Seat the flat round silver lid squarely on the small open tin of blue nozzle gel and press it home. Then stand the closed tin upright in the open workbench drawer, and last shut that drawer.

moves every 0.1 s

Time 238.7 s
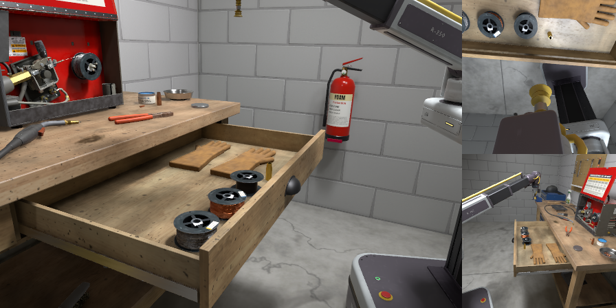C518 R505480499500600500510500600040e529441501

hold
R498502505500499500500
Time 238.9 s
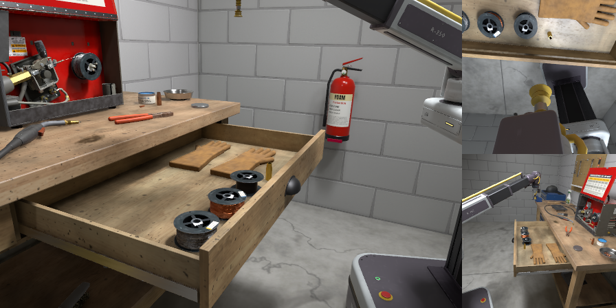C518 R505480499500600500509500600040e529441501

R496506514500497500500
R492512526500494500500
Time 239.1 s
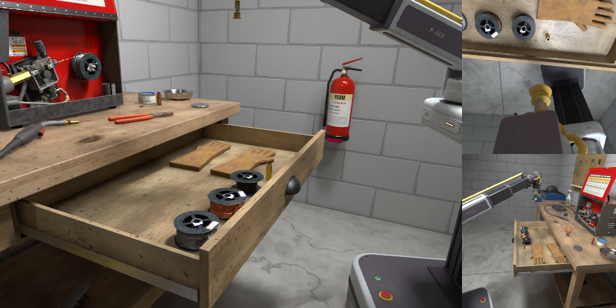C518 R504481503500600500507500600040e528442503

R488518537500492500500
R485522544500491500500
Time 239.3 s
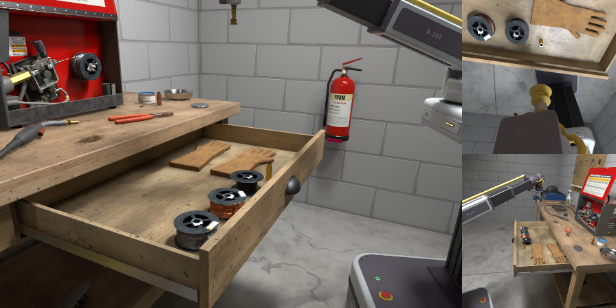C518 R501485511500600500501500600040e526445510

R484523548500490500500
R484524550500489500500
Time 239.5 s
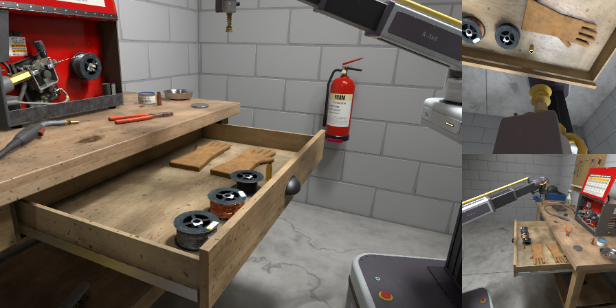C518 R498490521500600500493500600040e522449518

R484523550500489500500
R483523550500489500500
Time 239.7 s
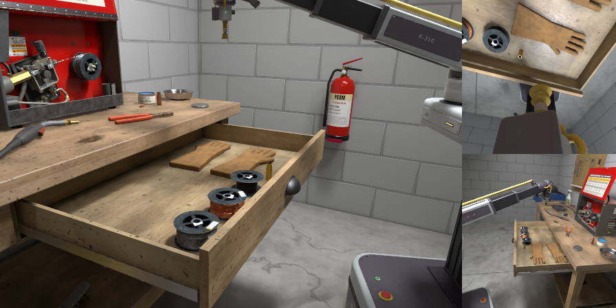C518 R495495531500600499485501599040e519453527

R483523550501490500500
R484524549501490500500
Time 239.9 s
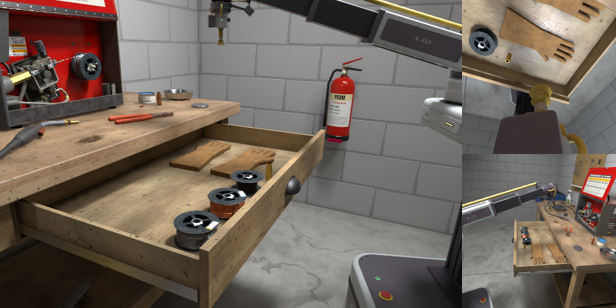C518 R491500542500600500478500598040e515457536

R484524549500489500500
R484523550500489500500
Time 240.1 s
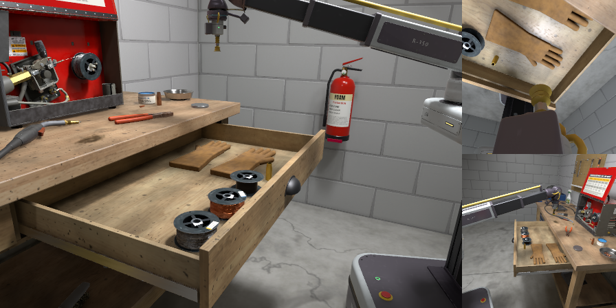C518 R487505552500600500470501596040e512461545

R484523549500489501500
R484523549500489501500
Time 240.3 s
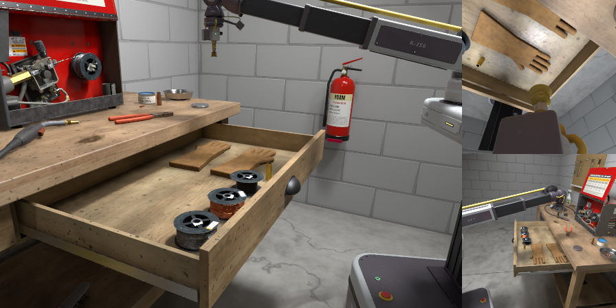C518 R484510562500600499463500593040e509465554

R484524550500490500500
R484524550501490500500
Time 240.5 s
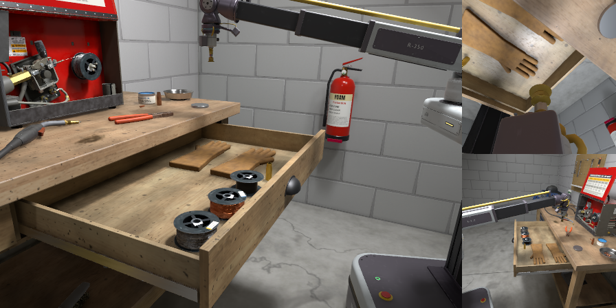C518 R481515572500600499457501590040e505470563

R484524550501489500500
R484523549500489500500
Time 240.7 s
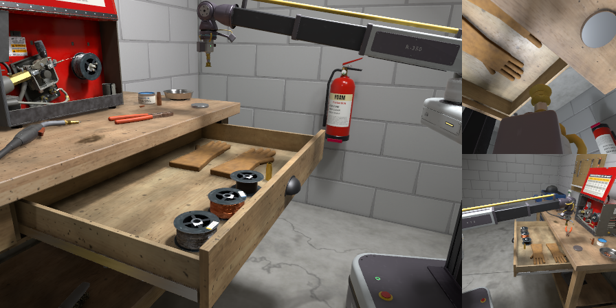C518 R477519582500600500449500586040e502474572

R483524549500490500500
R484526547500490500500
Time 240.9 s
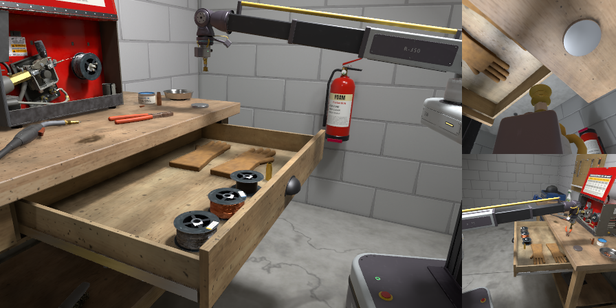C518 R474525592500600500444501583040e498478582

R485529547501490500500
R486533542500491500500
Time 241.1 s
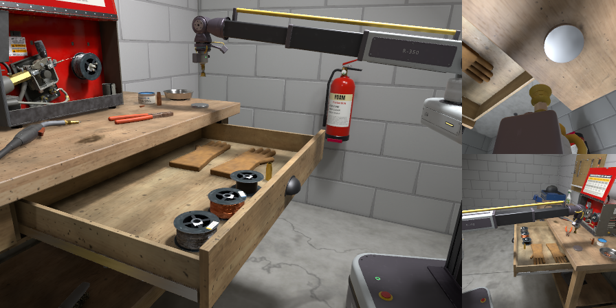C518 R470531602500600500438500578040e494484590

R488536536500492500500
R492534525500494500500
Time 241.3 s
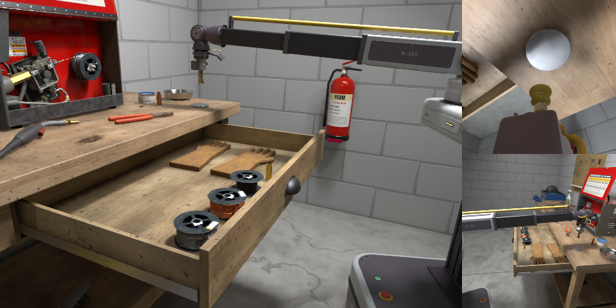C518 R468539609500600499434501575040e491490598

R496527514
R499517505
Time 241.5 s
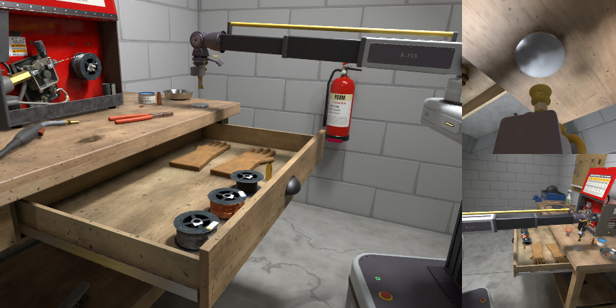C518 R467544611501600500433501574040e490496601

hold
hold
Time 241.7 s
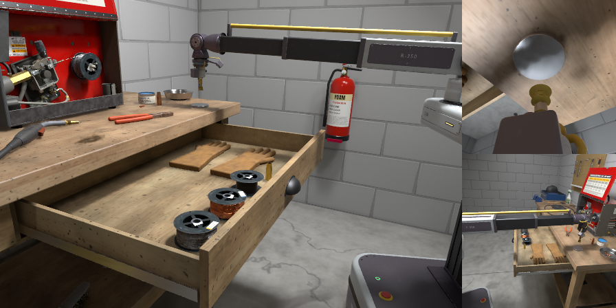C518 R467544611500600500433501574040e490497601

hold
hold
R499507499500500501460
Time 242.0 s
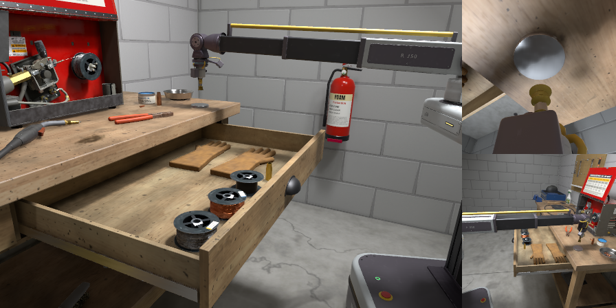C518 R467545611500600500433500574040e490497601

R498514499
R498523498
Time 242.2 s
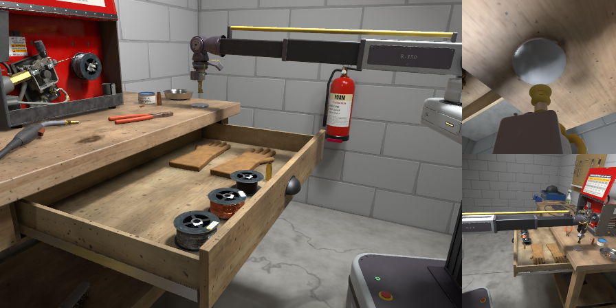C518 R467548611500600500433500574040e490500601

R497527498
R498526499
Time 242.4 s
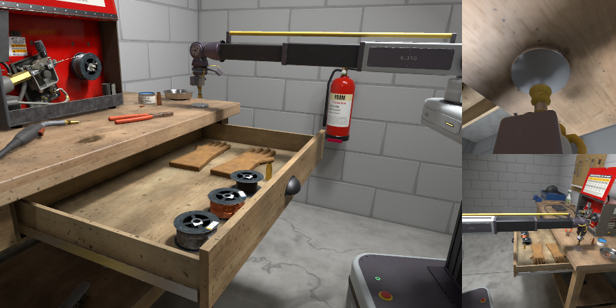C518 R466554610500600500433500574000e490504600

R499521500
R500516500
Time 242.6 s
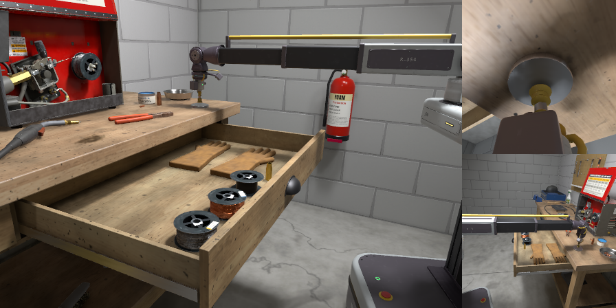C518 R466558610500600500433500574000e489509600

R500511500
R500506500
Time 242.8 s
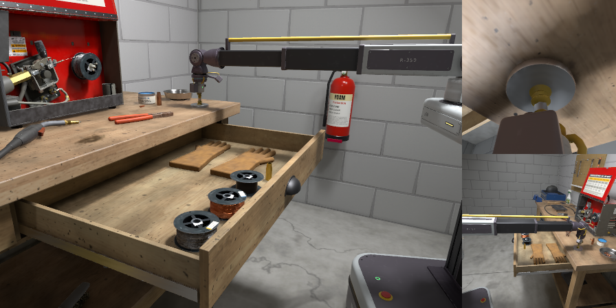C518 R466560610500600500433500574000e489511600

hold
hold
R500492500
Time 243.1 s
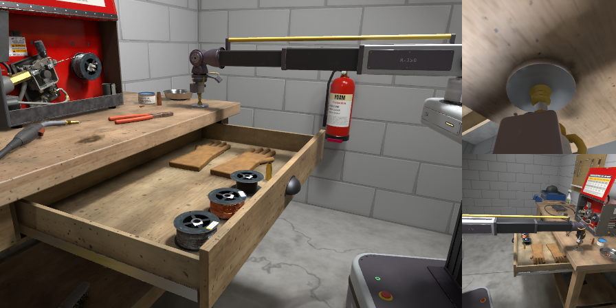C518 R466560610500600500433500574000e489511600

R498482500501499500500
R491469500503497503500
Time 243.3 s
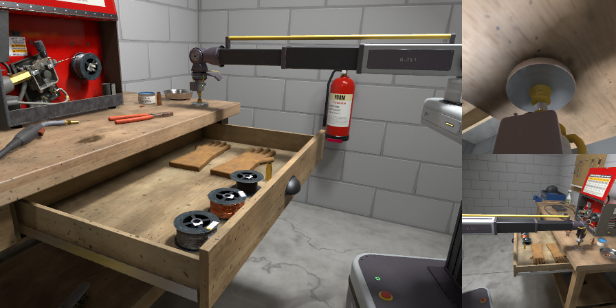C518 R466557610500600500432500574000e489508600

R482462501505495507500
R473461502507492510500
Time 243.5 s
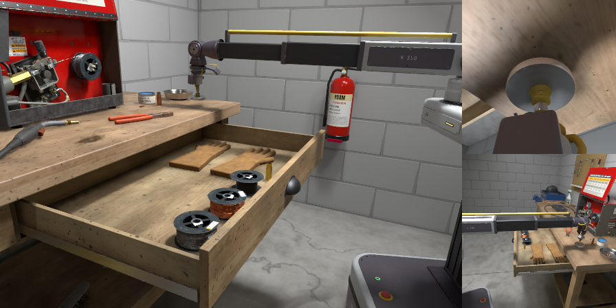C518 R463549610495600503430494571000e488501599

R468465502509491512500
R462472502510490513500
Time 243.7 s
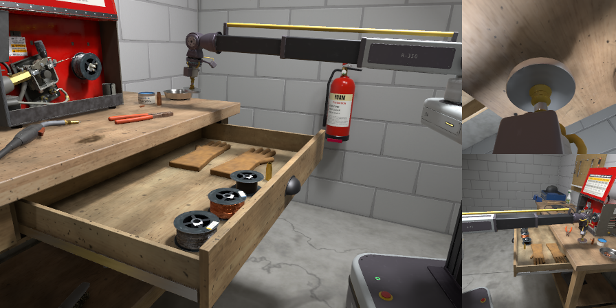C518 R456542611487599509426484566000e486495597

R459478501510490514500
R455486501510490514500
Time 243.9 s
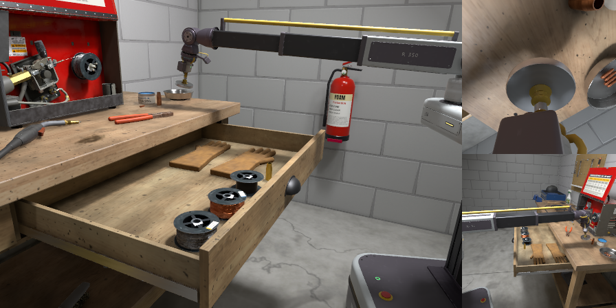C518 R448537611476596514424473559000e482492595

R453492500510490514500
R452495500510490514500
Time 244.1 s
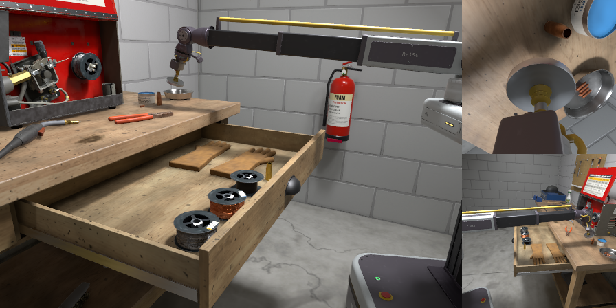C518 R438535611466592519423461551000e478492593

R452497500510491514500
R451497500510491514500
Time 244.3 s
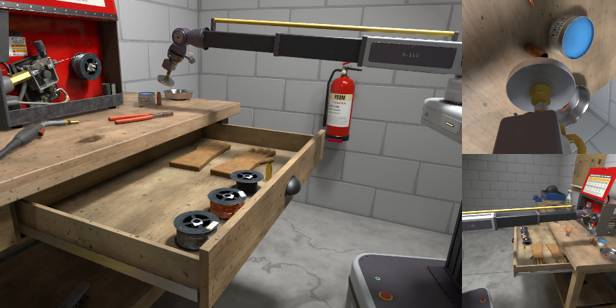C518 R428534611456587522425451543000e473494591

R450498500510490513500
R450500500510490513500
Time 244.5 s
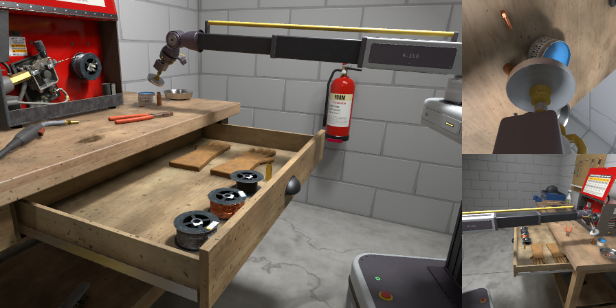C518 R418534610446581525427441534000e468496590

R448504500509490513500
R450509500508491513500
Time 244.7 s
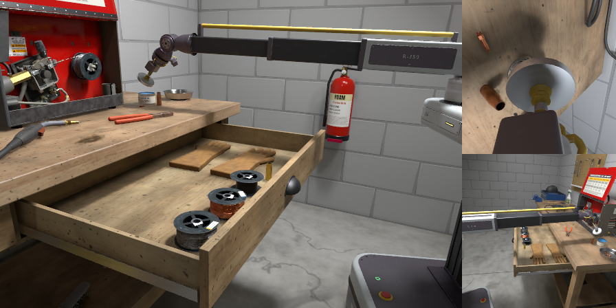C518 R407534610437574526431432525000e461500590

R454512501508492511500
R464510501506494509500
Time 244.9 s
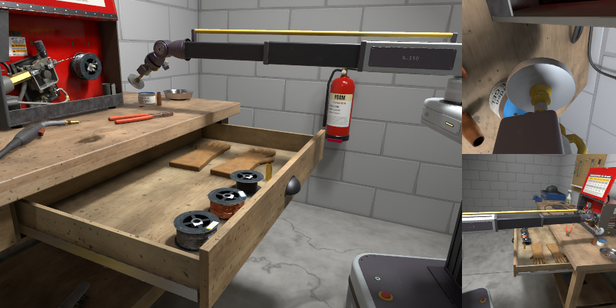C518 R398537610430567526435426517000e455505590

R474507500504496506500
R488503500502498503500
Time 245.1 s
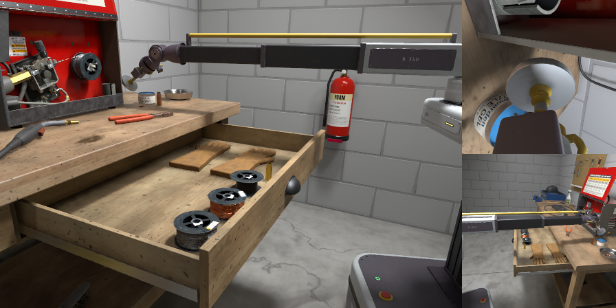C518 R392538610426562525439422513000e451508590

hold
hold
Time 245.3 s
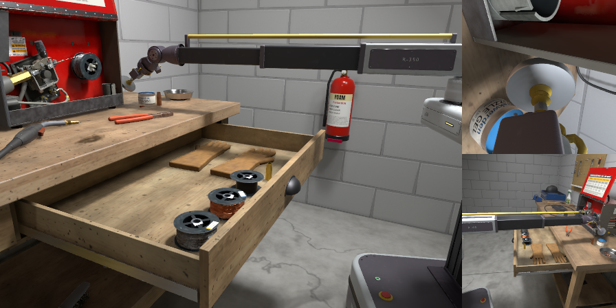C518 R391539610425562525439421512000e450509590

hold
R502511500
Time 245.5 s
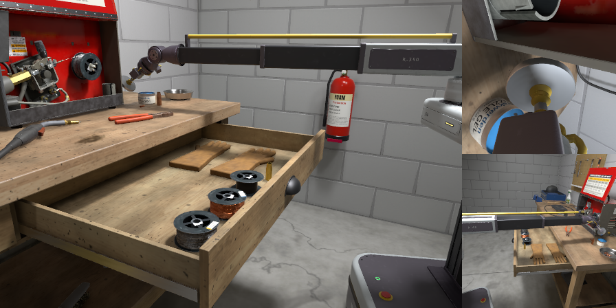C518 R391539610425562525439422512000e451509590

R504521500
R505527500
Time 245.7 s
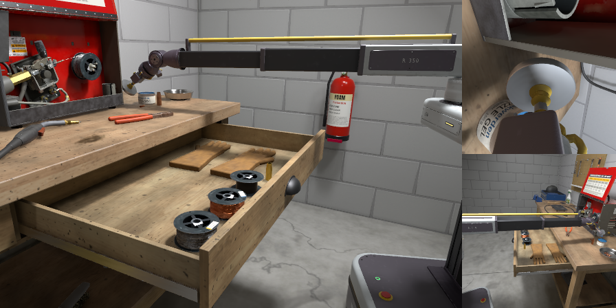C518 R392544610425562525439422512000e451512590

R506524501
R507517502
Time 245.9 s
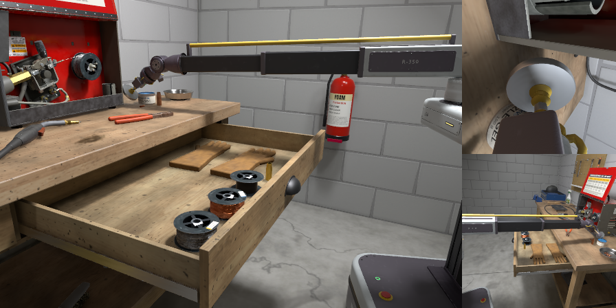C518 R393549610425562525439422512000e452517590

R507509505
R509502508
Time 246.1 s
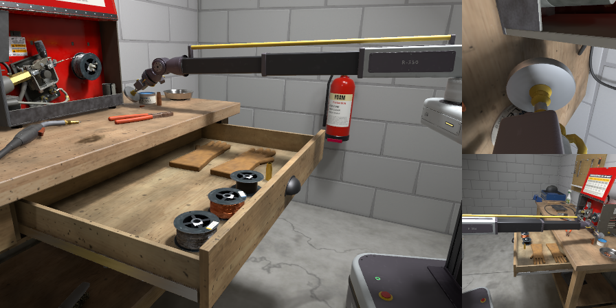C518 R394550612425562525439422512000e454519591

R512501510
R513500511
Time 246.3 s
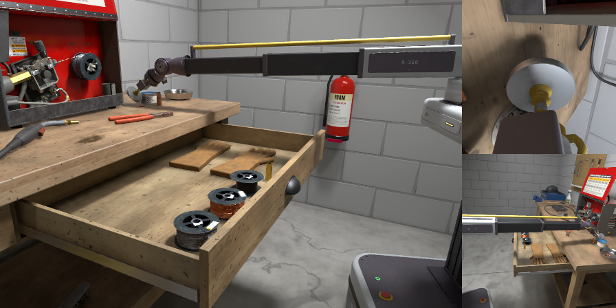C518 R397550614425562525439422512000e456519593

R514500512
R513500513
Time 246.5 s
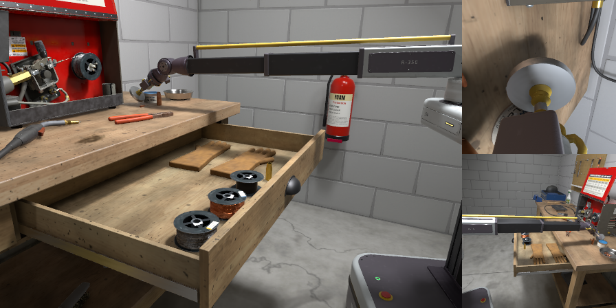C518 R400550616425562525439422512000e458519595

R511499513
R500497514501498501500
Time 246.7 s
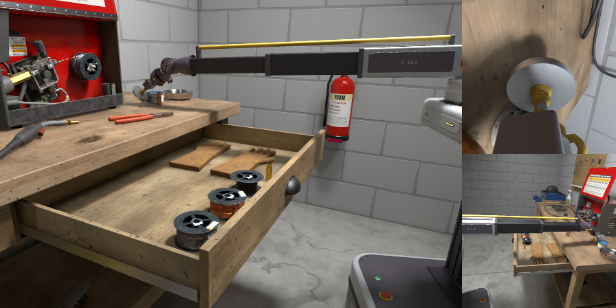C518 R402550619425562525439422511000e461519597

R489494516501497503500
R486493521501496504500
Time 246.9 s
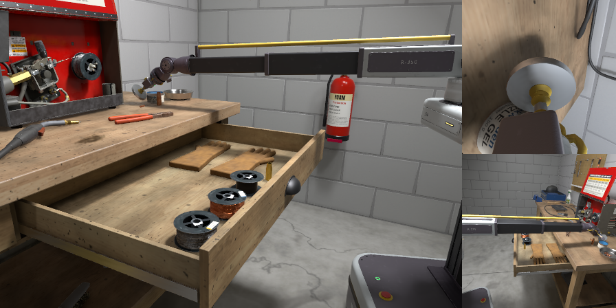C518 R399549622423560524441420509000e460519601

R490493525501495505500
R496494528502495505500
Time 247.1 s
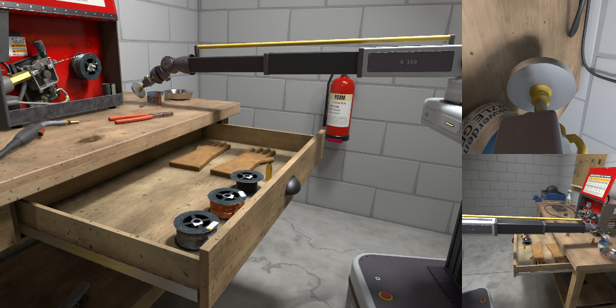C518 R397547628420557521443418507000e458518607

R500496527501496504500
R504498525501497503500
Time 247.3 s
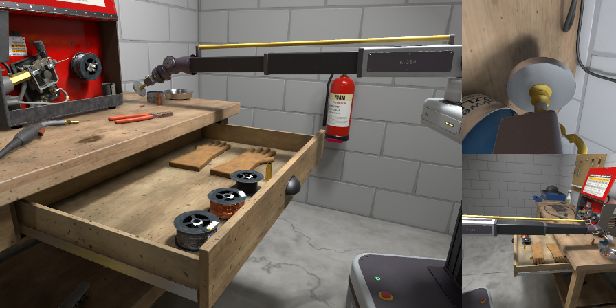C518 R397546633418555520445416504000e459519613

R505499521501498502500
R503499512
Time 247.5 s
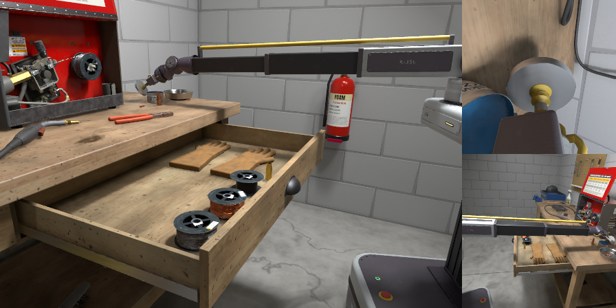C518 R398546637418553519446416503000e460519617

R501499505500500501500
R500500501
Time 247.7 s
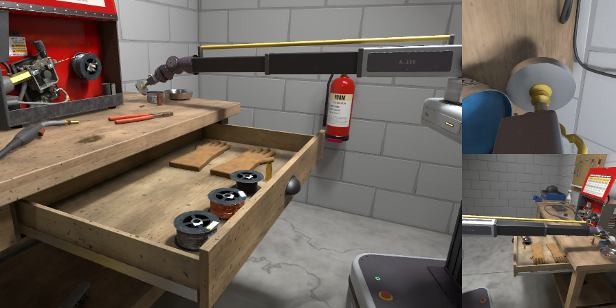C518 R398546638417553519447415503000e461519618

hold
R501500499
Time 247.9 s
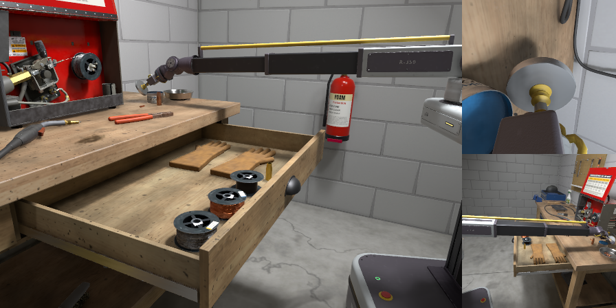C518 R398546638417553519447415503000e461520618

R506500499
R512500499
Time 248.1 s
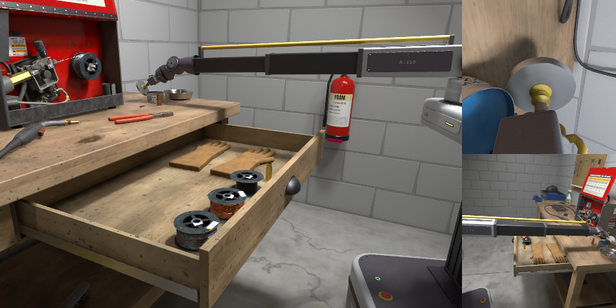C518 R400546638417553519447415503000e462519618

R517500497
R520500495
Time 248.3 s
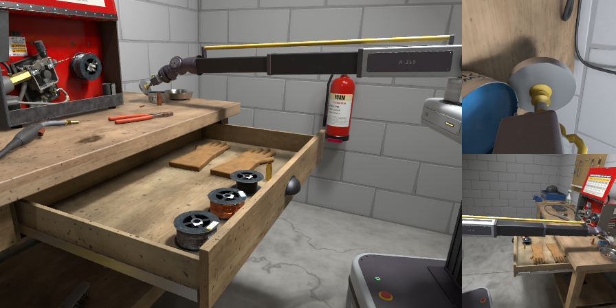C518 R403546637417553519447415503000e465519618

R522500493
R522500493
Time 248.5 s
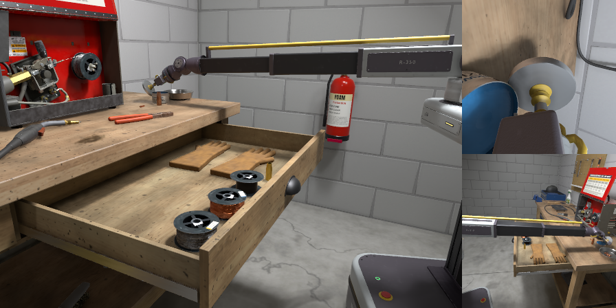C518 R408546636417553519447415503000e469519616

R521500493
R521500493
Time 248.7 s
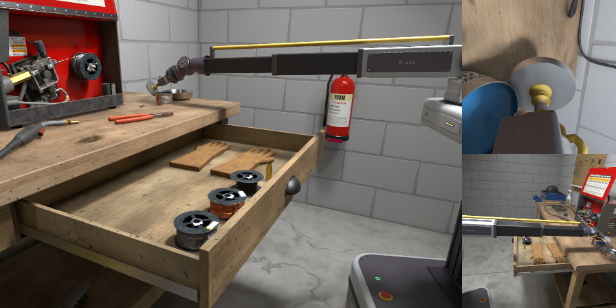C518 R412546634417553519447415503000e474519615

R520500494500500499500
R519500494499500497500
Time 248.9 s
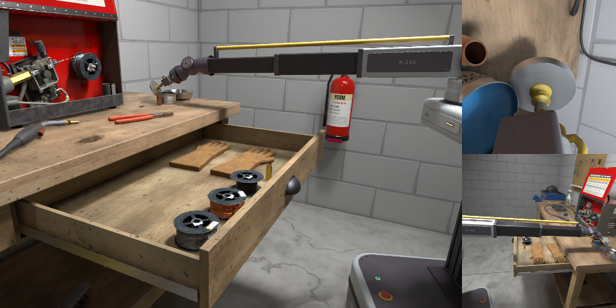C518 R416546633418553519446416503000e478519613

R517500494498501493500
R516501494496502490500
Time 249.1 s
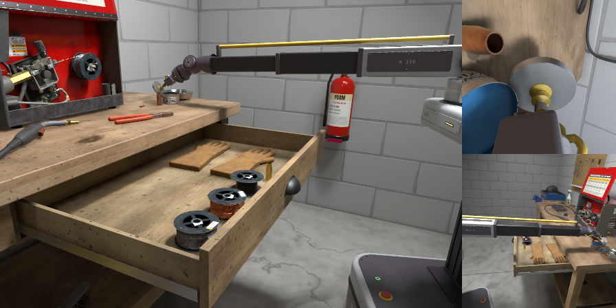C518 R420546632421558519442419505000e480518613

R516501494495503488500
R517501494495503487500
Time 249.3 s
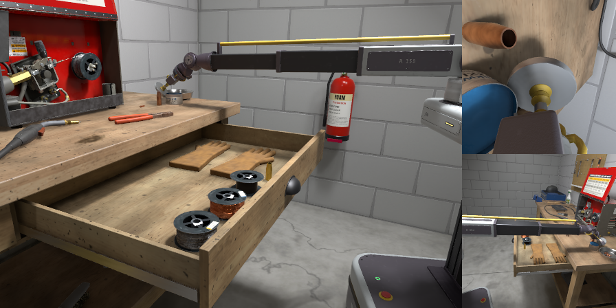C518 R423547631427565518435424509000e481515612

R517500493496502486500
R515499493495502486500
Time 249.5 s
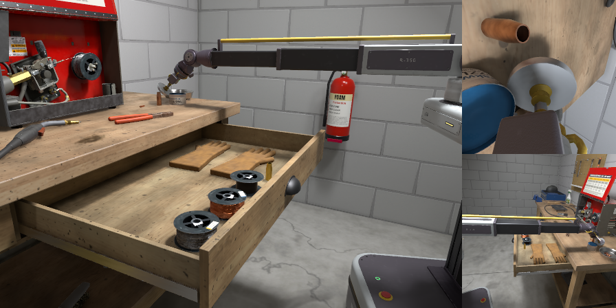C518 R426547629434573517428432512000e481512611

R508492496495503485500
R502484500494503484500
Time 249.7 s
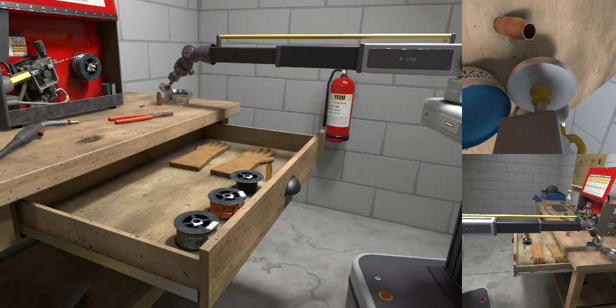C518 R428545629442580516422440516000e480508610

R501480501494504483500
R505484500494504482500
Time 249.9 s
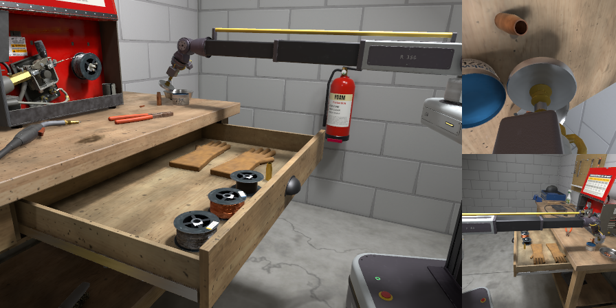C518 R428541629453587514416451521000e475501612

R513489497494504481500
R520496495493504481500
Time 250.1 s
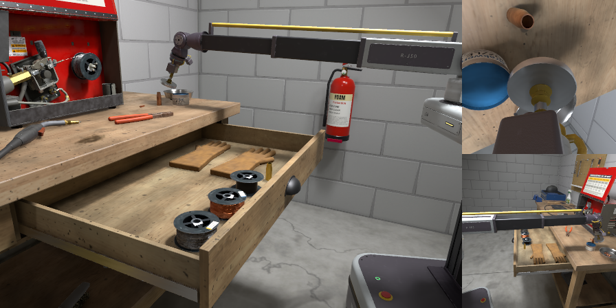C518 R431539628465593511410464525000e471496612

R524499494493504481500
R525499495493503482500
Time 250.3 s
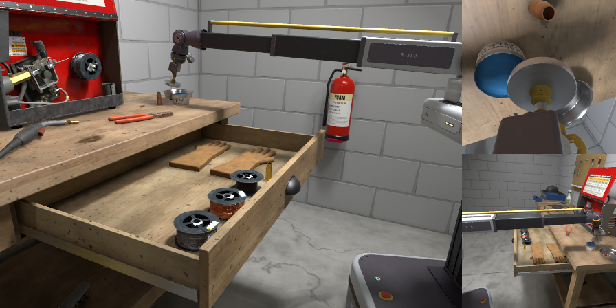C518 R436539627478597507407477529000e470494613

R523498495494503483500
R521499496495503485500
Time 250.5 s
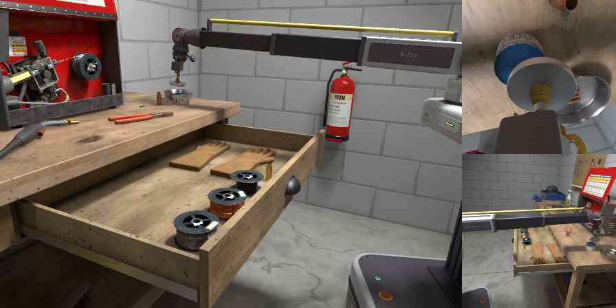C518 R441539626490599504406489532000e469492614

R516499496496503488500
R511500498497502491500
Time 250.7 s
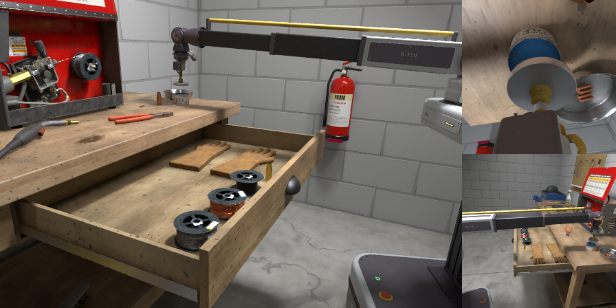C518 R444538625497600501406497534000e468492614

R505500499
hold
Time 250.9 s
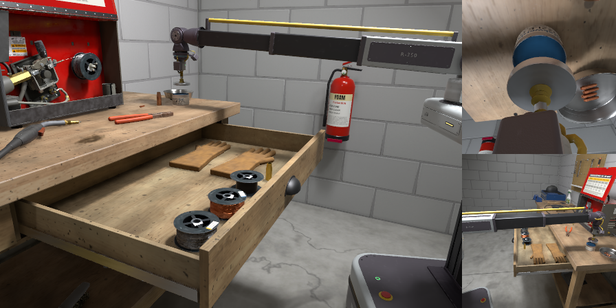C518 R445539625500600500406500534000e468492615

hold
hold
R500511498495500502500
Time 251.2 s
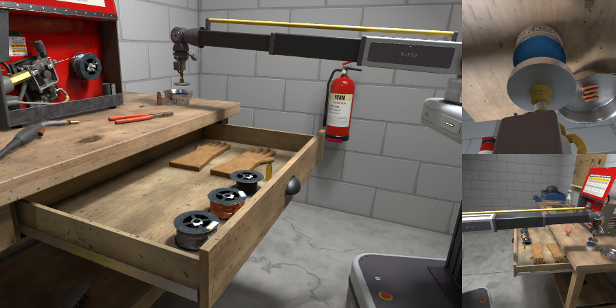C518 R445539625500600500406500534000e468492615

R500521497491500504500
R500522499490500505500
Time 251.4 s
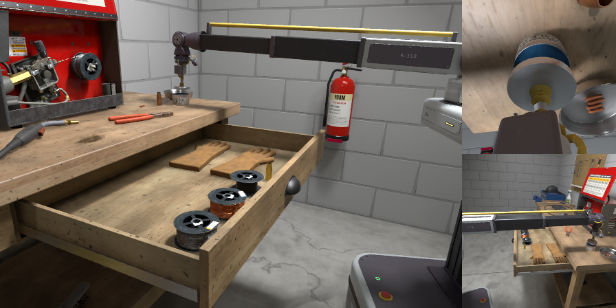C518 R445544625497600493406500534000e469496617

R500515500492500505500
R500510499495500504500
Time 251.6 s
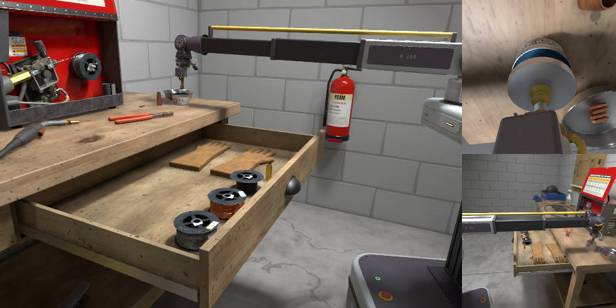C518 R445546625493599487406498534000e470499619

R499507499
R498504497500500499500
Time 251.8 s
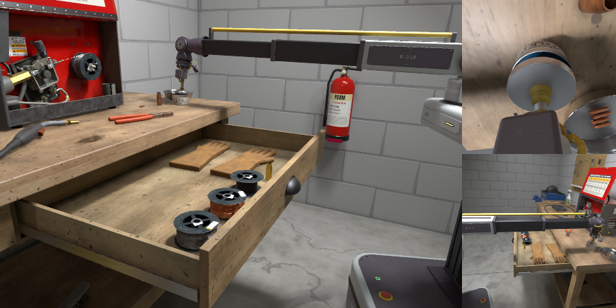C518 R445548624493599487406498534000e471501620

R497501496502500498500
R497501496503500498500
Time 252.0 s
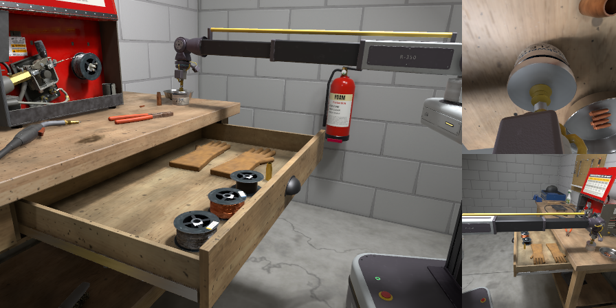C518 R444548623494599488406499535000e470501619

R498501497504500498500
R498501497504500498500
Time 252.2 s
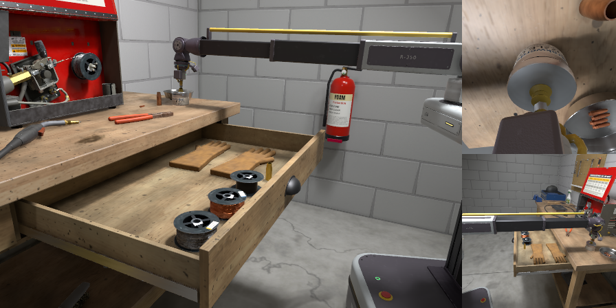C518 R444548623496599491406499535000e469501617

R498501497504500497500
R498501498503500497500
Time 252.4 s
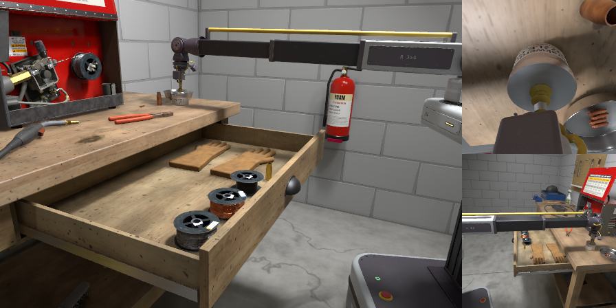C518 R444549622498600494406500534000e468501615

R499501499504500497500
R499502499504500497500
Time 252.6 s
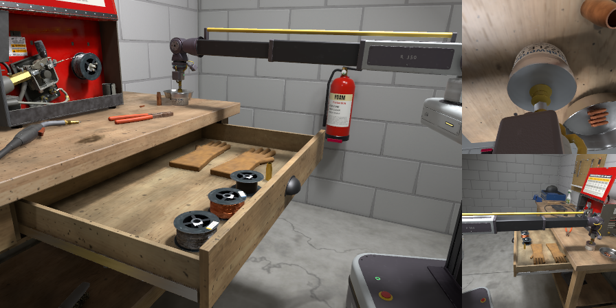C518 R443549622500600496406501534000e467501614

R500504499504500497500
R499508499
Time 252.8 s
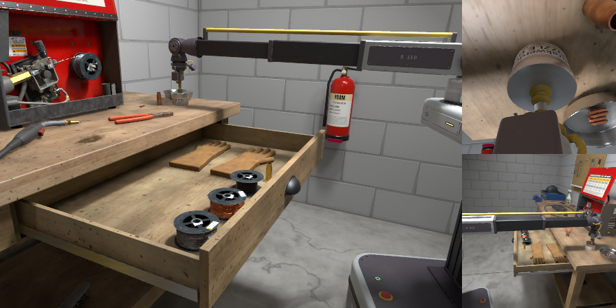C518 R443549622502600499406502535000e466501613

R500512499
R499514499
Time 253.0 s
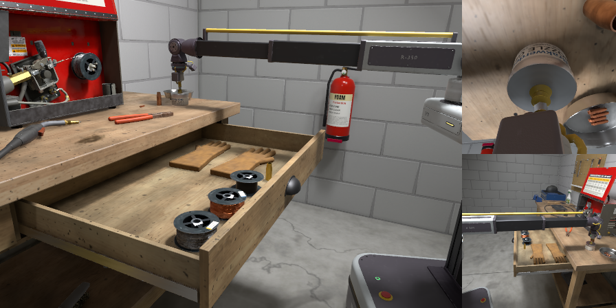C518 R443550622501600499406501535000e465502612

R499518499
R499520499
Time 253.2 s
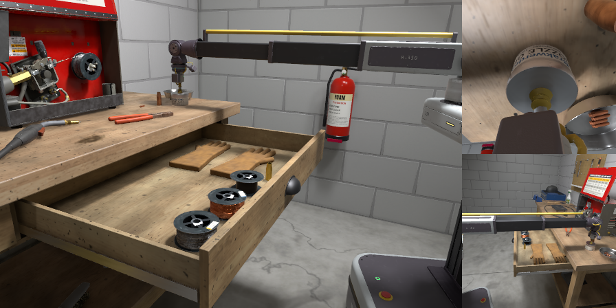C518 R443551622501600499406501535000e465503612

R499520499
R499519499
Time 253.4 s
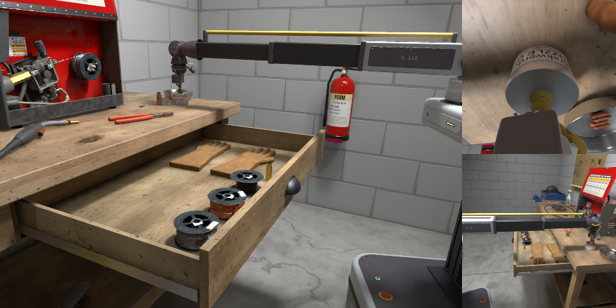C518 R443552622501600500406501535000e465504612

R499520500
hold
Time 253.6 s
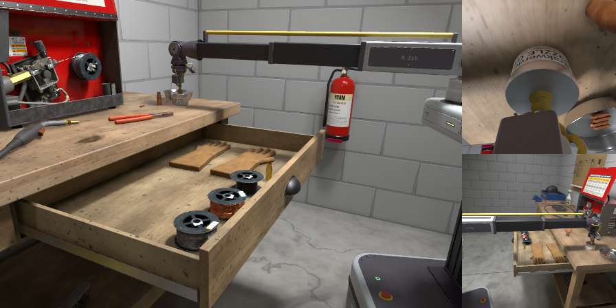C518 R443552622501600500406501535000e465505612

hold
hold
R499518499
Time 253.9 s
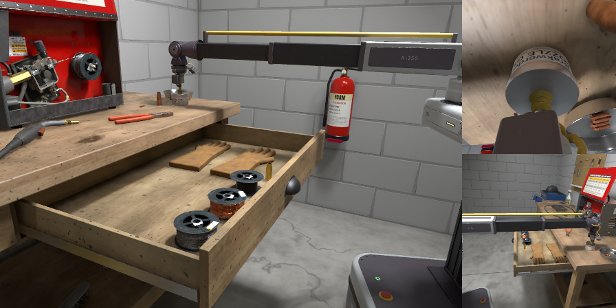C518 R443552622501600500406501535000e465505612

R499518499
hold
hold
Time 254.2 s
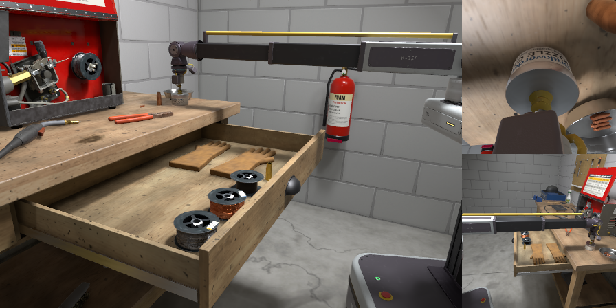C518 R443552622501600500406501535000e465505612

R500518500
R500519500
R500520500
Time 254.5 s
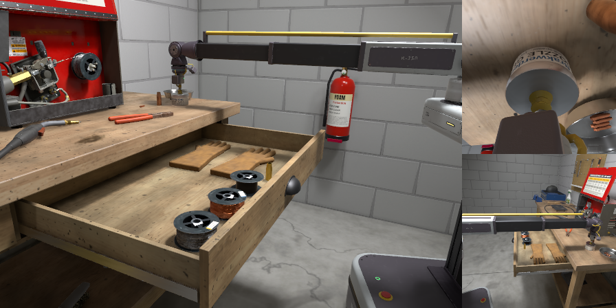C518 R443553622501600500406501535000e465505612

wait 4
R500522500
hold
R500523500
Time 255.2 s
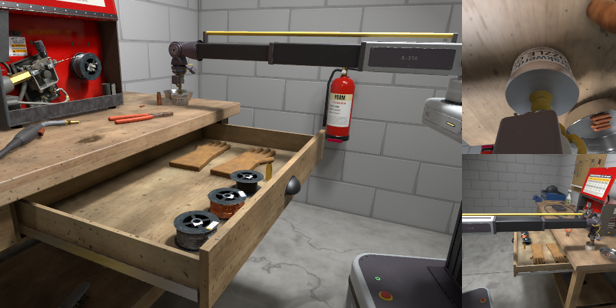C518 R443553622501600500406501535000e465505612

hold
hold
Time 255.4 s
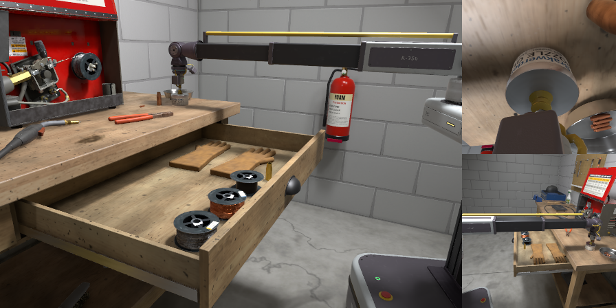C518 R443553622501600500406501535000e465506612

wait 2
R500513500500499500500
R500504500
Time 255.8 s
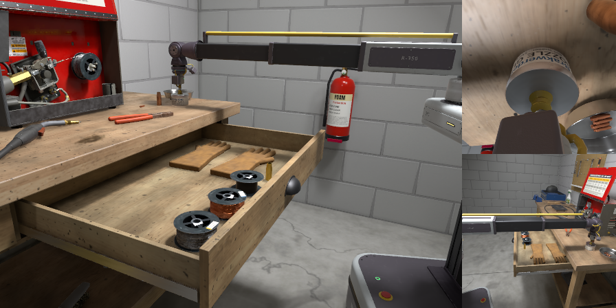C518 R443553622501600500406501535000e465505612

R500493500
R500479499500500501500
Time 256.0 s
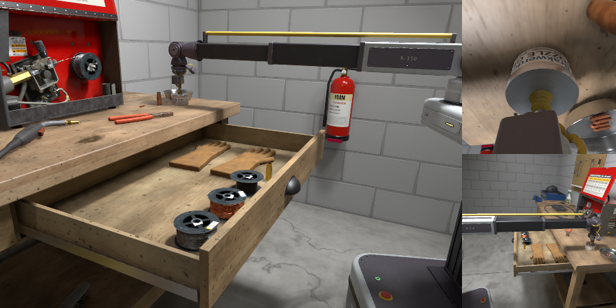C518 R443552622501600500406501534000e466504612

R501461497
R502452492
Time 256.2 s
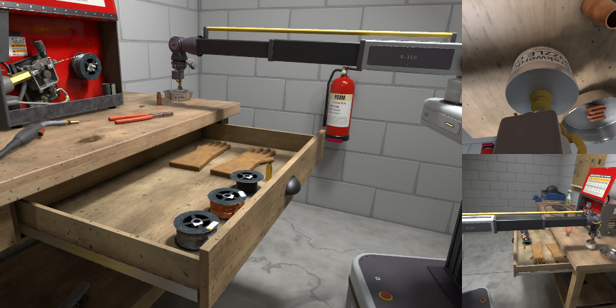C518 R444545622500600500406500535000e466498612

R505458477
R508470461
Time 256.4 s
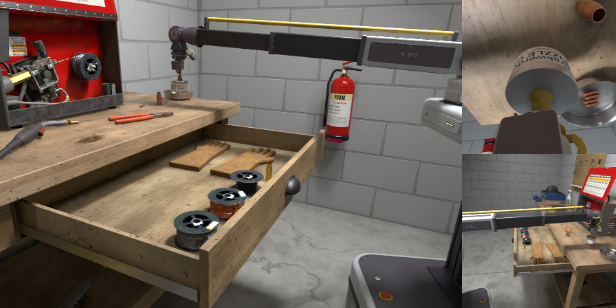C518 R444536618500600500406500535000e467489608

R511484449
R512494445
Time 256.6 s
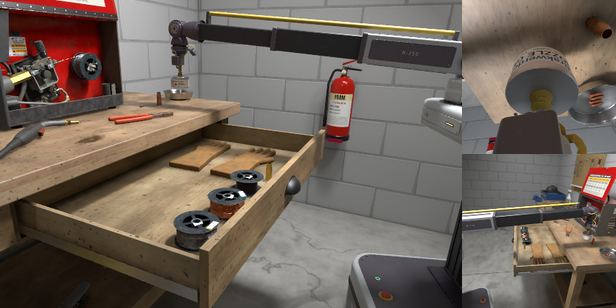C518 R446532608500600500406500535000e470486599

R512499444
R512500443
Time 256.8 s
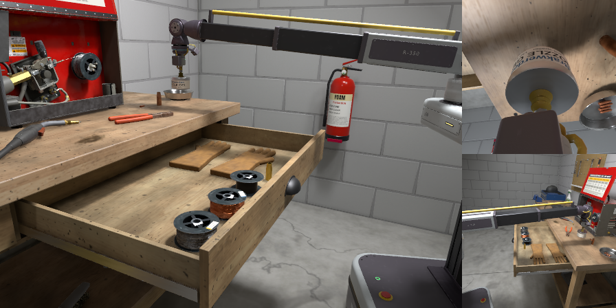C518 R449532596500600500406500535000e473486588

R512500443
R512500444
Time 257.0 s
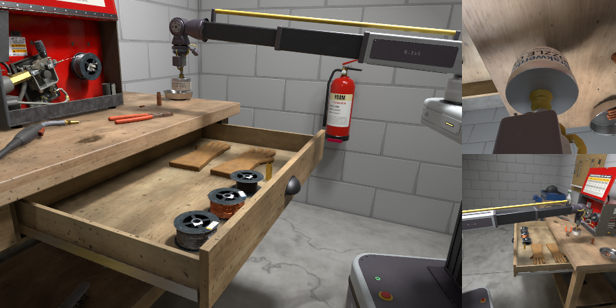C518 R452532585500600500406500535000e476486577

R512500446
R511500450
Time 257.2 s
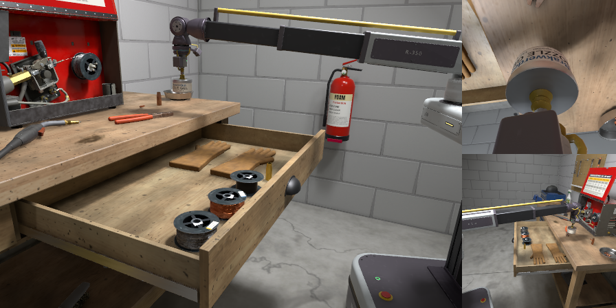C518 R454532573500600500406500535000e479486567

R508500461
R505499474
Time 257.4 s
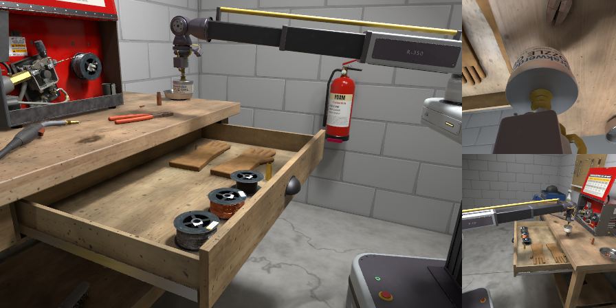C518 R456532564500600500406500535000e481486559

R503499487
R501500495
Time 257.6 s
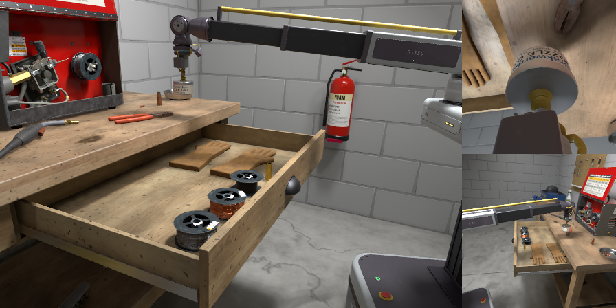C518 R457532561500600500406500535000e481486556

hold
hold
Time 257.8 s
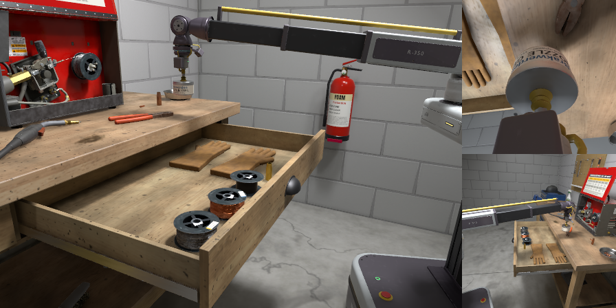C518 R457532561500600500406500535000e481486556

hold
R502502491
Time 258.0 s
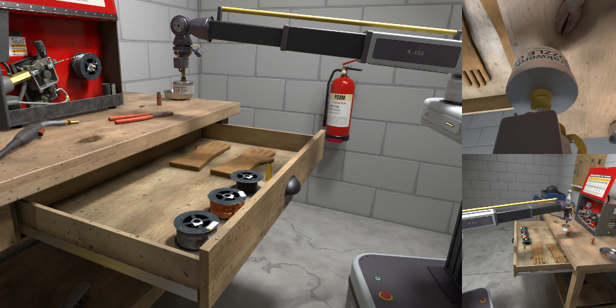C518 R457532561500600500406500535000e481486556

R505505479
R508508463
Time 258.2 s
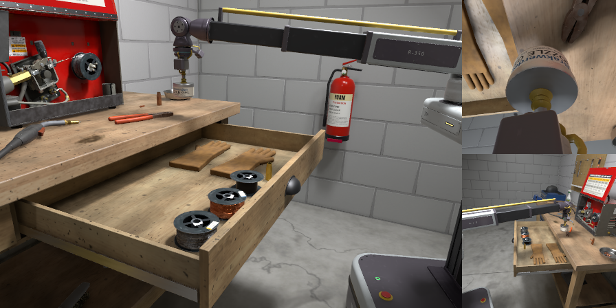C518 R458533555500600500406500535000e482487553

R510511454
R512513447
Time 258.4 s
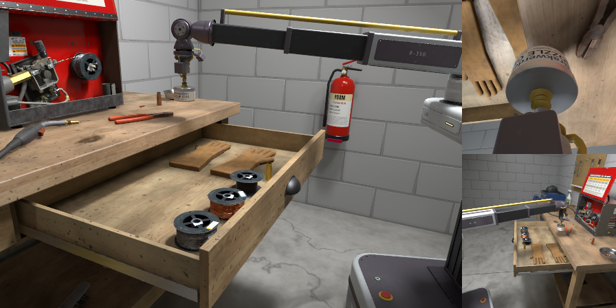C518 R461536545500600500406500535000e485489544

R512513445
R512513444
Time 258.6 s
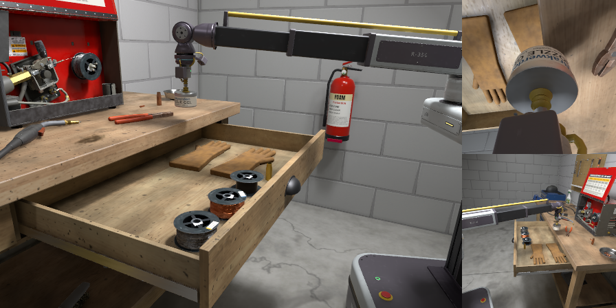C518 R463539534500600500406500535000e487492534

R512514444
R512516444
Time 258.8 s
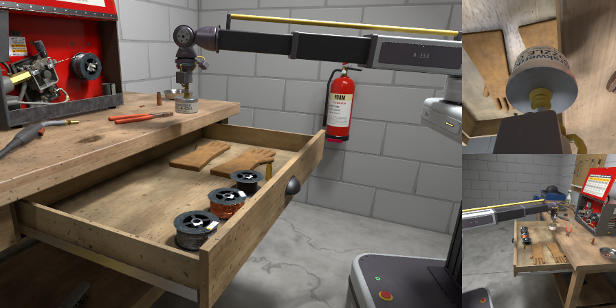C518 R466542522500600500406500535000e490494524

R512518445
R511524449
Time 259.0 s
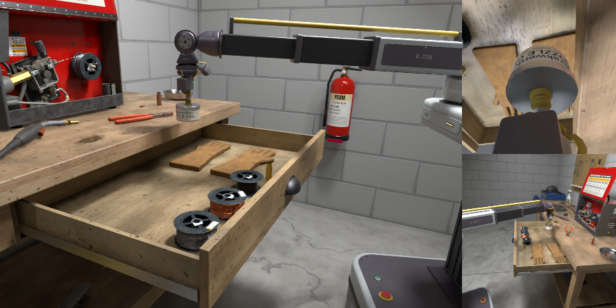C518 R468546511500600500406500535000e493498514

R510531454
R508540460
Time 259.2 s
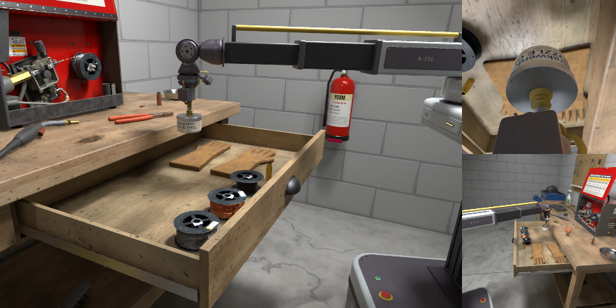C518 R471553502500600500406500535000e495503505

R507546469
R505552479
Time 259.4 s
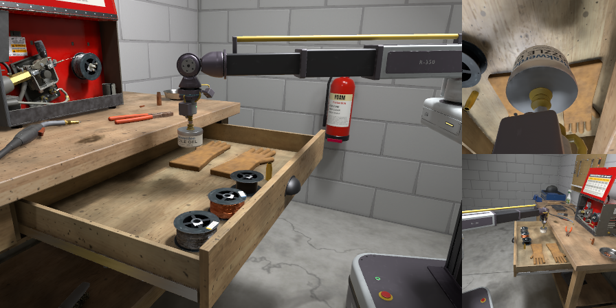C518 R472564496500600500406500535000e496512499

R503556487
R501553494
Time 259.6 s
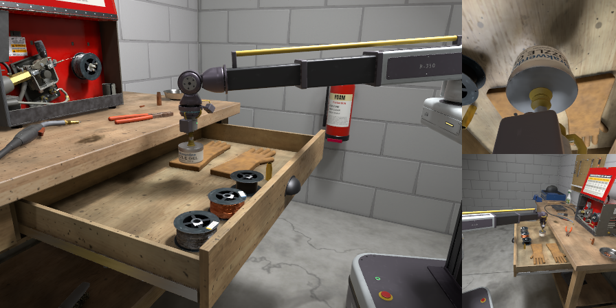C518 R472575494500600500406500535000e497522497

R500548498
R500537500
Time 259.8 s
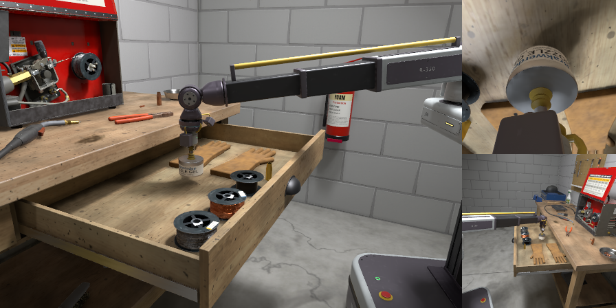C518 R472585493500600500406500535000e497531496

R500526501
R500517501
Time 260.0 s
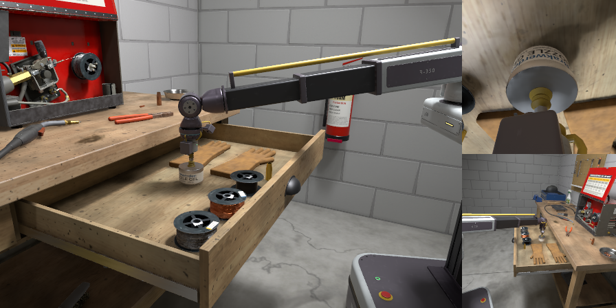C518 R472590494500600500406500535000e497536496

R501513500
hold
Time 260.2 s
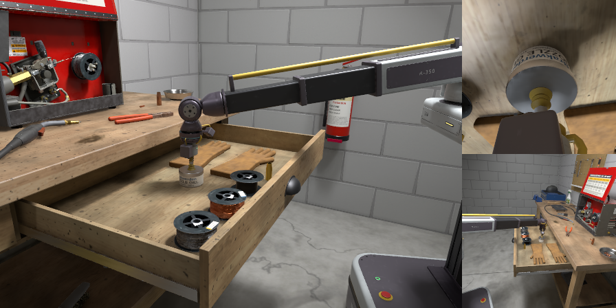C518 R472591494500600500406500535000e497539496

R501503500500500500530
R500503500
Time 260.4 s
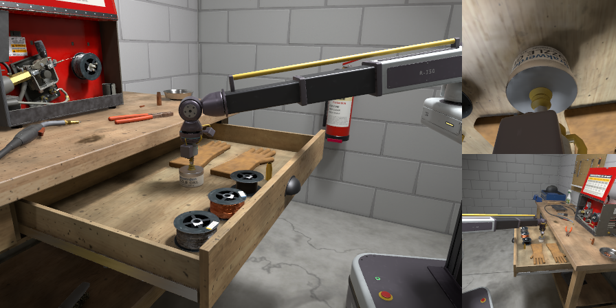C518 R472592494500600500406500535000e497539496

hold
hold
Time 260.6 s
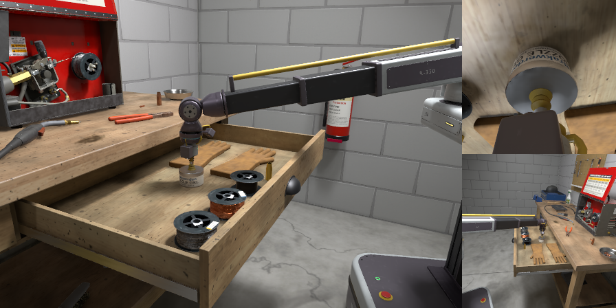C518 R472592494500600500406500535040e497539496

R500502500
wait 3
R501493500
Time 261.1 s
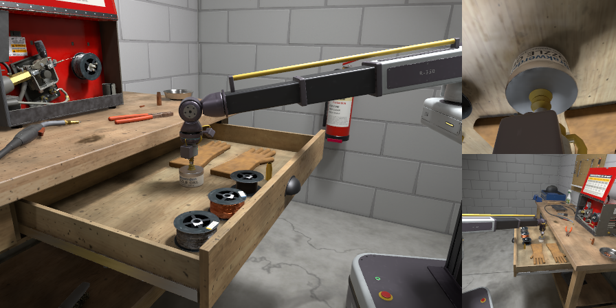C518 R472592494500600500406500535040e497539496

R502482499501500501500
R506468495503500505500
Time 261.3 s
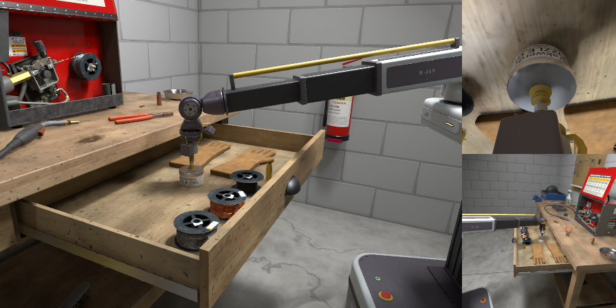C518 R473589493500600500406500535040e497537496

R511457491504500509500
R519454486505500511500
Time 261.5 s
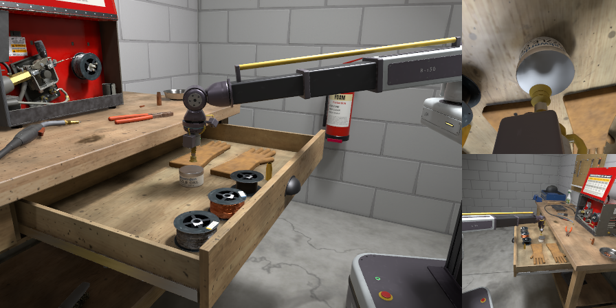C518 R475581492494600503406493535040e502529493

R528457480506500512500
R538471474506500512500
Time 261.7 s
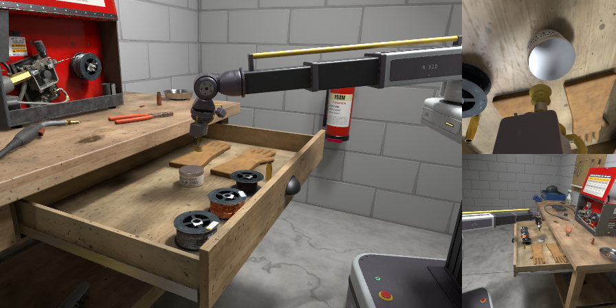C518 R480571488485599507407484534040e512522488

R546485470505500510500
R549494469504500509500
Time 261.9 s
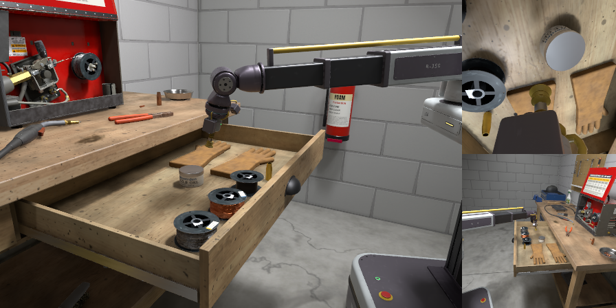C518 R489568482478597510409476533040e524519482

R550497468504500509500
R550499468504500509500
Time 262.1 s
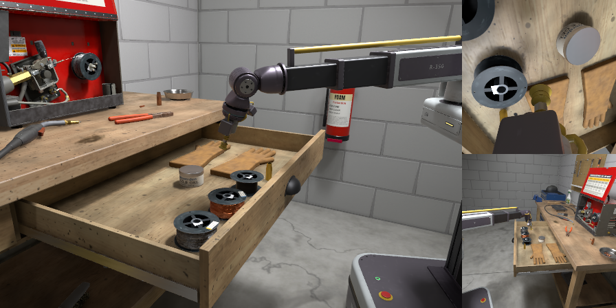C518 R500567476471595513411469533040e538519476

R550499468504500508500
R551499468504499508500
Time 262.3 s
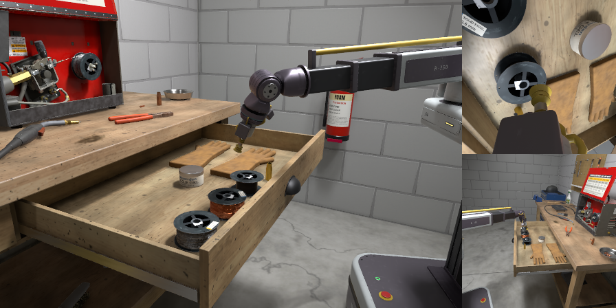C518 R510567469466593516413462532040e550520469

R551499468504499508500
R550499468504500508500
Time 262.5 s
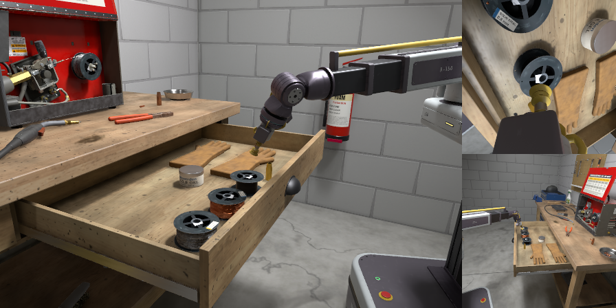C518 R521567463460590518415456530040e563521463

R549499468504500509500
R548504468505500510500
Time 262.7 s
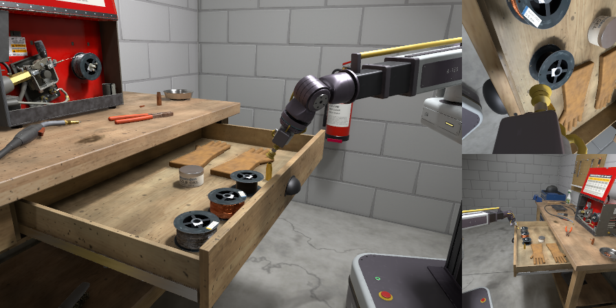C518 R531566456455587521418450528040e575521457

R545512470506500512500
R529527477507500515500
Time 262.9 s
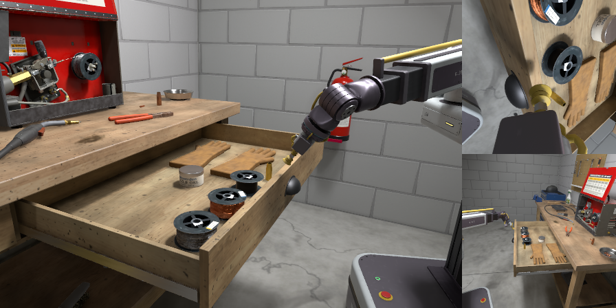C518 R540569450447581525423442526040e587525451

R513540485508500516500
R496542493507500515500
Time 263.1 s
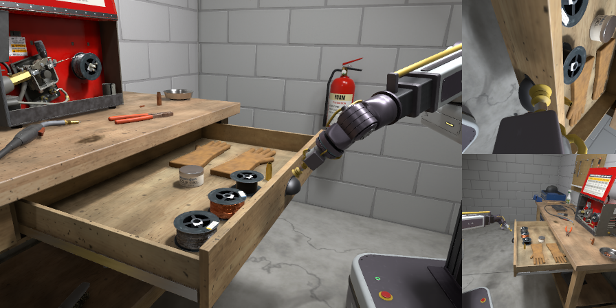C518 R544576447438573529430432523040e593535447

R486533500505500512500
R482519507503500507500
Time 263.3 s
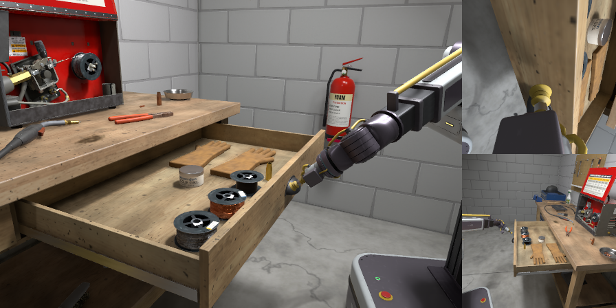C518 R541584446432566532437425520040e593544445

R482507509
R482500509
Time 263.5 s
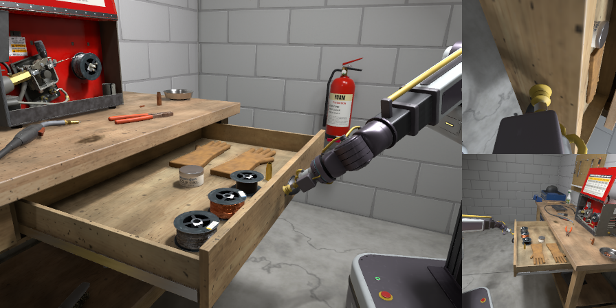C518 R538586448430564532439423519040e590547446

R481500509501500501500
R474501513503500506500
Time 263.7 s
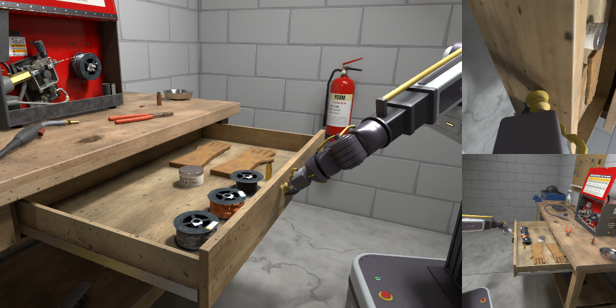C518 R535585449430563532439423519040e588547447

R463504518505500510500
R452505523507500513500
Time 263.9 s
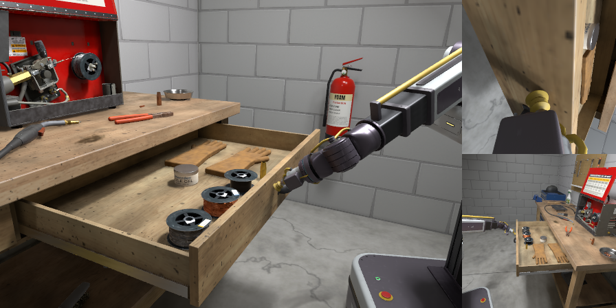C518 R529586452425557534445418516040e584550448

R446507526508501515500
R443506528508501517500
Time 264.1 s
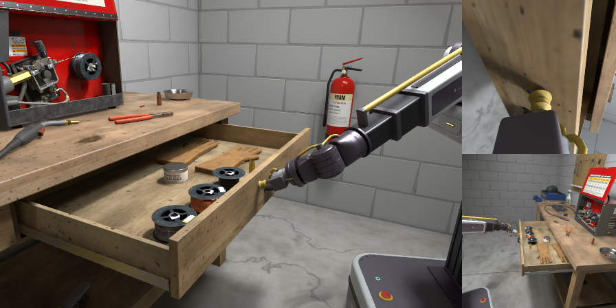C518 R519587457420547537454412511040e577555450

R444506527508500517500
R446506526508500517500
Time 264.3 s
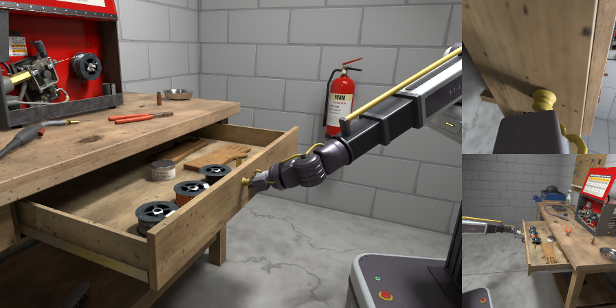C518 R508588462415534540465406507040e569561453

R446506525508500517500
R445507526508500517500
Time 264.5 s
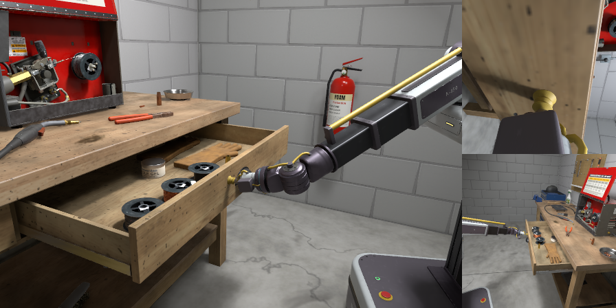C518 R498588466411521541477403501040e561568456

R444507527508500516500
R443506528506500513500
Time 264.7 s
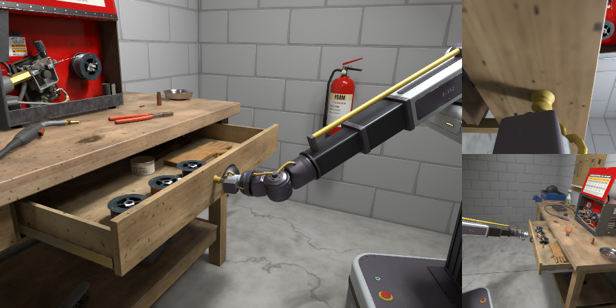C518 R488589471410509542488401496040e552574460

R443505528504500509500
R444503527
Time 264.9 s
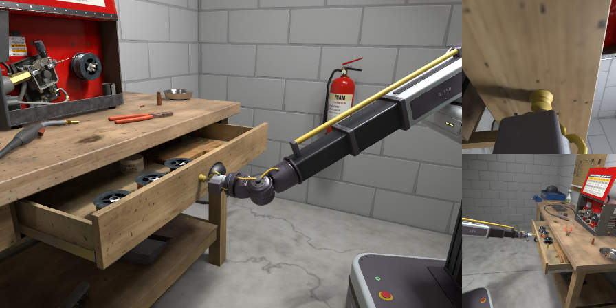C518 R477590476409502542495400493040e542579464

R444502527
R444501527
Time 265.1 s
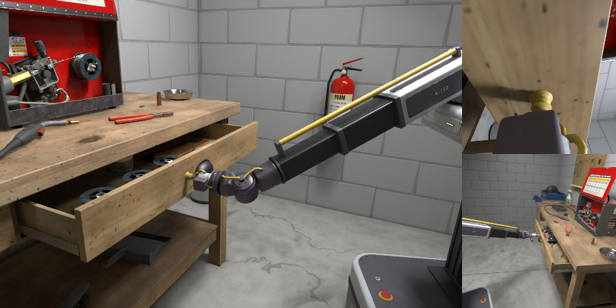C518 R466590481409500542496400492040e532580468

R444501527
R444501527
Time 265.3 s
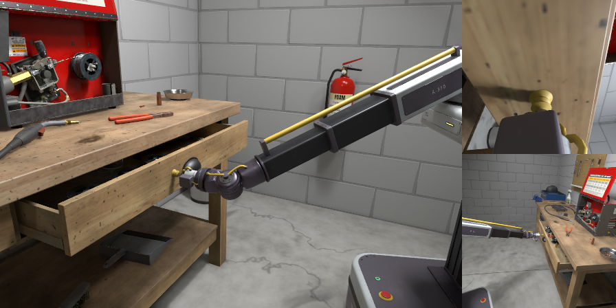C518 R456590486409500542496400493040e522580472

R445501527
R452501524
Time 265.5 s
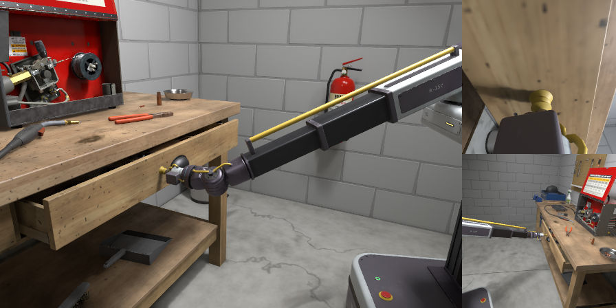C518 R445590491409500542496400492040e512580476

R460501520
R470501515
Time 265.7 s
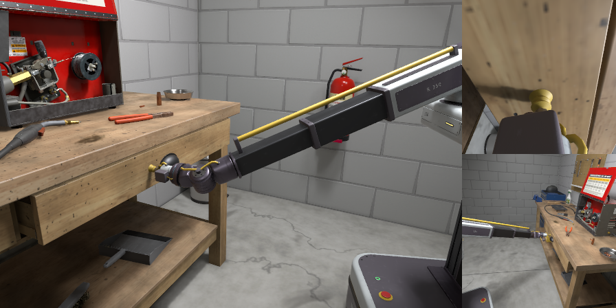C518 R437590495409500542496400492040e504581479

R477500511
R480500510
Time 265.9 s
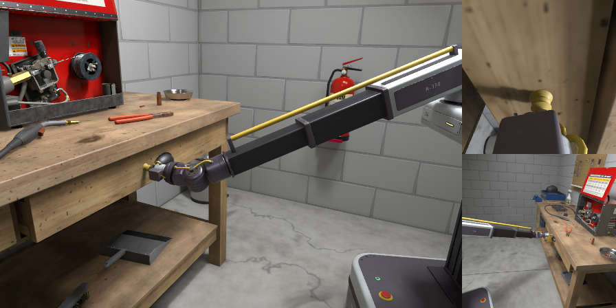C518 R433590497409500542496400492040e500581481

R481500510
R480500510
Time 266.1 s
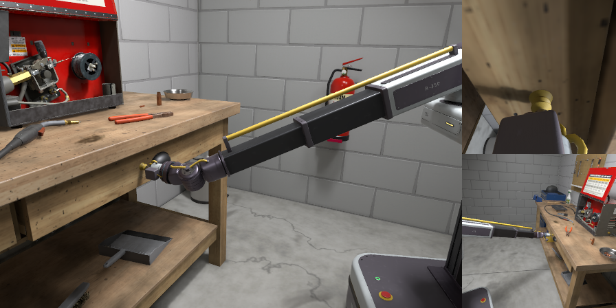C518 R430590498409500542496400492040e497581482

R482500509
R487500506
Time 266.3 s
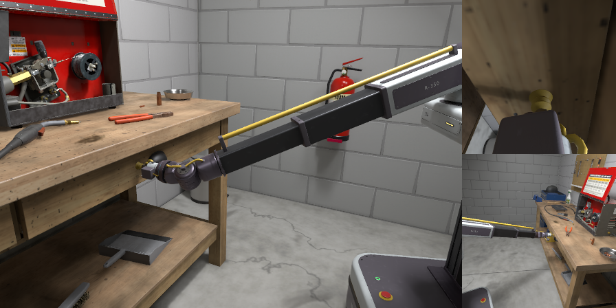C518 R427590500409500542496400492040e494581483

hold
R497500502
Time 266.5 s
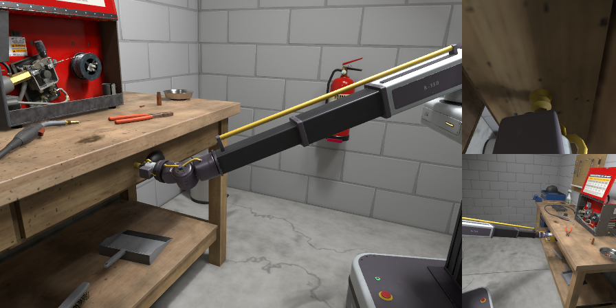C518 R426590500409500542496400492040e492581484

hold
R498500501
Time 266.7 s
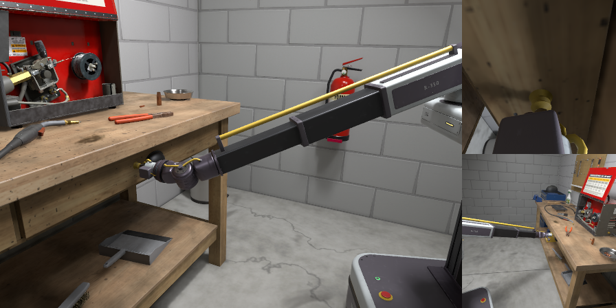C518 R426590500409500542496400492040e492581484

R502500499
R509500496
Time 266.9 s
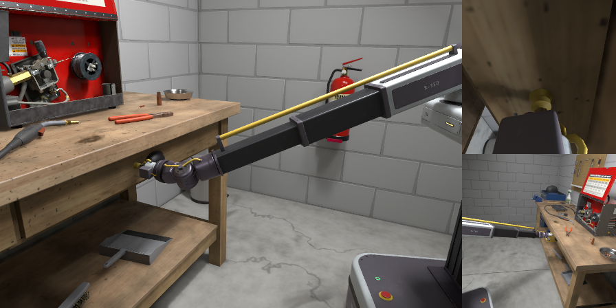C518 R426590500409500542496400492040e493581483

R518500492
R527500487
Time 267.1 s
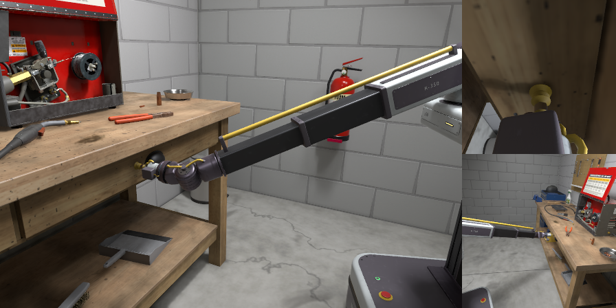C518 R429591499409500542496400492040e496581482

R533499484
R534500483
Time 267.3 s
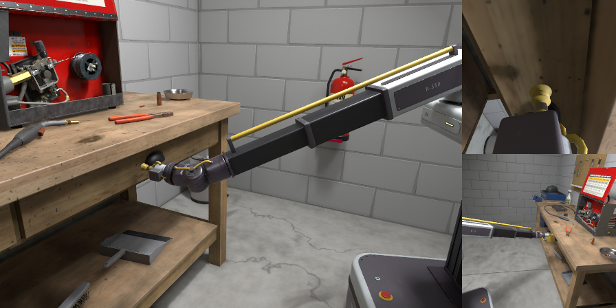C518 R436591495409500542496400492040e502581480

R529500486
R521500490
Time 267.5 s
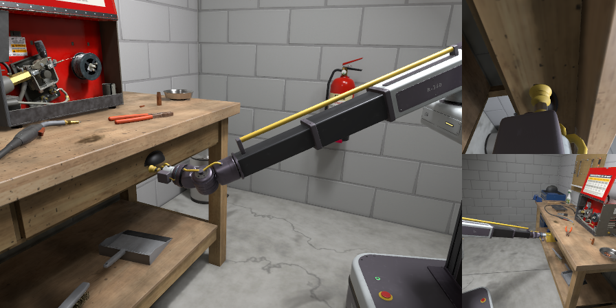C518 R442591492409500542496400492040e509581477

R512499494
hold
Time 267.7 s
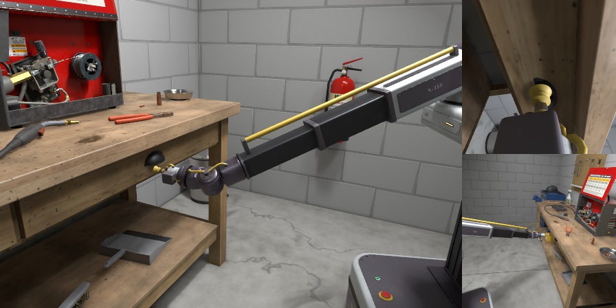C518 R445590491409500542496400492040e512581476

R501500500
hold
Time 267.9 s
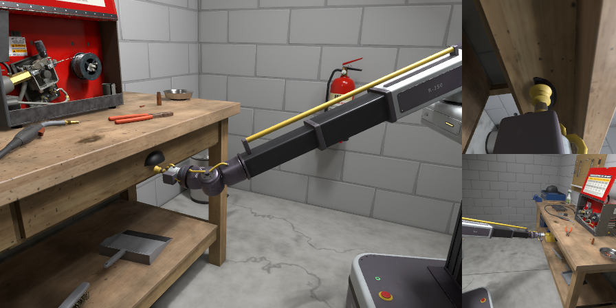C518 R445590491409500542496400492040e512581476

hold
hold
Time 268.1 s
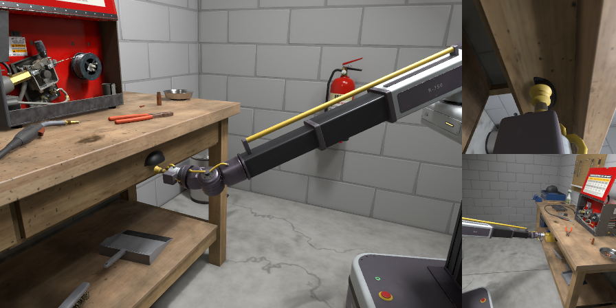C518 R445591491409500542496400492040e512581476

hold
hold
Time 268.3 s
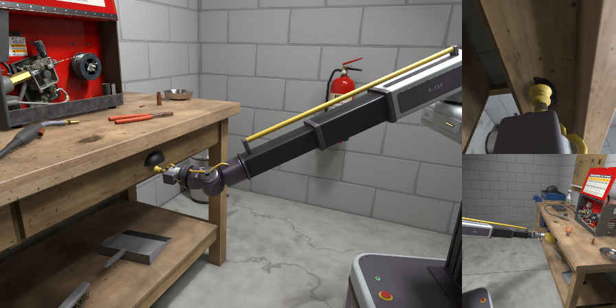C518 R445591491409500542496400492040e512581476

hold
hold
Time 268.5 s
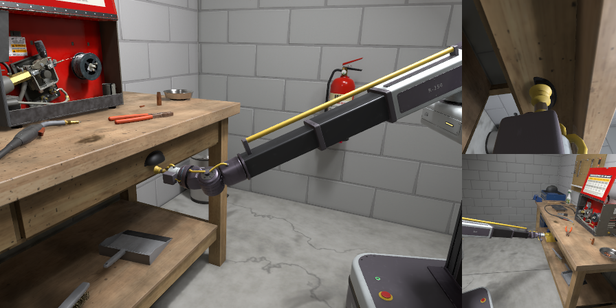C518 R445591491409500542496400492040e512581476

done
